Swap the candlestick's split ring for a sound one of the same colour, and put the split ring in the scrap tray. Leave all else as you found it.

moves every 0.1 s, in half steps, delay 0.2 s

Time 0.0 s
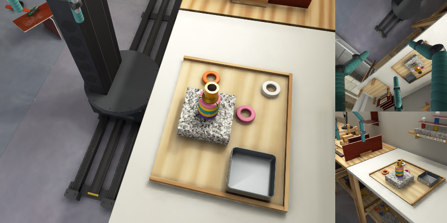C560 R446591364500600501525499597128e440502420

hold
B500497502
B500491508
B500481516
B500471523
B500462530
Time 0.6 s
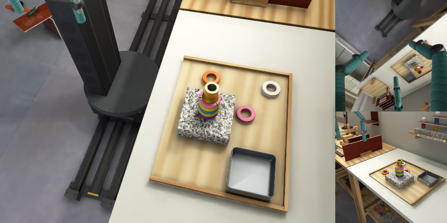C560 R448591362500600500523500597128e440502418

B499454537
B497447543
B495442548
B492438552
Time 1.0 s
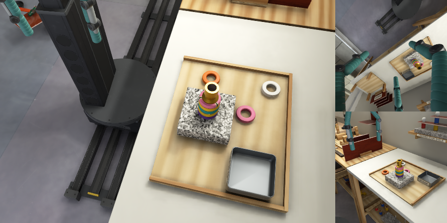C560 R456591347500600501514499599128e443502405

B489436555
B487435556
B485436557
B482438556
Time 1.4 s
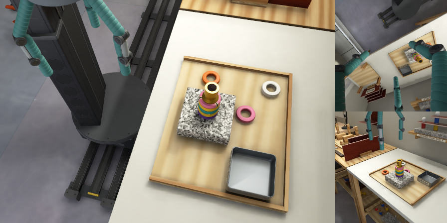C560 R468591327500600501498499600128e447502382

B480441555
B479446552
B479452548
B480458543
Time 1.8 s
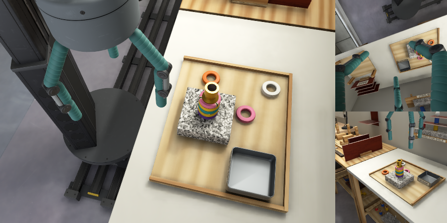C560 R481591310500600501481499598128e451502360

B482465538
B484472532
B487479524
B491485516
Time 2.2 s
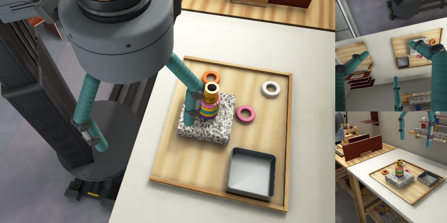C560 R489591301500600501469499595128e454502346

B495492509
hold
hold
hold
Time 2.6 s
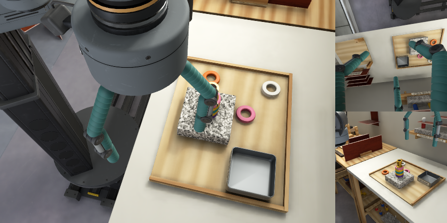C560 R492591298500600501465499594128e455502341

hold
hold
hold
hold
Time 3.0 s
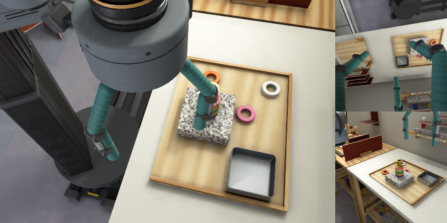C560 R492591299500600501465499594128e455502341

R509510514500520500497
R518520527500542500490
R529530541500564500500
R533534546500582500487
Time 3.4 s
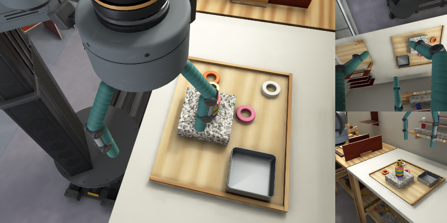C560 R493593300500600501475499597127e455501341

R533534548500590500500
R530532545500594500491
R527532541500596500500
R527530541500596500490
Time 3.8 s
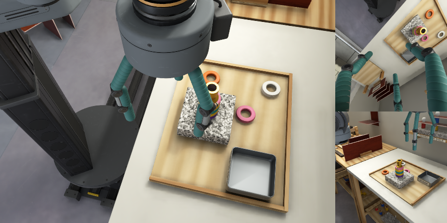C560 R500600310500600501534499594111e461501346

R527528539498594500500
R525528540498594498490
R525528540500596498500
R525526538500596500490
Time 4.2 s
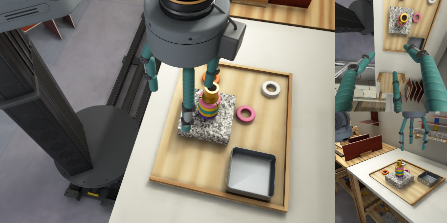C560 R505606319499600500587501549098e468501351

R524526536500594500500
R526528537500594498490
R525528538500596498500
R525528538500596500490e530508516
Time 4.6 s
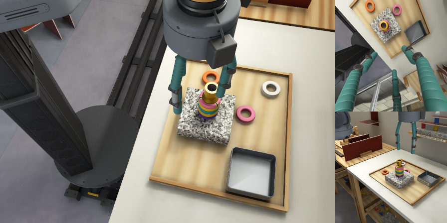C560 R511612327500600500598500480084e475502356

R527528539500594500500
R527530541500594500490
R530532545500596498500
R531534547500594498492
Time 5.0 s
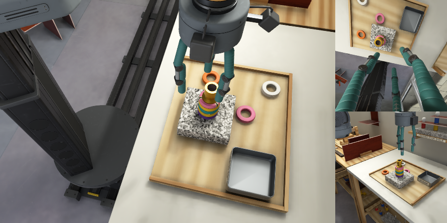C560 R516618335499600500561501421071e482504360

R530532545500586500500
R527530541500574500496
R521524532500554500500
R515516523500534500500
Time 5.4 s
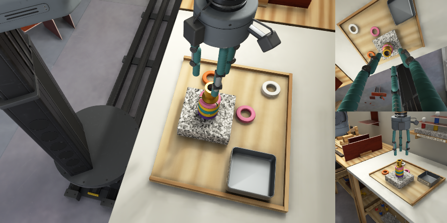C560 R523626345500600501499501400060e490507366

R508508510500518498500
hold
R498500500500500500500
hold
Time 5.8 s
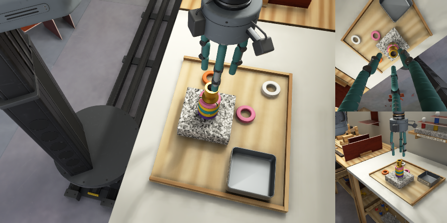C560 R525629349500600500477500403058e494509369

hold
R495518497
R489538494
R490552494
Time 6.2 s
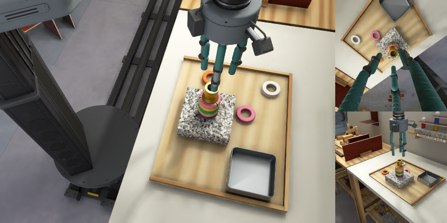C560 R525629349500600500477500403058e494509369

R495554497
R498544500
R498528500
R500512500
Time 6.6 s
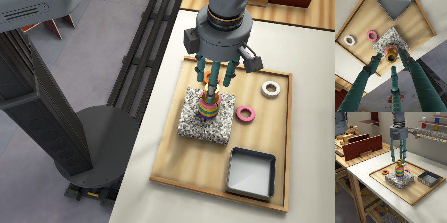C560 R523640348500600501477500403058e499514365

hold
R500500500
R500500500500500500465
hold
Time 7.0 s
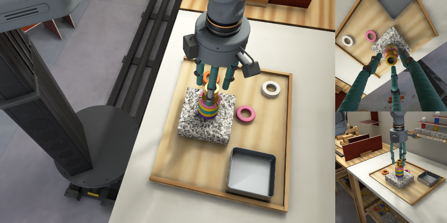C560 R523642348500600500477500403058e501516364

hold
hold
hold
hold
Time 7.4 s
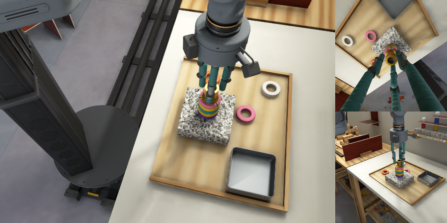C560 R523642348500600500477500403037e501516364

hold
hold
hold
hold
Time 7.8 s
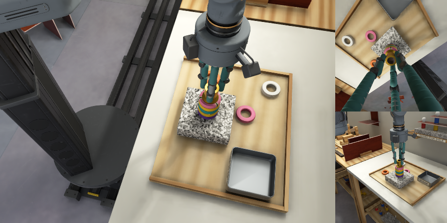C560 R523642348500600500477500403034e501516364

R500500502500472500500
R500500502500442500500
R500500502500412500500
R500500502498392500500
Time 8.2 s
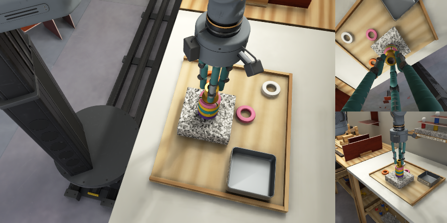C560 R523642348500600500491500400034e501516363

R500500502498382500500
R500500502498380500500
R500500502498378500500
R500500502498378500500
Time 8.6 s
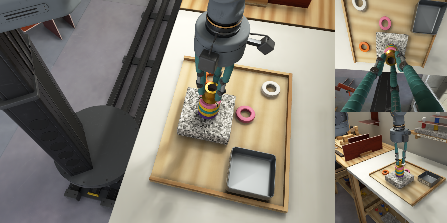C560 R523642348500600500565500424033e501516362

R500500502498380500500
R500500502498380500500
R500500502498380500500
R500500502498380500500
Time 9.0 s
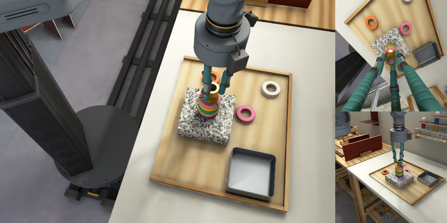C560 R523642348500600500600500503033e500516360

R500500502498380500500
R500500502498380500500
R500500502498380500500e490502492
R500500502498378500500
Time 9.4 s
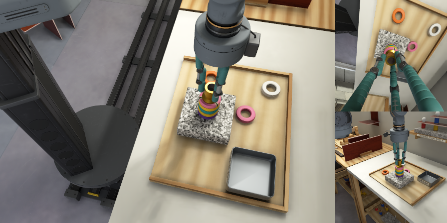C560 R523642348500600500561500580033e500515359

R500500502498378500500
R500500502498380500500
R500500502498380500500
R500500502498380500500
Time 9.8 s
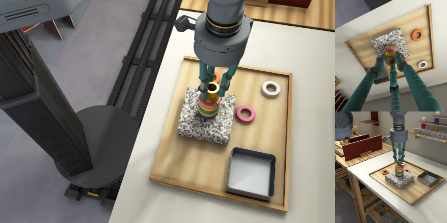C560 R523642348500600500475500597034e498516357

R500500502498380500500
R500500502498380500500
R500500502498380500500
R500500502498380498500
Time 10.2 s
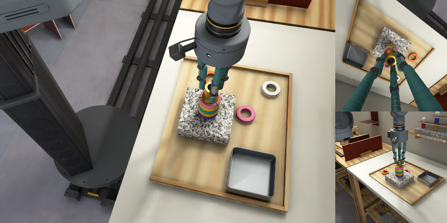C560 R523642348500600501409499542034e496517356

R502500502498388498500
R502500502498402498500
R502500502498438498500
hold
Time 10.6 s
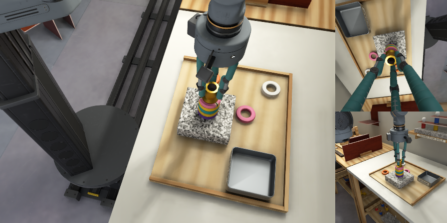C560 R523642348499600501409500460033e495517355

hold
hold
R500500500500500500500
hold
hold
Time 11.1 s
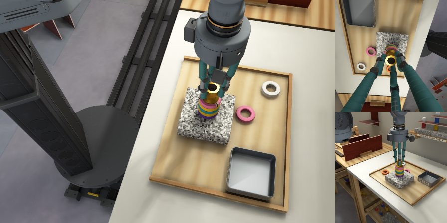C560 R523642348499600500418500443033e495517355

hold
R500500500500500500500
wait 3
R500500502500530498510
R500500502500560498507
R502500500500588500500
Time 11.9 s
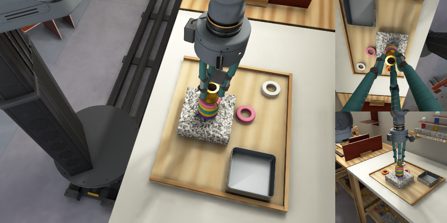C560 R523642348499600500417500445034e495517355

R502500500500608500500
R500500500500618500500
R500500500500620500500
R500500500502620500500
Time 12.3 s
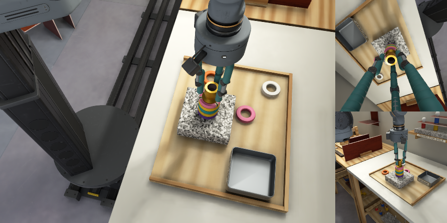C560 R524642348500600500401500511041e496517356

R500500500502620500500
R500500498500620500500
R500500498500620500500
R500500500500620500500
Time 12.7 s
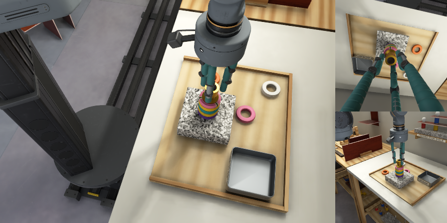C560 R523642348500600500446500584041e497516357

R500500500500620500500
R500500500500620500500
R500500500500620500500
R500500500500620500500
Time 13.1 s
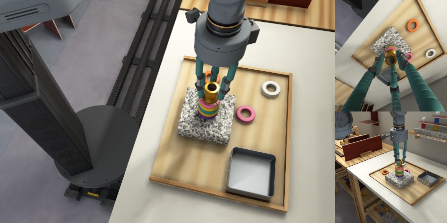C560 R523642348500600500532500595041e499516358

R498500498500620498500
R498500498500620498500
R498500500500620500500
R500500500500620500500
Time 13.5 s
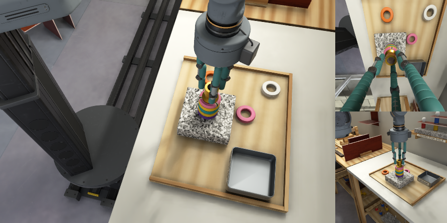C560 R523642347500600500594500534041e500515359

R500500500500620500500
R500500500500620500500e500500502
R500500500500620500500
R500500498500620500500
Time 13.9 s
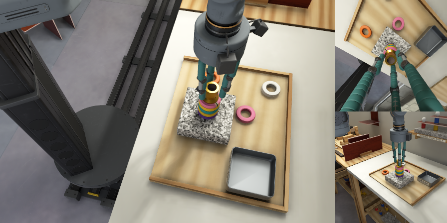C560 R523642348500600500585500448041e500516361

R500500500500620500500
R500500500500612500500
R500500500500598500500
R500500498500560500500
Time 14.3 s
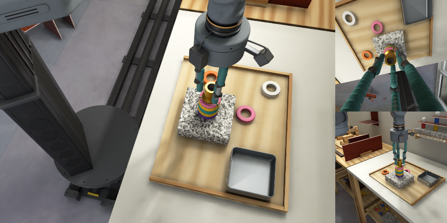C560 R523642348500600500514500401041e500516362

R500500500500522500500
R500500500
hold
R500500500500494500488
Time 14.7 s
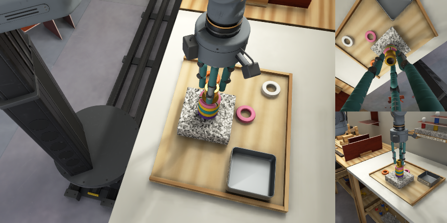C560 R523642347500600500477500403041e500516363

R500500500500472500500
R500500500500444500500
R500500500498414500500
R498500498498392500500
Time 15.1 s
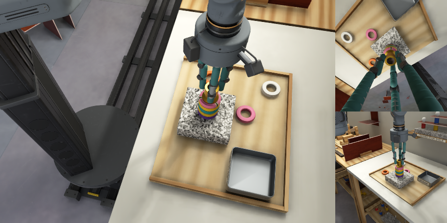C560 R523642348500600500491500400035e500516363

R498500498500382500500
R498500498500380500500
R498500498500380500505
R498500498498380502500
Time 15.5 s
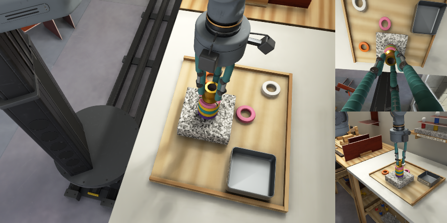C560 R523642348500600500565500424034e500516362

R498500498498380502500
R500500498498380500500
R500500498500380500504
R500500498500380500500
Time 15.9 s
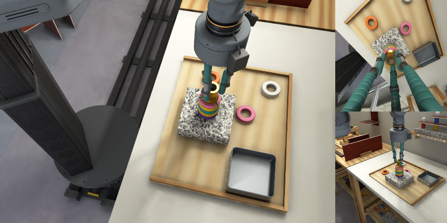C560 R523642348500600500600500503034e500515360

R500500498498380500500
R500500498498380500500
R500500498498380500500
R500500498498380500500
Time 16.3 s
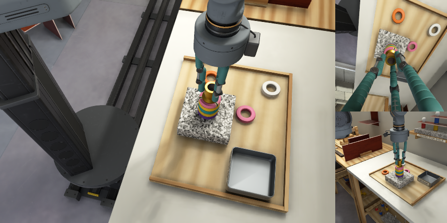C560 R523642348500600500560500580033e499515359

R500500498498380500500
R500500498498380500500
R500500498498380500500
R500500498498378500500
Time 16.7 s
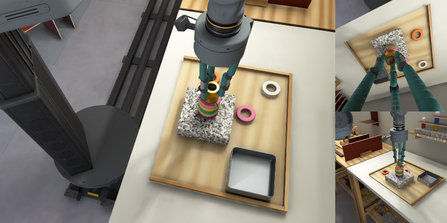C560 R523642348500600501476499597033e498516357

R500500498498380500500
R500500498498380498500
R500500498498380498500
R500500498498380500500
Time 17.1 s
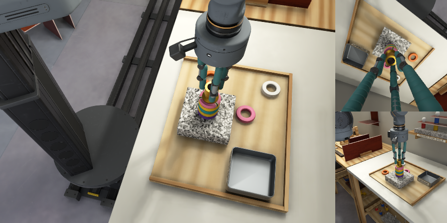C560 R523642348500600501409499542033e497516356

R500500498496386501500
R500500498496400499500
R500500498498440498500
hold
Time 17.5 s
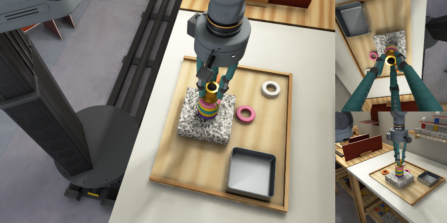C560 R523642348500600500409500459033e495517355

hold
R500500498500500500500
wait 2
R500500498500528500510
R500500498500560500507
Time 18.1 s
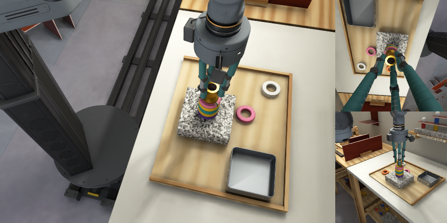C560 R523642348500600500418500443033e495517355

R500500498500590500500
R500500500500610500500e500500502
R500500502500618500500
R500500502500620500500
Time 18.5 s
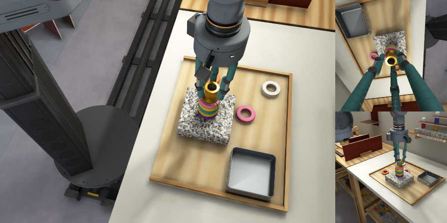C560 R523642347500600500402500479041e496517356

R500500502502620500500
R500500500500620500500
R500500498500620500500
R500500500500620498500
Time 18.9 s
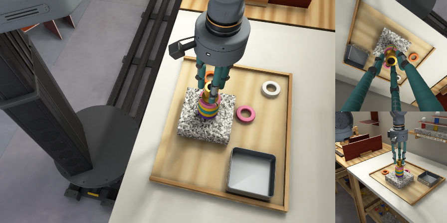C560 R523642348500600500422500562041e496516356

R500500500500620500500
R500500500500620500500
R500500500500620500500
R500500500500620498500
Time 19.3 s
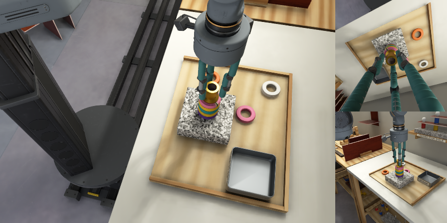C560 R523642347500600500500500600041e498516357

R500500500500620498500
R500500500502620500500
R500500500502620500500
R500500500500620500500
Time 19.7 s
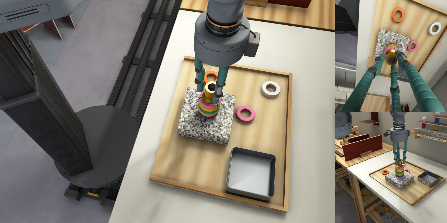C560 R523642347500600500578500563041e499515359

R498500500500620500500
R500500502500620500500
R500500500500620500500e503500505
R500500500500618500500
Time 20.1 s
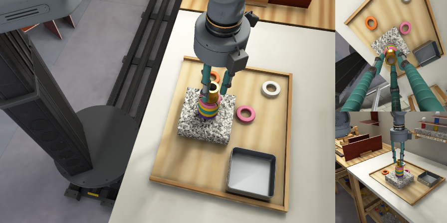C560 R523642347500600500598500479041e500515360

R500500498500620500500
R500500500500620500500
R500500502500612500500
R500500500500598500500
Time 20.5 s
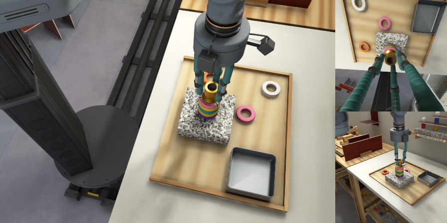C560 R523642347500600501545501411041e500516362

R500500498498560500500
R500500500498522500500
hold
hold
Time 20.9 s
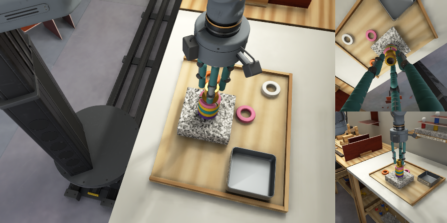C560 R523642347500600500478500402041e500516364

R500500498500472500488
R500500498500440500500
R500498500500412500500
R500498502500392502500
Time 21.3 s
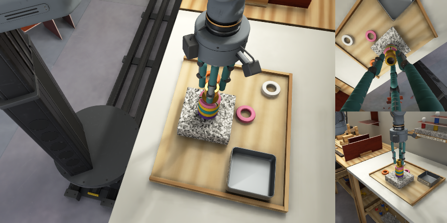C560 R523642348500600500484500401041e500516364

R498498500500382502500
R500500498500380500500
R500500498500380500493
R500500498500380500500
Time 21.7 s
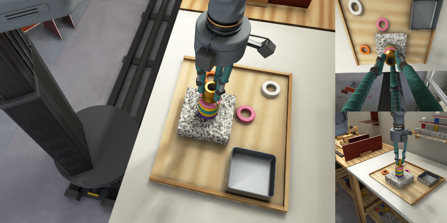C560 R523642348500600500556500417034e500516363

R500500498498380500504e495498485
R500498500498380500500
R500500498500380500500
R500498500500380500500
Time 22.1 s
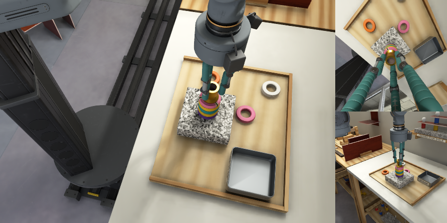C560 R523642348500600500600500491034e500515360

R500498500500380500500
R500498500498380500500
R500498500498380500500
R500498500498380500500
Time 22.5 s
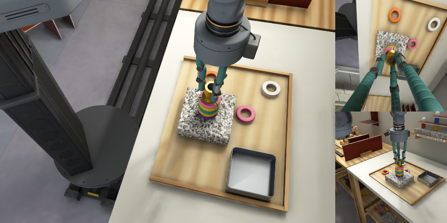C560 R523642348500600500569500572034e499515358

R500498500498378500500
R500498500498378500500
R500498500498380500500
R500500500498380500500
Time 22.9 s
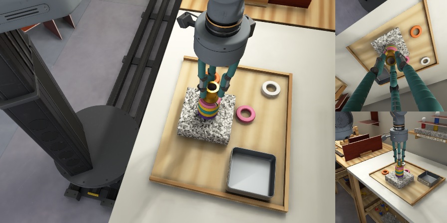C560 R523642348500600501487499599034e497516357

R500500500498380500500
R500498500498380500500
R500498500498380498500
R500498500498380498500
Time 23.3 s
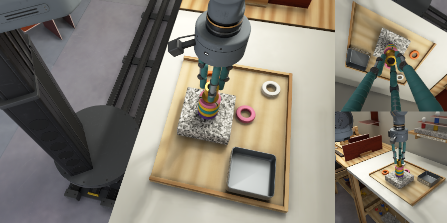C560 R523642348500600501414499552034e496516356

R500498500498386498500
R500498500498402498500
R500500500498440498500
R500500500498478500500
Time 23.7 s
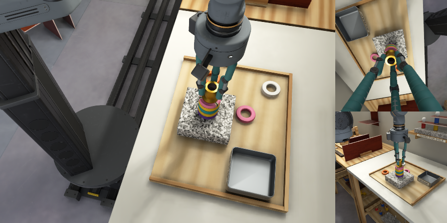C560 R523642348500600501405500467034e495517355

hold
hold
R500500500500528500510
R500500500500558500507
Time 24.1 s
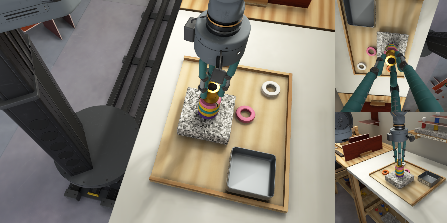C560 R523642348500600500418500443034e495517355

R500500500500588500500
R500500500500608500500
R500500500500618500500
R500500500500620500500
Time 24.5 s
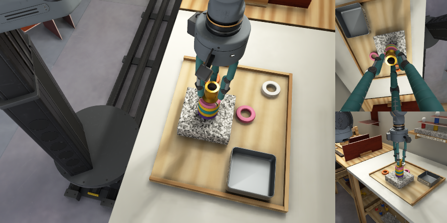C560 R523642348500600500402500479041e495517356

R500500500500620500500
R500498500500620500500
R500498500500620500500
R500500500500620498500
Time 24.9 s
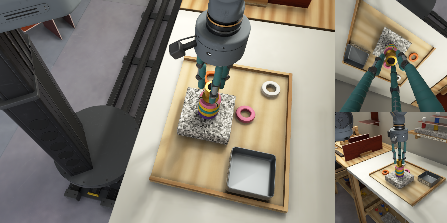C560 R523642348500600500421500562041e497516357

R500502500500620498500
R500500500502620500500
R500500500502620500500
R500500500500620500500
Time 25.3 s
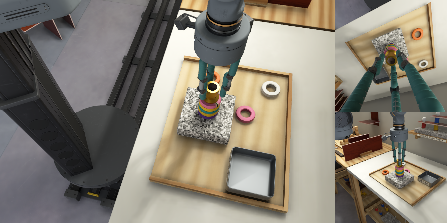C560 R523642348500600500499500600041e498515358

R500500500500620500500
R498500500500620500500
R498500500500620500500
R500500500500620500500e500500502
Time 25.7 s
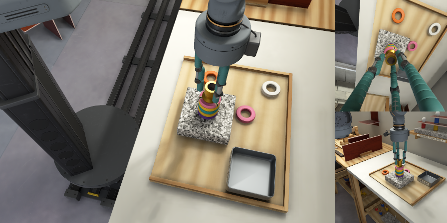C560 R523642348500600500577500563041e499515359

R502500500500620500500
R500500498500620500500
R500500500500620498500
R500500502500620498500
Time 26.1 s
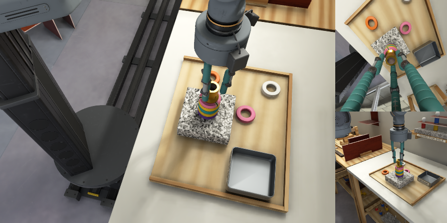C560 R523642348500600500598500479041e500515360

R500500500500620500500
R500500498500620500500
R500500498500612500500
R500500500500598500500
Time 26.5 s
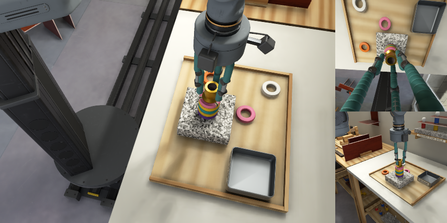C560 R523642348500600500545500411041e500515362

R500500500500560500500
R500500500500522500500
hold
hold
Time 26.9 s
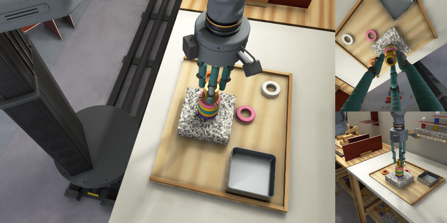C560 R523642348500600500479500402041e500516364

R500500500498472500488
R500500500498442500500
R500500500500412500500
R500500500500392502500
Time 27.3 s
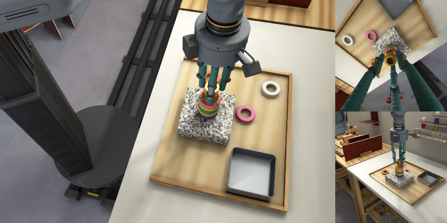C560 R523642347500600500484500401041e500516364

R500500498500382502500
R500500498500380500500
R500500498500378500492
R500500498498378500500
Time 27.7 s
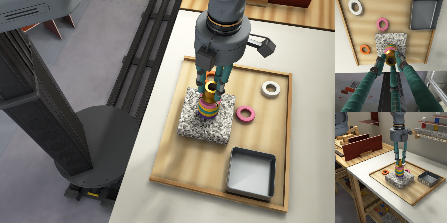C560 R523642348500600500556500417034e500516362

R500500498498380500500
R500500498498380500500
R500500498498380500500
R500500498498380500500
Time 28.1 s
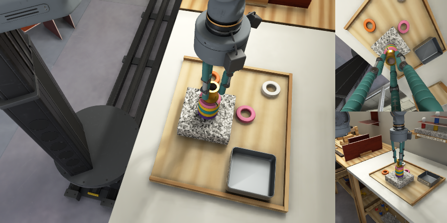C560 R523642348500600500600500492034e500515360

R500500498498380500500
R500500500498380500500
R500500500498380500500e492502491
R500500500498380500500
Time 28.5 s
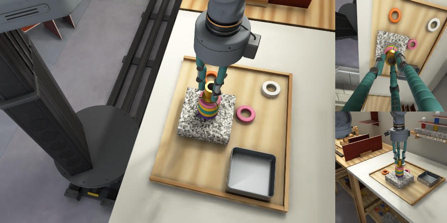C560 R523641348500600501569500573034e499515359

R500500498498380500500
R500500500498380500500
R500500500498380498500
R500500500498380498500
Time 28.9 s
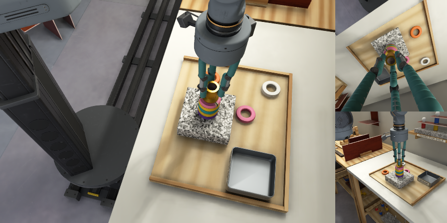C560 R523641348500600501486499599034e497516357

R500500500498380500500
R500500500498380500500
R500500500498380500500
R500500500498382500500
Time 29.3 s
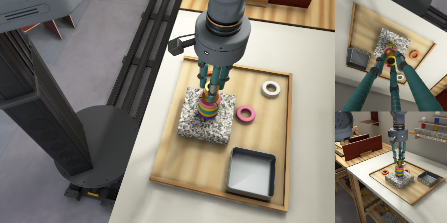C560 R523641348500600501414499552034e496516356

R500500500498388498500
R500500500498400498500
R500500500498438498500
hold
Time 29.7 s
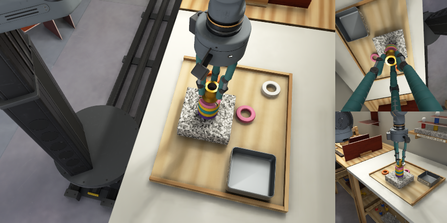C560 R523641348500600501405500468034e495517355

hold
R500500500500500500500
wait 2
R500500500500528500510
R500500500500558500506
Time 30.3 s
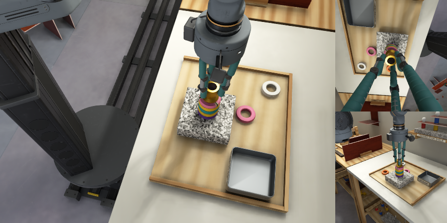C560 R523641348500600500417500443034e494517355

R500500500500588500500
R500500500500608500500
R500498500500618500500
R500500500500620500500
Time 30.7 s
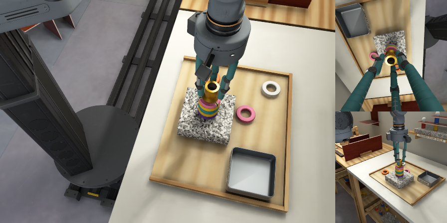C560 R523641348500600500402500479040e495516356

R500500500500620500500
R500500500500620498500
R500500500500620498500
R500500500502620500500
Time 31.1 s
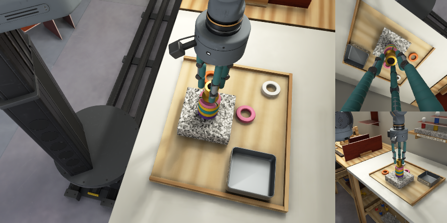C560 R523641348499600500422500562040e497516357

R502500500502620500500
R500500500500620500500
R500500500500620500500
R500500500500620500500e500500500
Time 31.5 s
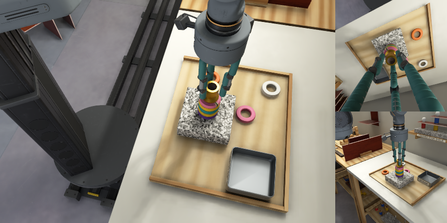C560 R523641348500600500499500600040e498515358

R500500500500620500500
R498500498500620500500
R500500500500620498500
R500500502500620498500
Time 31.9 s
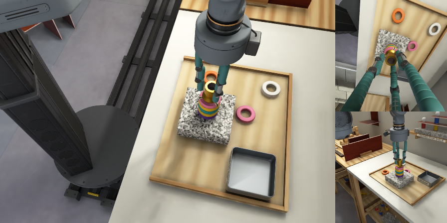C560 R523641348500600500578500563040e499515358

R500500500500620500500
R500500498500620500500
R500500498500620500500
R500500500500620500500
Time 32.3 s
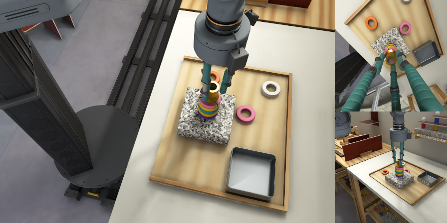C560 R523641348500600500598500479040e499515360

R500500500500620500500
R500500500500618498500
R500500500500612498500
R498500500500600500500
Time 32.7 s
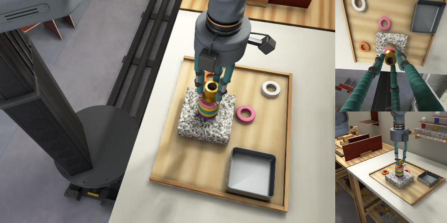C560 R523641347500600500545500411040e500515362

R500500500500560500500
R500500500500522500500
hold
hold
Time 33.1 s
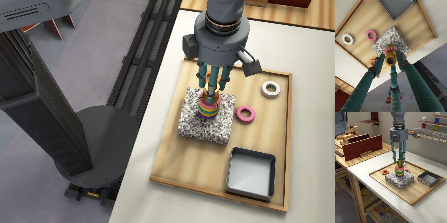C560 R523641348500600500478500402040e500516364

R500500500500470500489
R500500502498440500500
R500498500498412502500
R498498500500392502500
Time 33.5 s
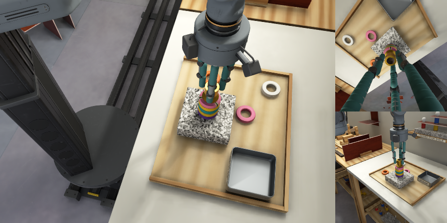C560 R523641348500600500485500401039e500516364

R498498498500382500500
R500498498500380500492
R500498498500380500500
R500498498498380500500
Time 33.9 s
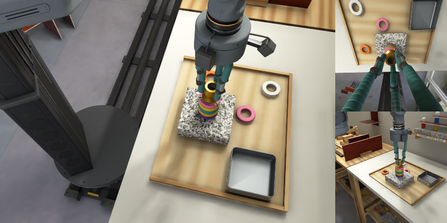C560 R523641348500600500556500417034e500515363

R500498498498380500500
R500496498498380500500
R500496498498378500504
R500496498498378500500e491498488
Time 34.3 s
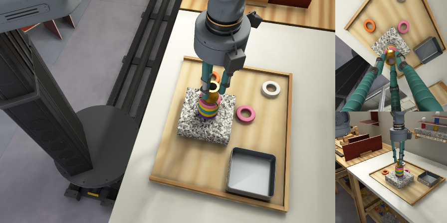C560 R523641348500600500600500491034e499515361

R500496498498380500500
R500496498498380500500
R500496500498380500500
R500496500498380500500
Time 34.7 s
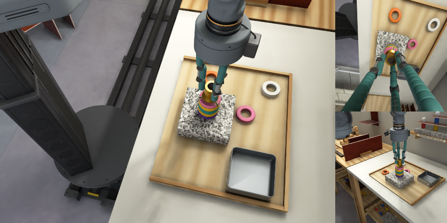C560 R523641348500600500569500573034e498515358

R500494500498380500500
R500494500498380500500
R500494500498380500500
R500494500498380500500
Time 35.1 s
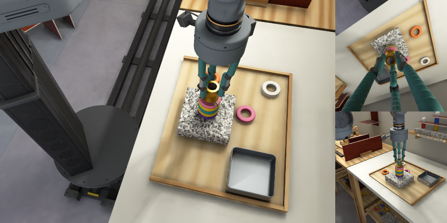C560 R523641348500600500487500599034e497515357

R500494500498380500500
R500494500498380500500
R500494500498380500500
R498498500500380500500
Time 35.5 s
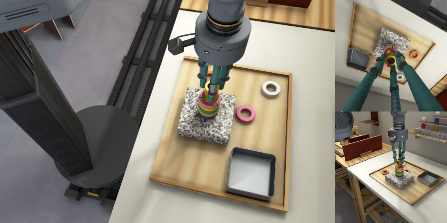C560 R523641348500600500414499552034e496516356

R500498500500388500500
R500498498500402500500
R500498500500440500500
R498500500500478500500
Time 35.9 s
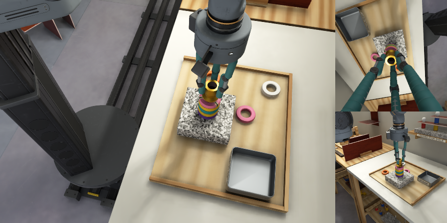C560 R523640348500600500405500468034e494516356

hold
hold
R500480498500502500500
R498464490500506500500
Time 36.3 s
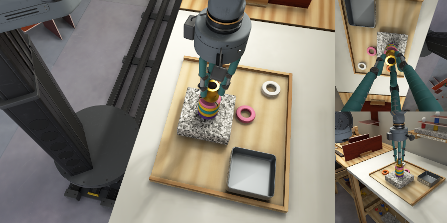C560 R523640347500600500418500443034e494516356

R490474463500514500500
R484496436500520500500
R479522414500528500500
R478542407500534500500
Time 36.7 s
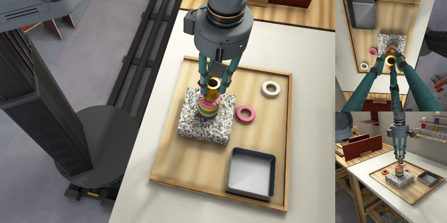C560 R522636344500600500415500448034e490513354

R479558411500538498500
R481566422498538498500
R484578438498536500500
R488590454498532500500
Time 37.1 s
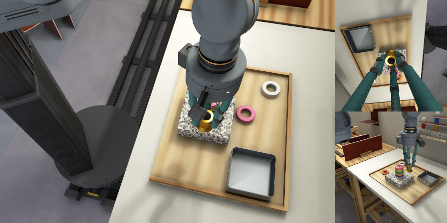C560 R518644326500600501405500469034e490520341

R494588473498526498500
R497576488498516498500
R500554498
R500534502
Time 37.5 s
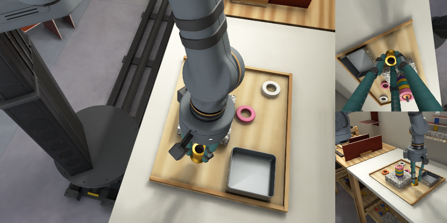C560 R515662315499600500400499493034e494535330

R500514502
R500504502500500500521
hold
hold
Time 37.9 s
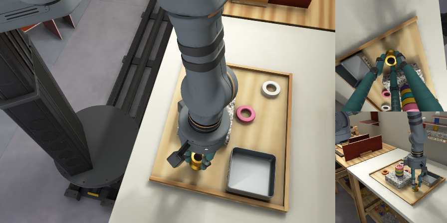C560 R515670315500600499400500495034e497542328

hold
hold
hold
hold
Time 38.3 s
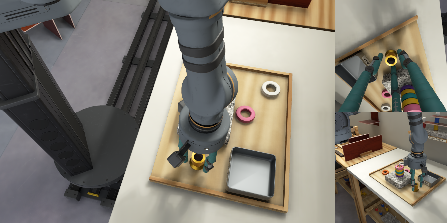C560 R515671315500600500400500495055e497542328

hold
R500476500
R500450500500502500503
R501424506500508500500
R504410518502516500506
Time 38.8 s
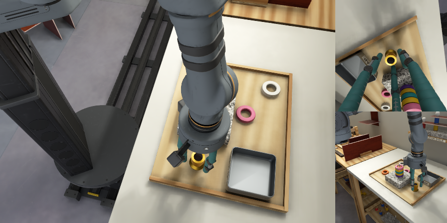C560 R515669315500600500400500495055e497540328

R510414539502522500500
R515428562500526502506
R521448586500530502500
R525464599500532500505
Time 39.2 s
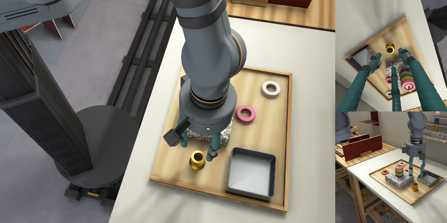C560 R516651319501600500400501506062e492526335

R523476597502528500500e512476565
R521484586502522502500e510486555
R514490563502514502500
R511494541502508500500
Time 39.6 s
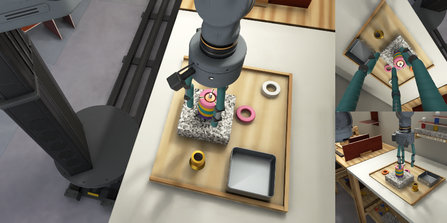C560 R521642338501600499404501528070e494517350

R506496519
hold
hold
hold
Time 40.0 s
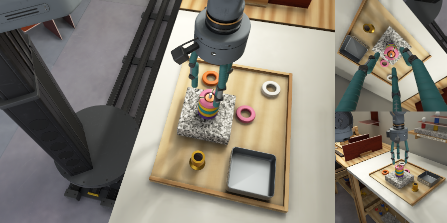C560 R523641348500600500406500535070e495516356

hold
hold
R500516500
R500534500
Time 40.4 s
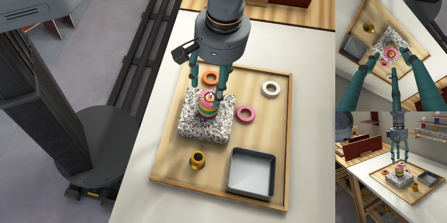C560 R523641348500600500406500535070e495516356

R500540500
R500538500
R500530500
R500522500
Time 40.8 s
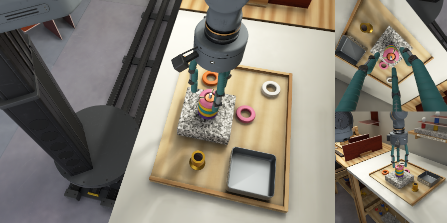C560 R523647348500600500406500535070e498519355

R500510500
hold
hold
R500500500500500500477
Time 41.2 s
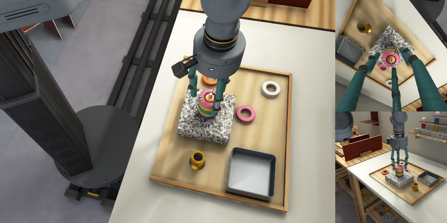C560 R523651348500600500406500535070e501523354

hold
hold
hold
hold
hold
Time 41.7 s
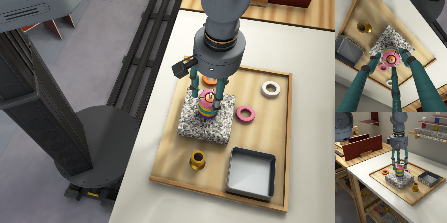C560 R523651348500600500406500535060e501523354

hold
R500500500500500500492
hold
hold
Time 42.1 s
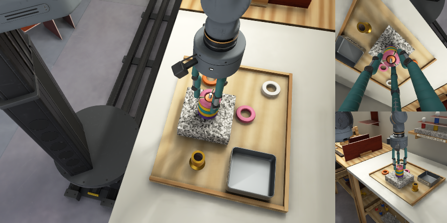C560 R523651348500600500406500535053e501523354

hold
hold
R500482500
R500462500
R501446496500504500500
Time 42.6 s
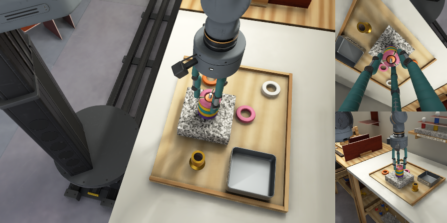C560 R523651348500600500406500535053e501523354

R506440489500508500500
R518458470500512502500
R532488450500514502500
R541522434500520500500
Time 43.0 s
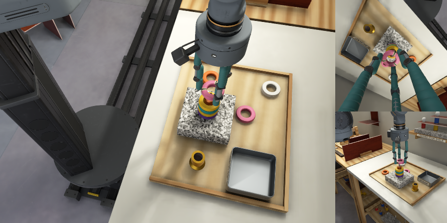C560 R524639346501600500408501538053e495516356

R547544424500524500500
R547554422498526498500
R547556424498528498500
R547556424498528498500
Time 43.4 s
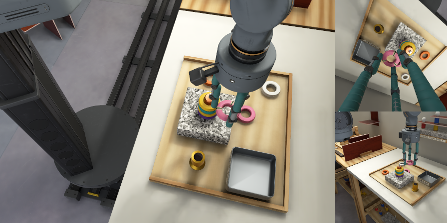C560 R533645332499600501415498552053e499523348

R547556424498526498500
R543550433497522497500
R535542443497516497500
R526530460497510497500
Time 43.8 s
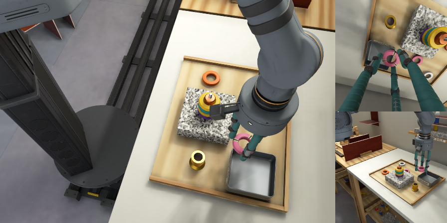C560 R543657316498600501427498568053e506540339

R519520473498506498500
R510510488
hold
hold
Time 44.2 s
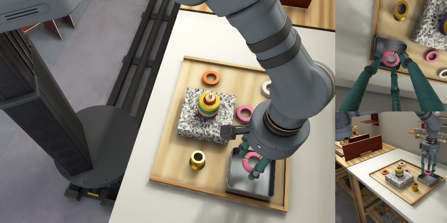C560 R548662308499600500432500573053e508553334

hold
hold
R502518498
R502536498
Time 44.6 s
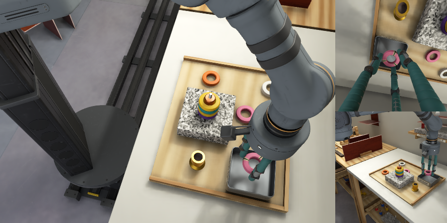C560 R548662308500600500432500573053e509554334

R502548498
R502546500
R500536500
R500524500
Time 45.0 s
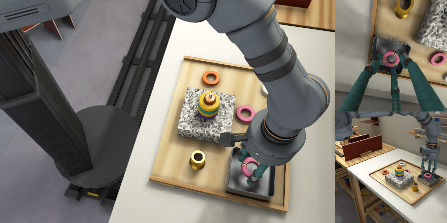C560 R548670308499600500432500573053e509559334

hold
R500504500500500500510
R500500500500500500509
hold
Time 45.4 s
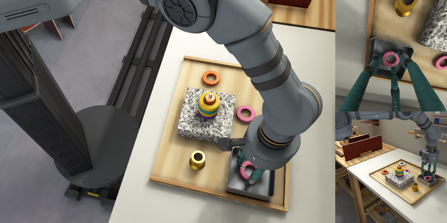C560 R548675308500600500432500573053e510564334

hold
hold
hold
R500480500
R500460502
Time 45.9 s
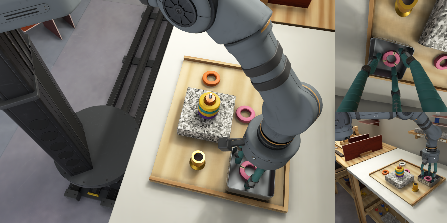C560 R548675308500600500432500573062e510564334

R501452506500502500500
R499456516500506500500
R503468544502514500500
R506480574502522500504
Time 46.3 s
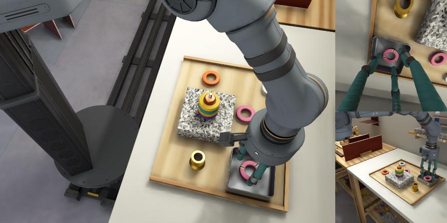C560 R548668308500600499432500573062e509558334

R508492592500528502500
R507498597500532502507
R507500599500534500500
R505500597500534500500
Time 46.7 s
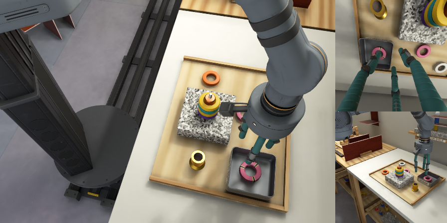C560 R549663322500600500444500583066e512548342

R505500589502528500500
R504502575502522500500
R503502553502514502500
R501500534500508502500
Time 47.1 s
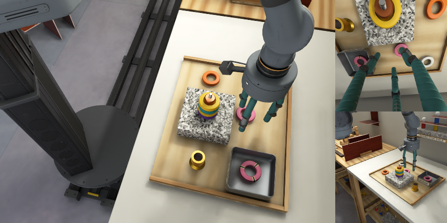C560 R550663342500600499465501594069e517542355

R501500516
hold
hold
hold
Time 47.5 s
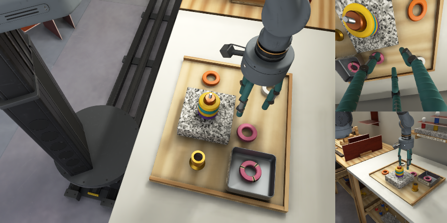C560 R551663351500600499472501596069e519541361

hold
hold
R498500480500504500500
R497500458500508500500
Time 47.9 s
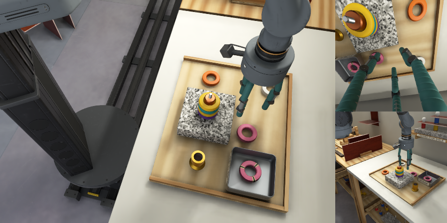C560 R551663350500600500472500596069e519541361

R495500438502512500500
R496500433502512500500
R497500447500510500500
R497500466498506500500
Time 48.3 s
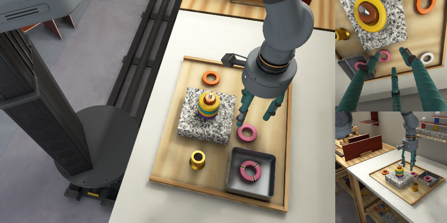C560 R550663341500600500478500598069e517542355

R499500486
hold
hold
R500500500
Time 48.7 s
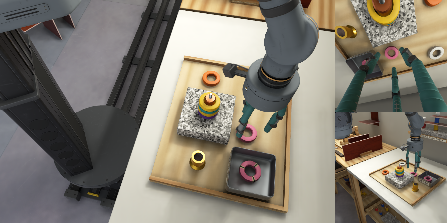C560 R550663335500600500482500598069e515544350

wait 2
R500518502500498500497
R498538502
R500548502500496500500
R500548500
R500538500500496498500
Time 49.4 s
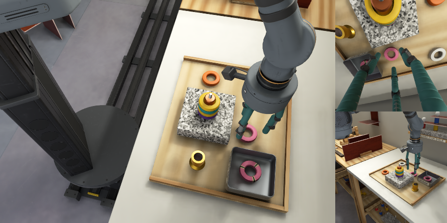C560 R550667335499600500481500598066e516547350

R500524500
R500512500
hold
hold
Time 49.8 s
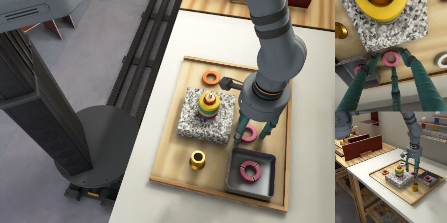C560 R550675335500600500478500598066e518554349

R500500500500500500482
hold
hold
hold
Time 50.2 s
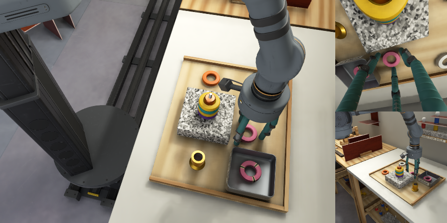C560 R550676335500600500478500598065e518554349

hold
hold
R500500500500502500492
hold
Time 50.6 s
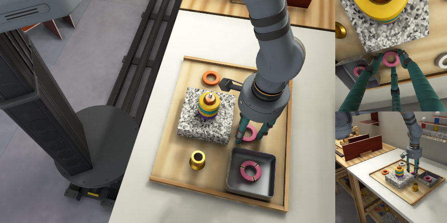C560 R550676335500600500478500598052e518554349

hold
hold
R500500500500500500504
hold
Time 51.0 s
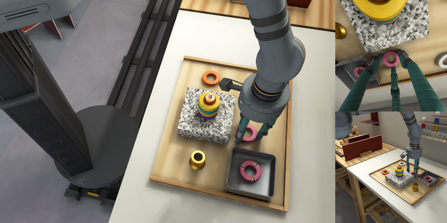C560 R550676335500600500479500598052e518554349

hold
R500478500500496500500
R498452500500492500500
R494426501500482500500
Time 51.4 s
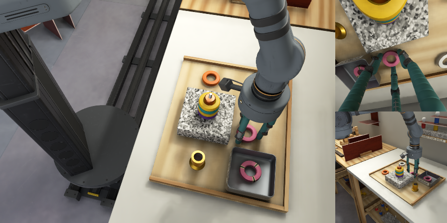C560 R550676335500600500479500598052e518554349

R489412504500472502500
R482412510500466502500e466428505
R470424515500464502500
R459436519500462502500
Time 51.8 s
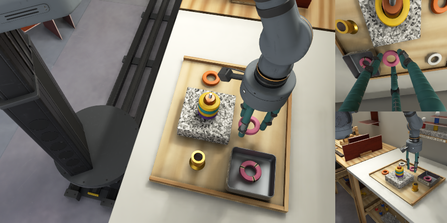C560 R549661335501600499466501594052e514542351

R450444525502462502500
R443452529500464502500
R435458530500464502500
R433466531500466502500
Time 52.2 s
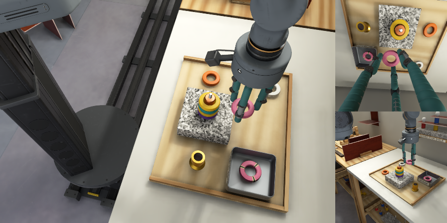C560 R541647339501600499442501581052e506527353

R435476532501472504500
R452494525501480504500
R474510514500488502500
R491512504
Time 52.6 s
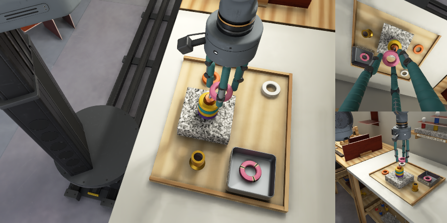C560 R527639346501600499424501565052e496516356

hold
hold
hold
R500500500
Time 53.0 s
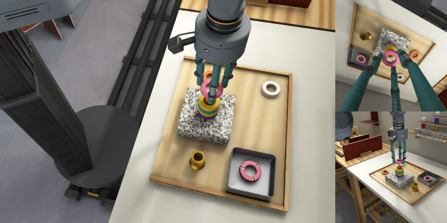C560 R523641348500600500421500561052e496515357

hold
hold
R500518500
R500536500
R502540500
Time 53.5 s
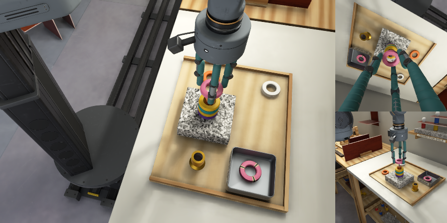C560 R523641348500600500421500561052e496515357

R502532500
R500526500
R498520500
R500512500
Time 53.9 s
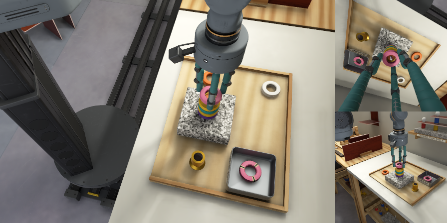C560 R523648348500600500421500561052e500520355

hold
hold
hold
R498500500500500500515
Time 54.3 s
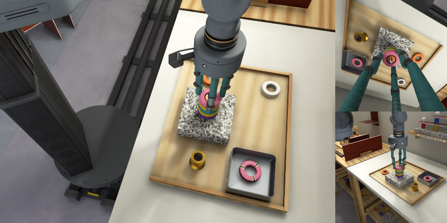C560 R523651348500600500421500561052e502523355

hold
hold
hold
hold
hold
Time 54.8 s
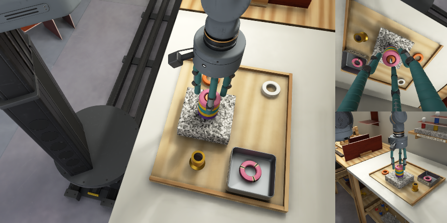C560 R523651348500600500421500561065e502522355

R500490500
R500472500
R499460496500498500500
R497460488500492500500
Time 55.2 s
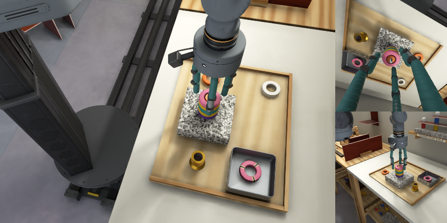C560 R523650348500600500421500561067e502522355

R492474471500478500497
R486496446500458502500
R482514424500440502495
R479526412500424500500
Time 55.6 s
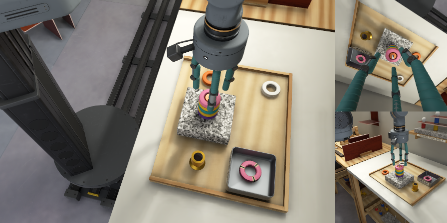C560 R522643345500600499416501555067e496517354

R479534414500416500497
R478542419498414500500
R483548430498422500500
R487554448498434500500
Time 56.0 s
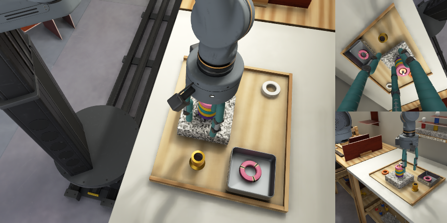C560 R518648328500600501400500505059e493522341

R491550467498454498500
R497538484498472498500
R499520496500486500497
R500508500500494500497
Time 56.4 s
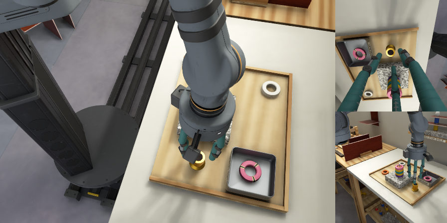C560 R515659316500600500409500458059e492532331

hold
hold
hold
hold
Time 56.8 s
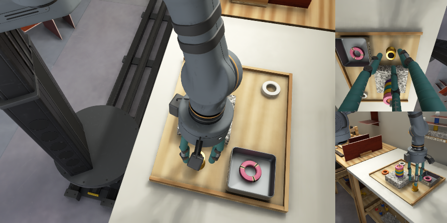C560 R515661315500600500412500452056e493535330

R502514500
R502528498
R500534498
R500532498
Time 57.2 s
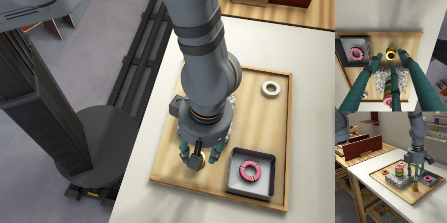C560 R515663315500600500412500452056e494536329

R500524500
R500518500
hold
hold
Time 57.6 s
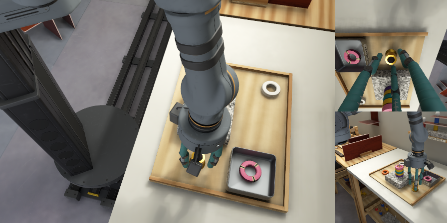C560 R515669315500600500412500452056e496541328

hold
R500500500500500500472
hold
hold
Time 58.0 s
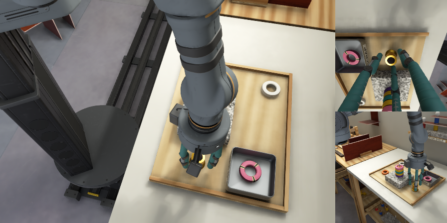C560 R515670315500600500412500452056e496542328

hold
hold
hold
hold
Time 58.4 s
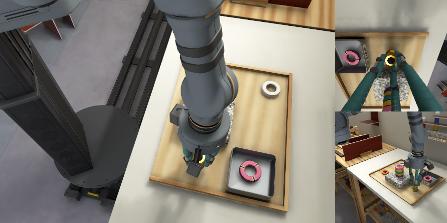C560 R515670315500600500412500452034e496542328

hold
R500500500500500500490
hold
hold
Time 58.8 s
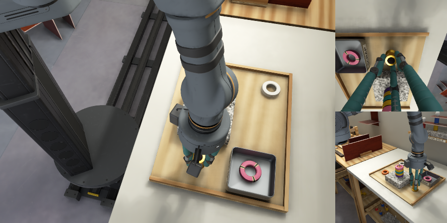C560 R515670315500600500412500452034e496542328

hold
hold
R500480500
R500456502
R500430510500498500500
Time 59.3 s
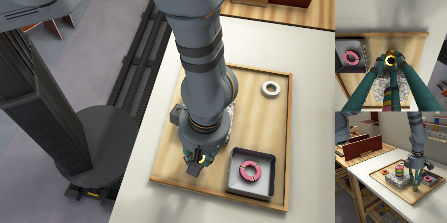C560 R515670315500600500412500452034e496542328

R505414522500496500500
R510412539500494500500
R514418554500494502500
R517428570500494502500
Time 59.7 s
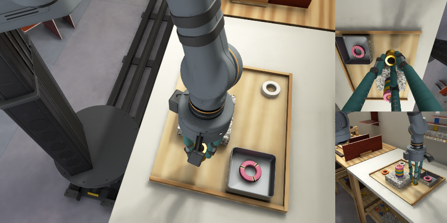C560 R516657317500600500413500451034e492531332

R519436580500492502500
R522444583500492500500
R522452581502494500500
R518470572
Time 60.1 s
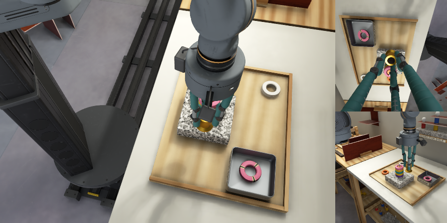C560 R519641331500600499415500447034e490518345

R513488559502498502500
R509506533500498500500
R504518511500498500500
R500514502
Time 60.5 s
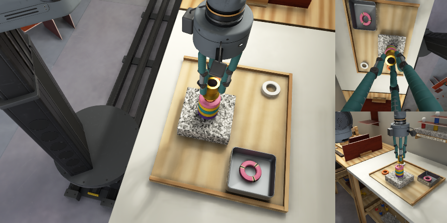C560 R523634346500600500417500444034e490512356

hold
hold
hold
hold
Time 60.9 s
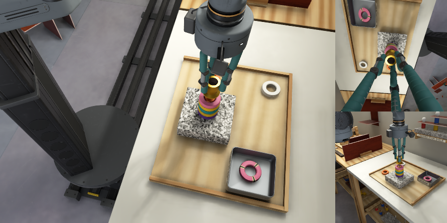C560 R523636348500600500418500443034e492513357

hold
R500506500
R500510500
R500512500
R500510500
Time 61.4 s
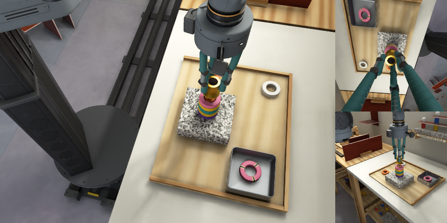C560 R523637348500600500418500443034e492514356

R500508500
R500508500
hold
hold
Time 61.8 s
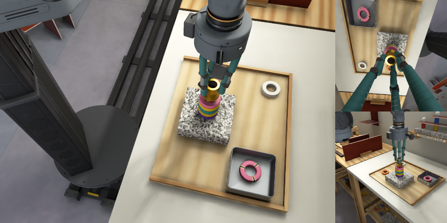C560 R523639348500600500418500443034e493515356

hold
R498504500
R500510500500504500504
R500508500500528500500
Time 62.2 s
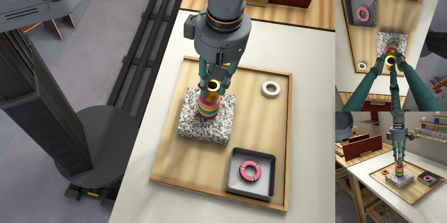C560 R523640348500600500418500443034e494516356

R500504500500556500500
R500504500502586500500
R500504500502608500500
R500504500502618500500e502502500
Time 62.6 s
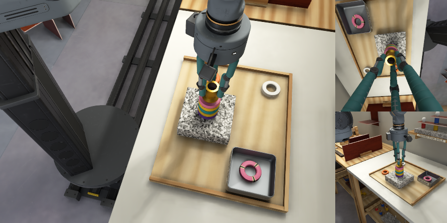C560 R523641348500600500405500469034e495516356

R500504500502620500500
R500504500502622500500
R500504500502622500500
R500504500502622498500
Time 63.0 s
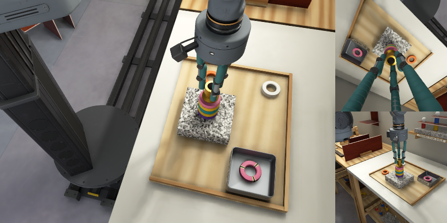C560 R523641348500600499414500552034e496516357

R500504500502622498500
R500504500502620498500
R500504500502620498500
R500502500502622498500
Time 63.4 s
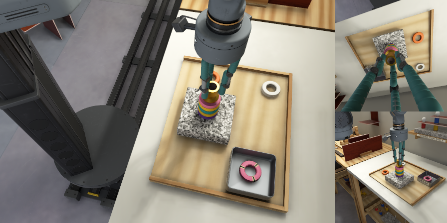C560 R523641348499600499487500599034e497515358

R500502500502622500500
R500502500502620500500
R500502500500620498500
R500502500500620498500
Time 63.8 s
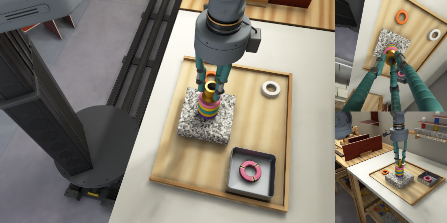C560 R523641348500600500569500572034e499515359

R500502500502620498500
R498502500502620498500
R498502500502620500500e502502500
R498502500500620500500
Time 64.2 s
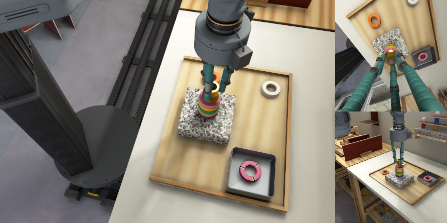C560 R523641348500600500600500491034e500515361

R498502500500620500500
R498502500502620500500
R498502498502618500500
R498502498502612500500
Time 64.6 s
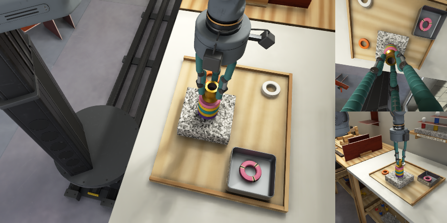C560 R523641348500600500556500417034e500515362

R498502498500600500500
R498502500500562500500
hold
hold
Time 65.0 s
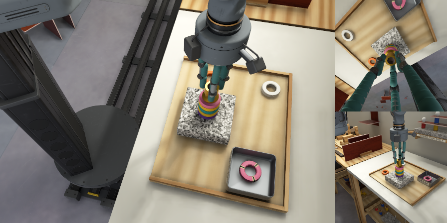C560 R523641348500600500483500401034e500516364

hold
R500498500500500500500
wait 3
R500502500500472500510
R498502500500440500506
R498502500500412500500
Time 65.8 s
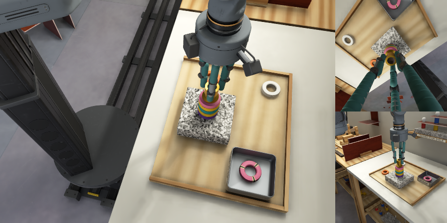C560 R523641348500600500479500402034e500516364

R502500500500392500500
R500500500500382500500
R500500500500380500500
R500500500500380500500
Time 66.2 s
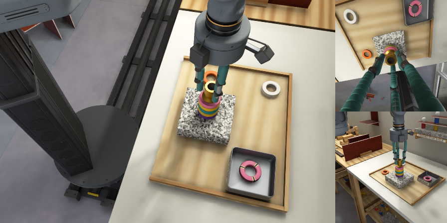C560 R523642348500600500538500407040e500516363

R500500500500380500500
R500500500500380500500
R500500500500380500500
R500500500500382500500
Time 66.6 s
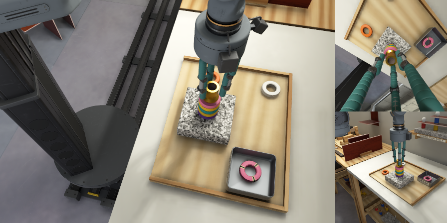C560 R523641348500600500596500472040e500515361

R500500500500382500500
R500500502500380500500
R500500502500380500500
R502500500498380500500
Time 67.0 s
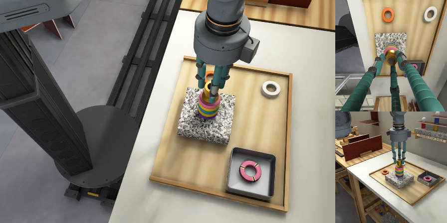C560 R523641348500600500583500556040e499515359

R502500500498380500500
R500500500500382502500
R498500500500382502500
R500500500500380500500
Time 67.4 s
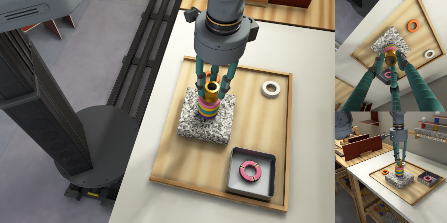C560 R524641348500600499508501600040e498515359

R502500500500380500500
R502500500500380500500
R500500502498380500500
R500500500498380500500
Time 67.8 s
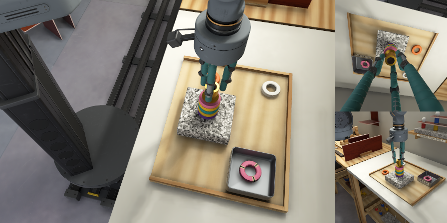C560 R523641348500600500428500569040e497516357

R500498500500382500500
R500498500500388502500
R500500500500402500500
R500502500500440500500
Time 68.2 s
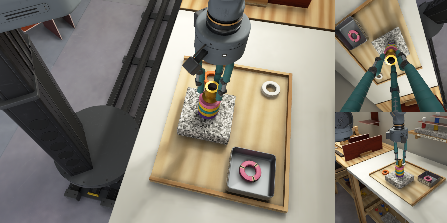C560 R523641348500600500401500487040e496516356

R500500500500478500500
hold
hold
R500500500500528500489
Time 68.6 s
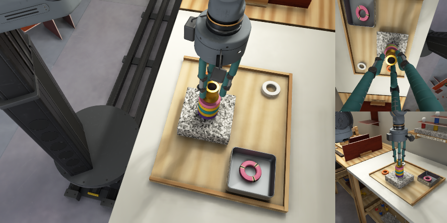C560 R523641348500600500418500443040e495516356

R500500500500558500500
R500500500500588500500
R502500502500608500500
R502500502500618500500
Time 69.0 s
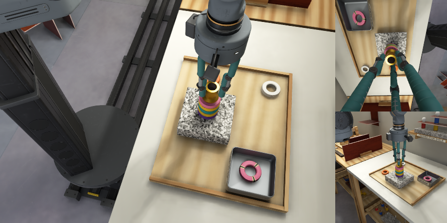C560 R523641348500600500408500461035e495516356

R500500502500620498491
R500500502502620498500e500500500
R500500502502620498500
R500500502502620500500
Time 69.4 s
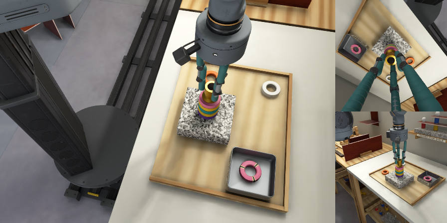C560 R523641348500600499410500543034e497516357

R500500502502620500500
R500500502502620500500
R500500502502620498500
R500500502502620498500
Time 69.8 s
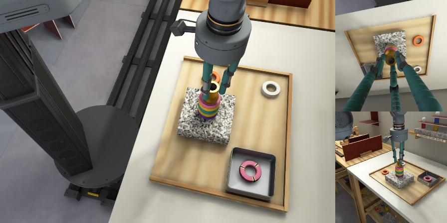C560 R523641348499600499476500597034e498515358

R501500504502620498500
R501500504502622498500
R501500504502620498500
R500500502502620498500
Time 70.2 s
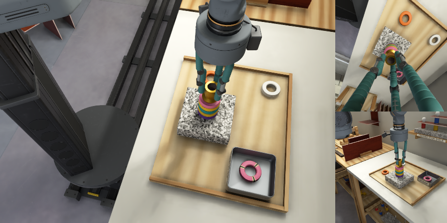C560 R523641348499600499560501580034e499515359

R500500502500620498500
R500500502500620498500
R500500502500620498500e500498502
R502500502500620498500
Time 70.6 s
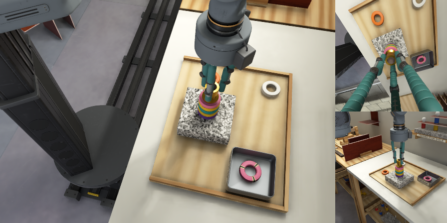C560 R523641348499600500600501503034e500515361

R502500502500620498500
R502500502500620498500
R502500502500620498500
R500500502500612500500
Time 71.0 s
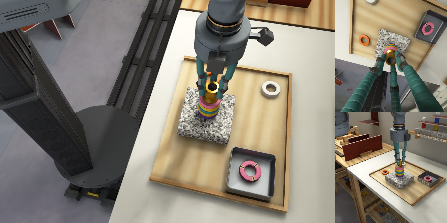C560 R523642348500600500565501424034e500515362

R500500500500598500500
R500500500500560500504
R500500500500522500500
R500500500500504500500
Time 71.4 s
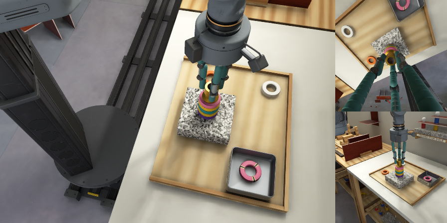C560 R523642348500600500489500401034e500516364

hold
hold
hold
R500500500500472500510
R500500500500442500506
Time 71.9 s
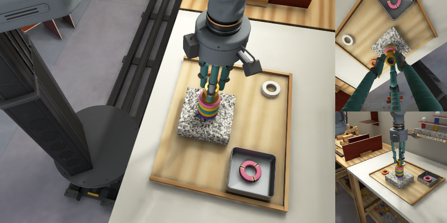C560 R523642348500600500479500402034e500516364

R500500500500412500500
R502500500500392500500
R500500502500382500500
R500500502500380500500
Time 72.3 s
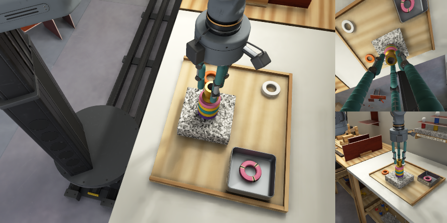C560 R523642348500600500518500402040e500516364

R500500500498380500500
R500500500498382500500
R500500500500382500500
R500500500500380502500
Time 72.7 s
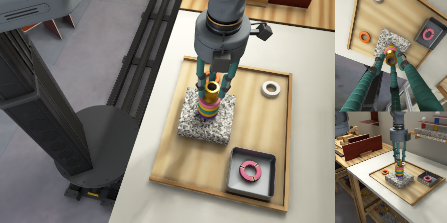C560 R524642348500600500587500451040e500515362

R500500500500380502500
R500500500500380500500
R500500500500380500500
R500500500500382502500
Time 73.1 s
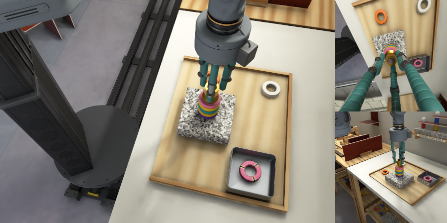C560 R524641348500600499593500537040e500515361

R500500500500382502500
R500502502500380500500e489504488
R500500500500380500500
R498500498500380500500
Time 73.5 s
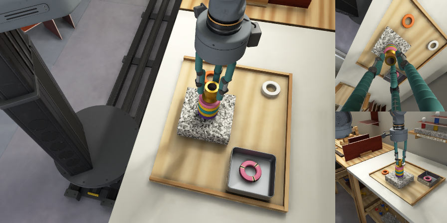C560 R524641348500600500530500595040e499515359

R500500500500380500500
R502500502500380500500
R502500502500382502500
R500500500500382502500
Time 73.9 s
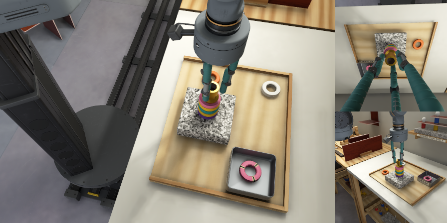C560 R523642348500600500444500583040e497516357

R500500500500380500500
R498500500500380500500
R500500500498388500500
R500500500498402500500
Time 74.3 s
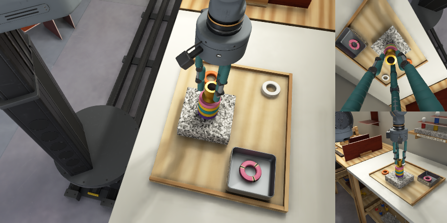C560 R524642348500600500400500509040e496516356

R500500500500440500500
R500500500500478500500
hold
hold
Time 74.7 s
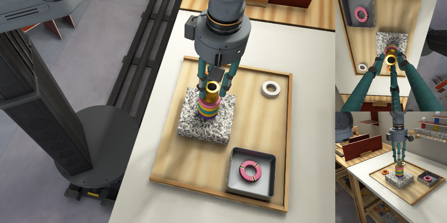C560 R523642348500600500417500445040e495517356

R500500500502528500489
R500500500502558500500
R500500500500588500500
R502500502500608500500
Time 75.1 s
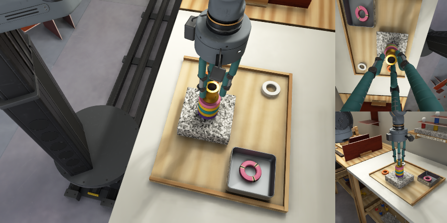C560 R524642348500600500414500450038e495517356

R501500504500618500500
R501500504502620500492
R501500504502622498500
R501500504502620500504
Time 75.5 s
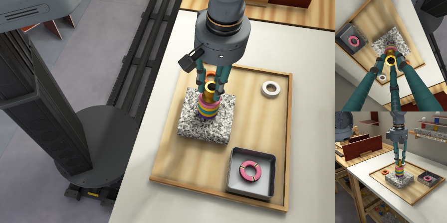C560 R523642348500600500402500521034e496516357

R501500504502620500500
R501500504502620500500
R501500504502620498500
R501500504502620498500
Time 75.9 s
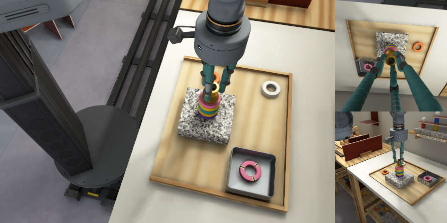C560 R523642348500600499455500589034e498516358

R501500504502620498500
R501500504502622500500
R501500504502622498500
R500500502502620498500
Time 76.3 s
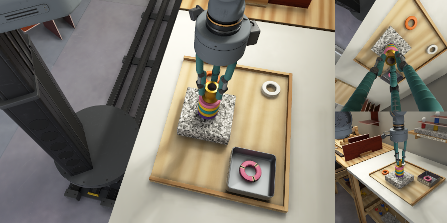C560 R523642348500600499541501591034e499515359

R500500502502620498500
R500500502502620498500e500500500
R500500502502620498500
R500500502502620498500
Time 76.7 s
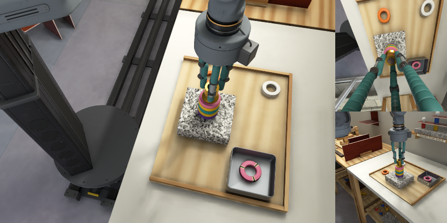C560 R523642348500600499597500525034e500515361

R500500502502620500500
R500500502502620500500
R500500502502620498500
R500500502500618498500
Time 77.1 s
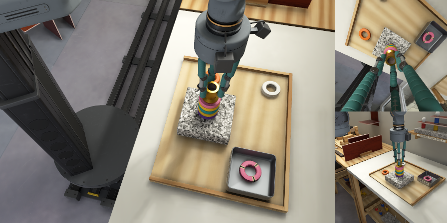C560 R523642348500600500580500440034e500515362

R500500502500612500500
R500500502500598500500
R500500502500560500500
hold
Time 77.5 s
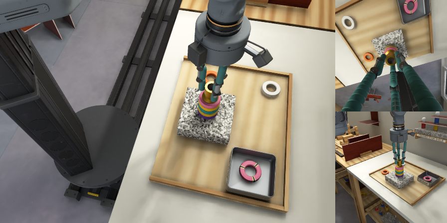C560 R523642348500600500506500400034e501516364

hold
R500500502500500500500
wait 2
R500500502500472500510
R500500502500442500507
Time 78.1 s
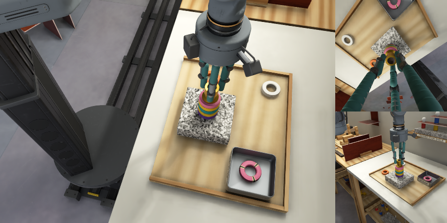C560 R523642348499600500479500402034e500516365

R500500502500412500500
R500500500500392500500
R500500498500382500500
R500500498500380500500
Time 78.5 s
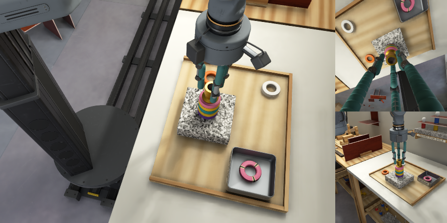C560 R524642348500600500517500401041e501516364

R502500500500380500500
R502500500500380500500
R500500500500380500500e496498482
R498500500500380500500
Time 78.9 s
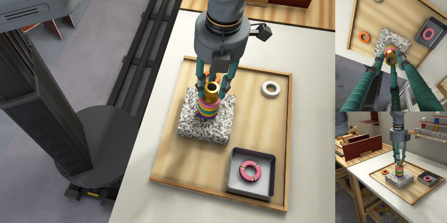C560 R524642348500600500587500451041e501516362

R498500498500380502500
R500500500500382502500
R502500502500382500500
R500500502500380500500
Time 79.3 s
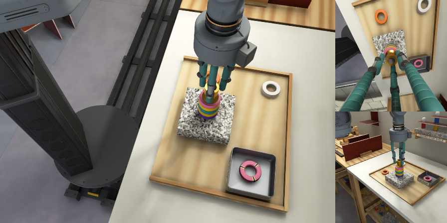C560 R523642348500600500593500537041e500515360

R500500500500380500500
R500500500500380500500
R500500500500380500500
R500500500500382502500
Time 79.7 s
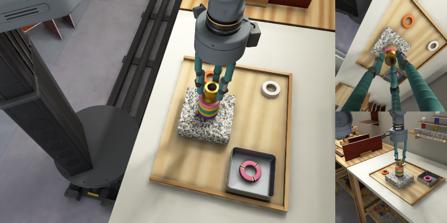C560 R524642348500600500530500596041e499515358

R500500500500382502500
R502500500500380500500
R500500500500380500500
R500498500498380500500
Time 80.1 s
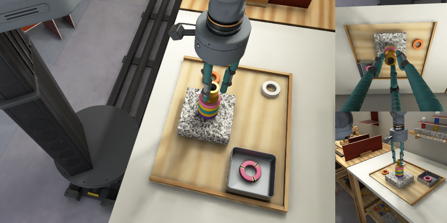C560 R524642348500600500445500583041e498516357

R500498500498380500500
R500500500500382500500
R500502500500388500500
R500500498500402500500
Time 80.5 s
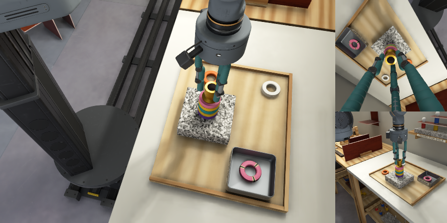C560 R524642348500600499400500509041e496516357

R500500500500440500500
R500500500500478500500
hold
hold
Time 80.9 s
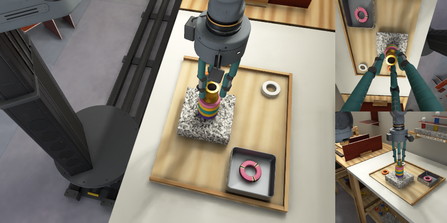C560 R523642348500600500417500445041e495517356

R500500500500528500488
R500500500500558500500
R500500502500588500500
R502500502502608500500
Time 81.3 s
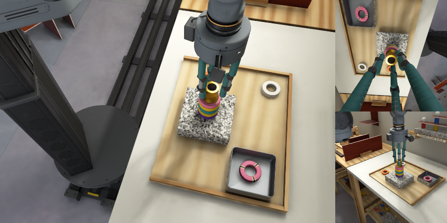C560 R523642348500600500414500450040e495517356

R502500502502618500500
R502500502500620500493
R502500502500620500504
R502500502502620498500
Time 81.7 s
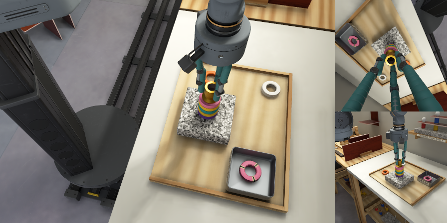C560 R523642348500600500402500522034e497516356

R502500502502620498500
R502500502502620498500e500500502
R502500502502620500500
R502500502502620500500
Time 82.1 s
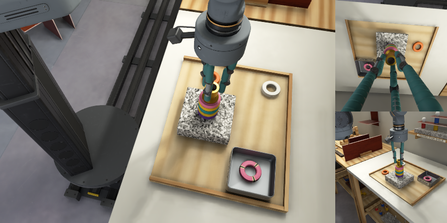C560 R523642348500600500456500590033e498516358

R502500502502620498500
R502500502500620498500
R502500502500620498500
R502500502502620498500
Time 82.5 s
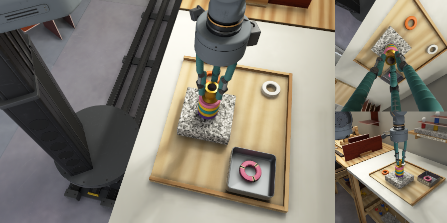C560 R523642348499600500542500591033e499516359

R502500502502620498500
R502500502500618498500
R502500502500618498500
R502500502500620498500
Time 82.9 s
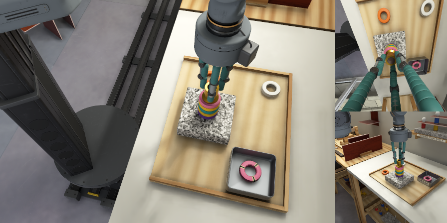C560 R523642348499600500597501524033e500516360

R502500502500620498500e500500502
R502500502500620498500
R500500500502620498500
R500500500502618498500
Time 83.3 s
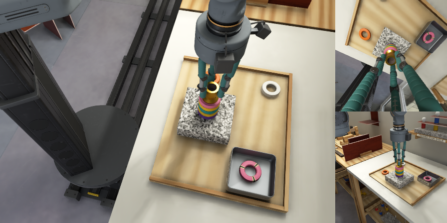C560 R523642348499600500580500440033e500516361

R500500500500612498500
R500500500500598500500
R500500500500560500500
R500500500500522500500
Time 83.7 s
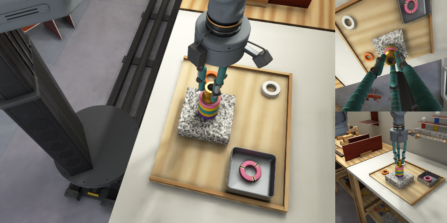C560 R523642348500600500506500400033e500516363

hold
hold
R500500500500472500510
R500500500500442500507
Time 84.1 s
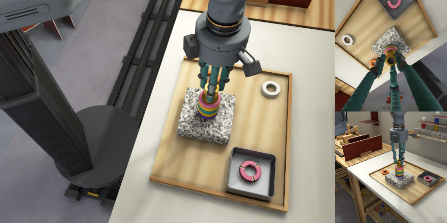C560 R523642348500600500479500402033e500516364

R500500500500412500500
R500500502500392500500
R500500500500382500500
R502500500500380500500
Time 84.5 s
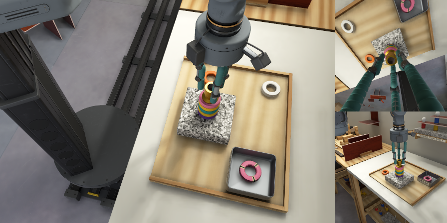C560 R524642348500600500518500402041e500516363

R502500500500380500500
R500500500500380500500
R500500500500382500500
R500500500500382500500
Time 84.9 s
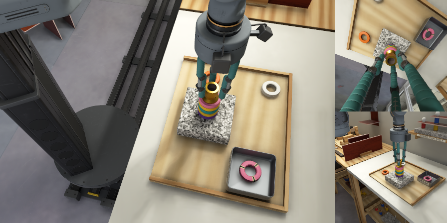C560 R524642348500600500587500451041e500516361

R498500500500380500500
R498500500500380500500
R500500502500380500500
R500500502498380500500
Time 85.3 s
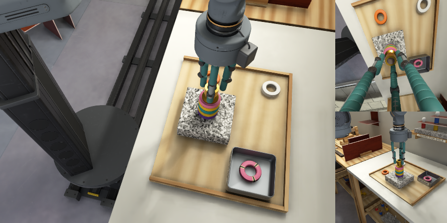C560 R524642348500600500593500537041e500515360

R500500500498382502500
R500500500500382502500
R500500500500380500500
R500500500500380500500
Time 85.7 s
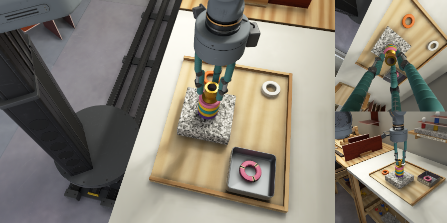C560 R523642348500600499530501595041e499515359

R500500500500380500500
R502500500500380500500
R502500500500380500500
R500500500498382500500
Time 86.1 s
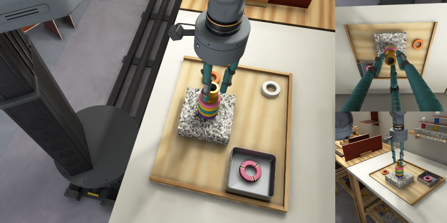C560 R523642348500600500444500583041e498516357

R500500500498382500500
R500500500500382502500
R500500500500386502500
R500500500500400500500
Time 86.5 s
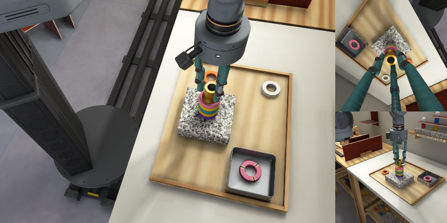C560 R524642348500600500400500510041e496516357

R500500500500440500500
R500500500500480500500
hold
hold
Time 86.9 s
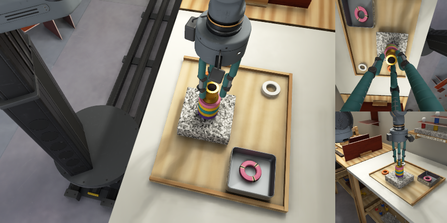C560 R524642348500600500417500445041e495517356

R500500500500524500483
R500500500500552500500
R500500500500578500500
R500500500500596500500
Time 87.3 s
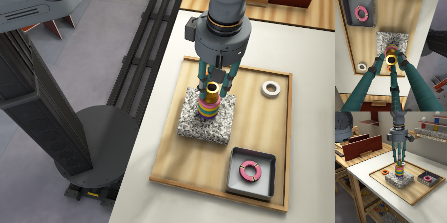C560 R524642348500600500414500449040e496517356

R502500502500604498500
R502500502500606498500e500500500
R502500502502606500500
R502500502502606500500
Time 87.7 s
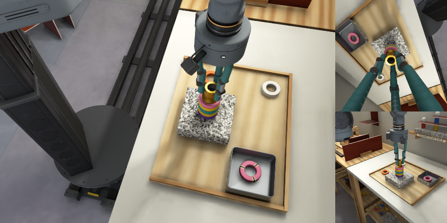C560 R523642348500600500401500513034e497516357

R502500502502608500500
R502500502502608498500
R502500502502606498500
R502500502502606498500
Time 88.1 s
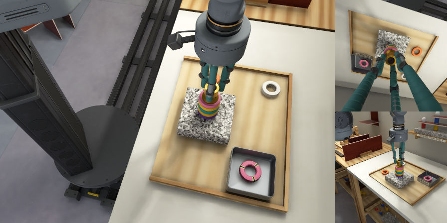C560 R523642348499600499439500580033e497516357

R500500502502606498500
R500500502502606498500
R500502502502606498500
R500502502502608498500
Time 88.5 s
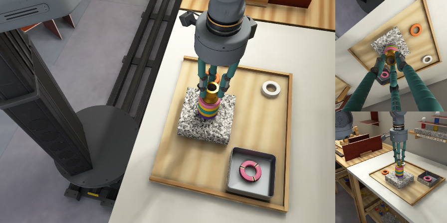C560 R523642348499600499514501599033e499516358

R500502502502608500500
R500502502502606500500
R500502502500598498500
R500502502500590498500
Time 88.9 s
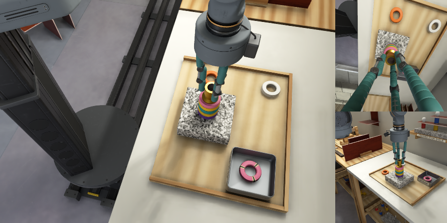C560 R523642348500600500580500559033e500515359

R500502502500572500500
R500502502500556500500
R500502502500546498500
R500502502500544498500
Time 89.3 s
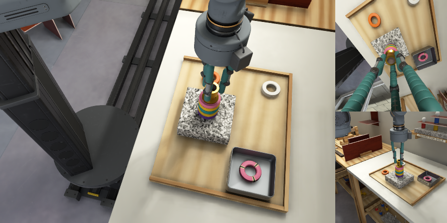C560 R523642348500600500600500498032e500516360

R500502502500546500500
R500502502500546500500
R500502502500544500500
R500502502502544500500
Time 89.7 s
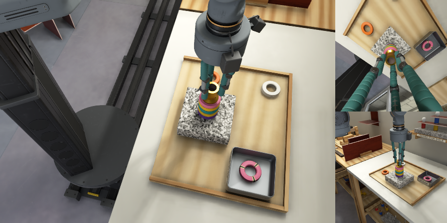C560 R523642348500600500594500465032e501516361

R500500500500492500500
hold
hold
hold
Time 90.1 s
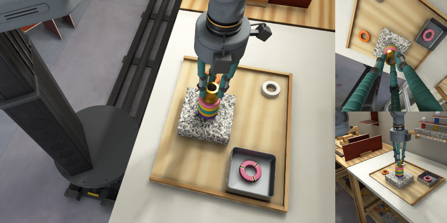C560 R523642348500600500586500448033e501516362

hold
R500500500500498500514
hold
hold
hold
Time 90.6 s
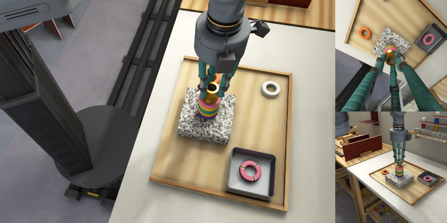C560 R523642348500600500588500453035e501516362

hold
hold
R500496500500500500509
R500478500
R500454500500500500533
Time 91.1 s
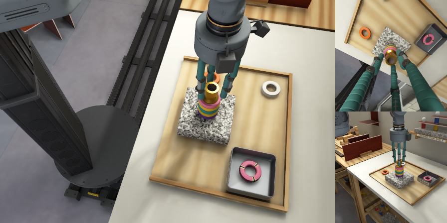C560 R523642348500600500589500454046e501516362

R500428500
R500410500500500500539
R500410500
R500424500502500500526
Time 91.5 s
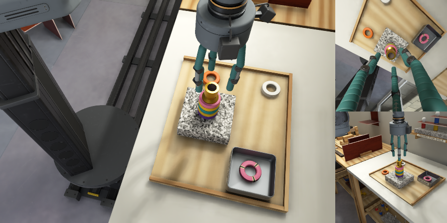C560 R524630348500600499589500454070e495510365

R500446500
R500468500
R500486502
hold
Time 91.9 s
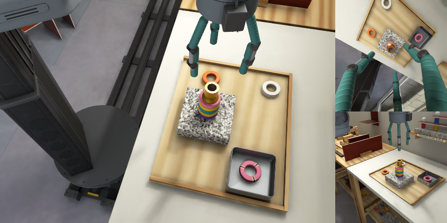C560 R523616348501600500589499454100e485503370

hold
hold
hold
hold
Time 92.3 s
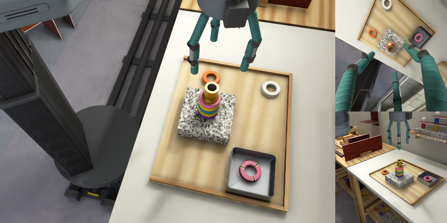C560 R524615348500600500589500454100e484502370

hold
hold
hold
hold
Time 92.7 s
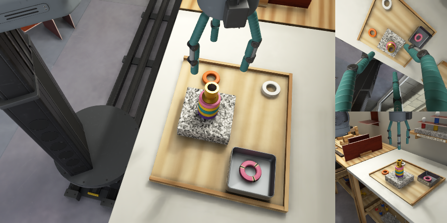C560 R524615348500600500589500454100e484503370

hold
hold
hold
hold
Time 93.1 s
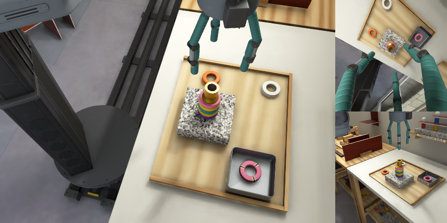C560 R524615348500600500589500454100e484503370

done
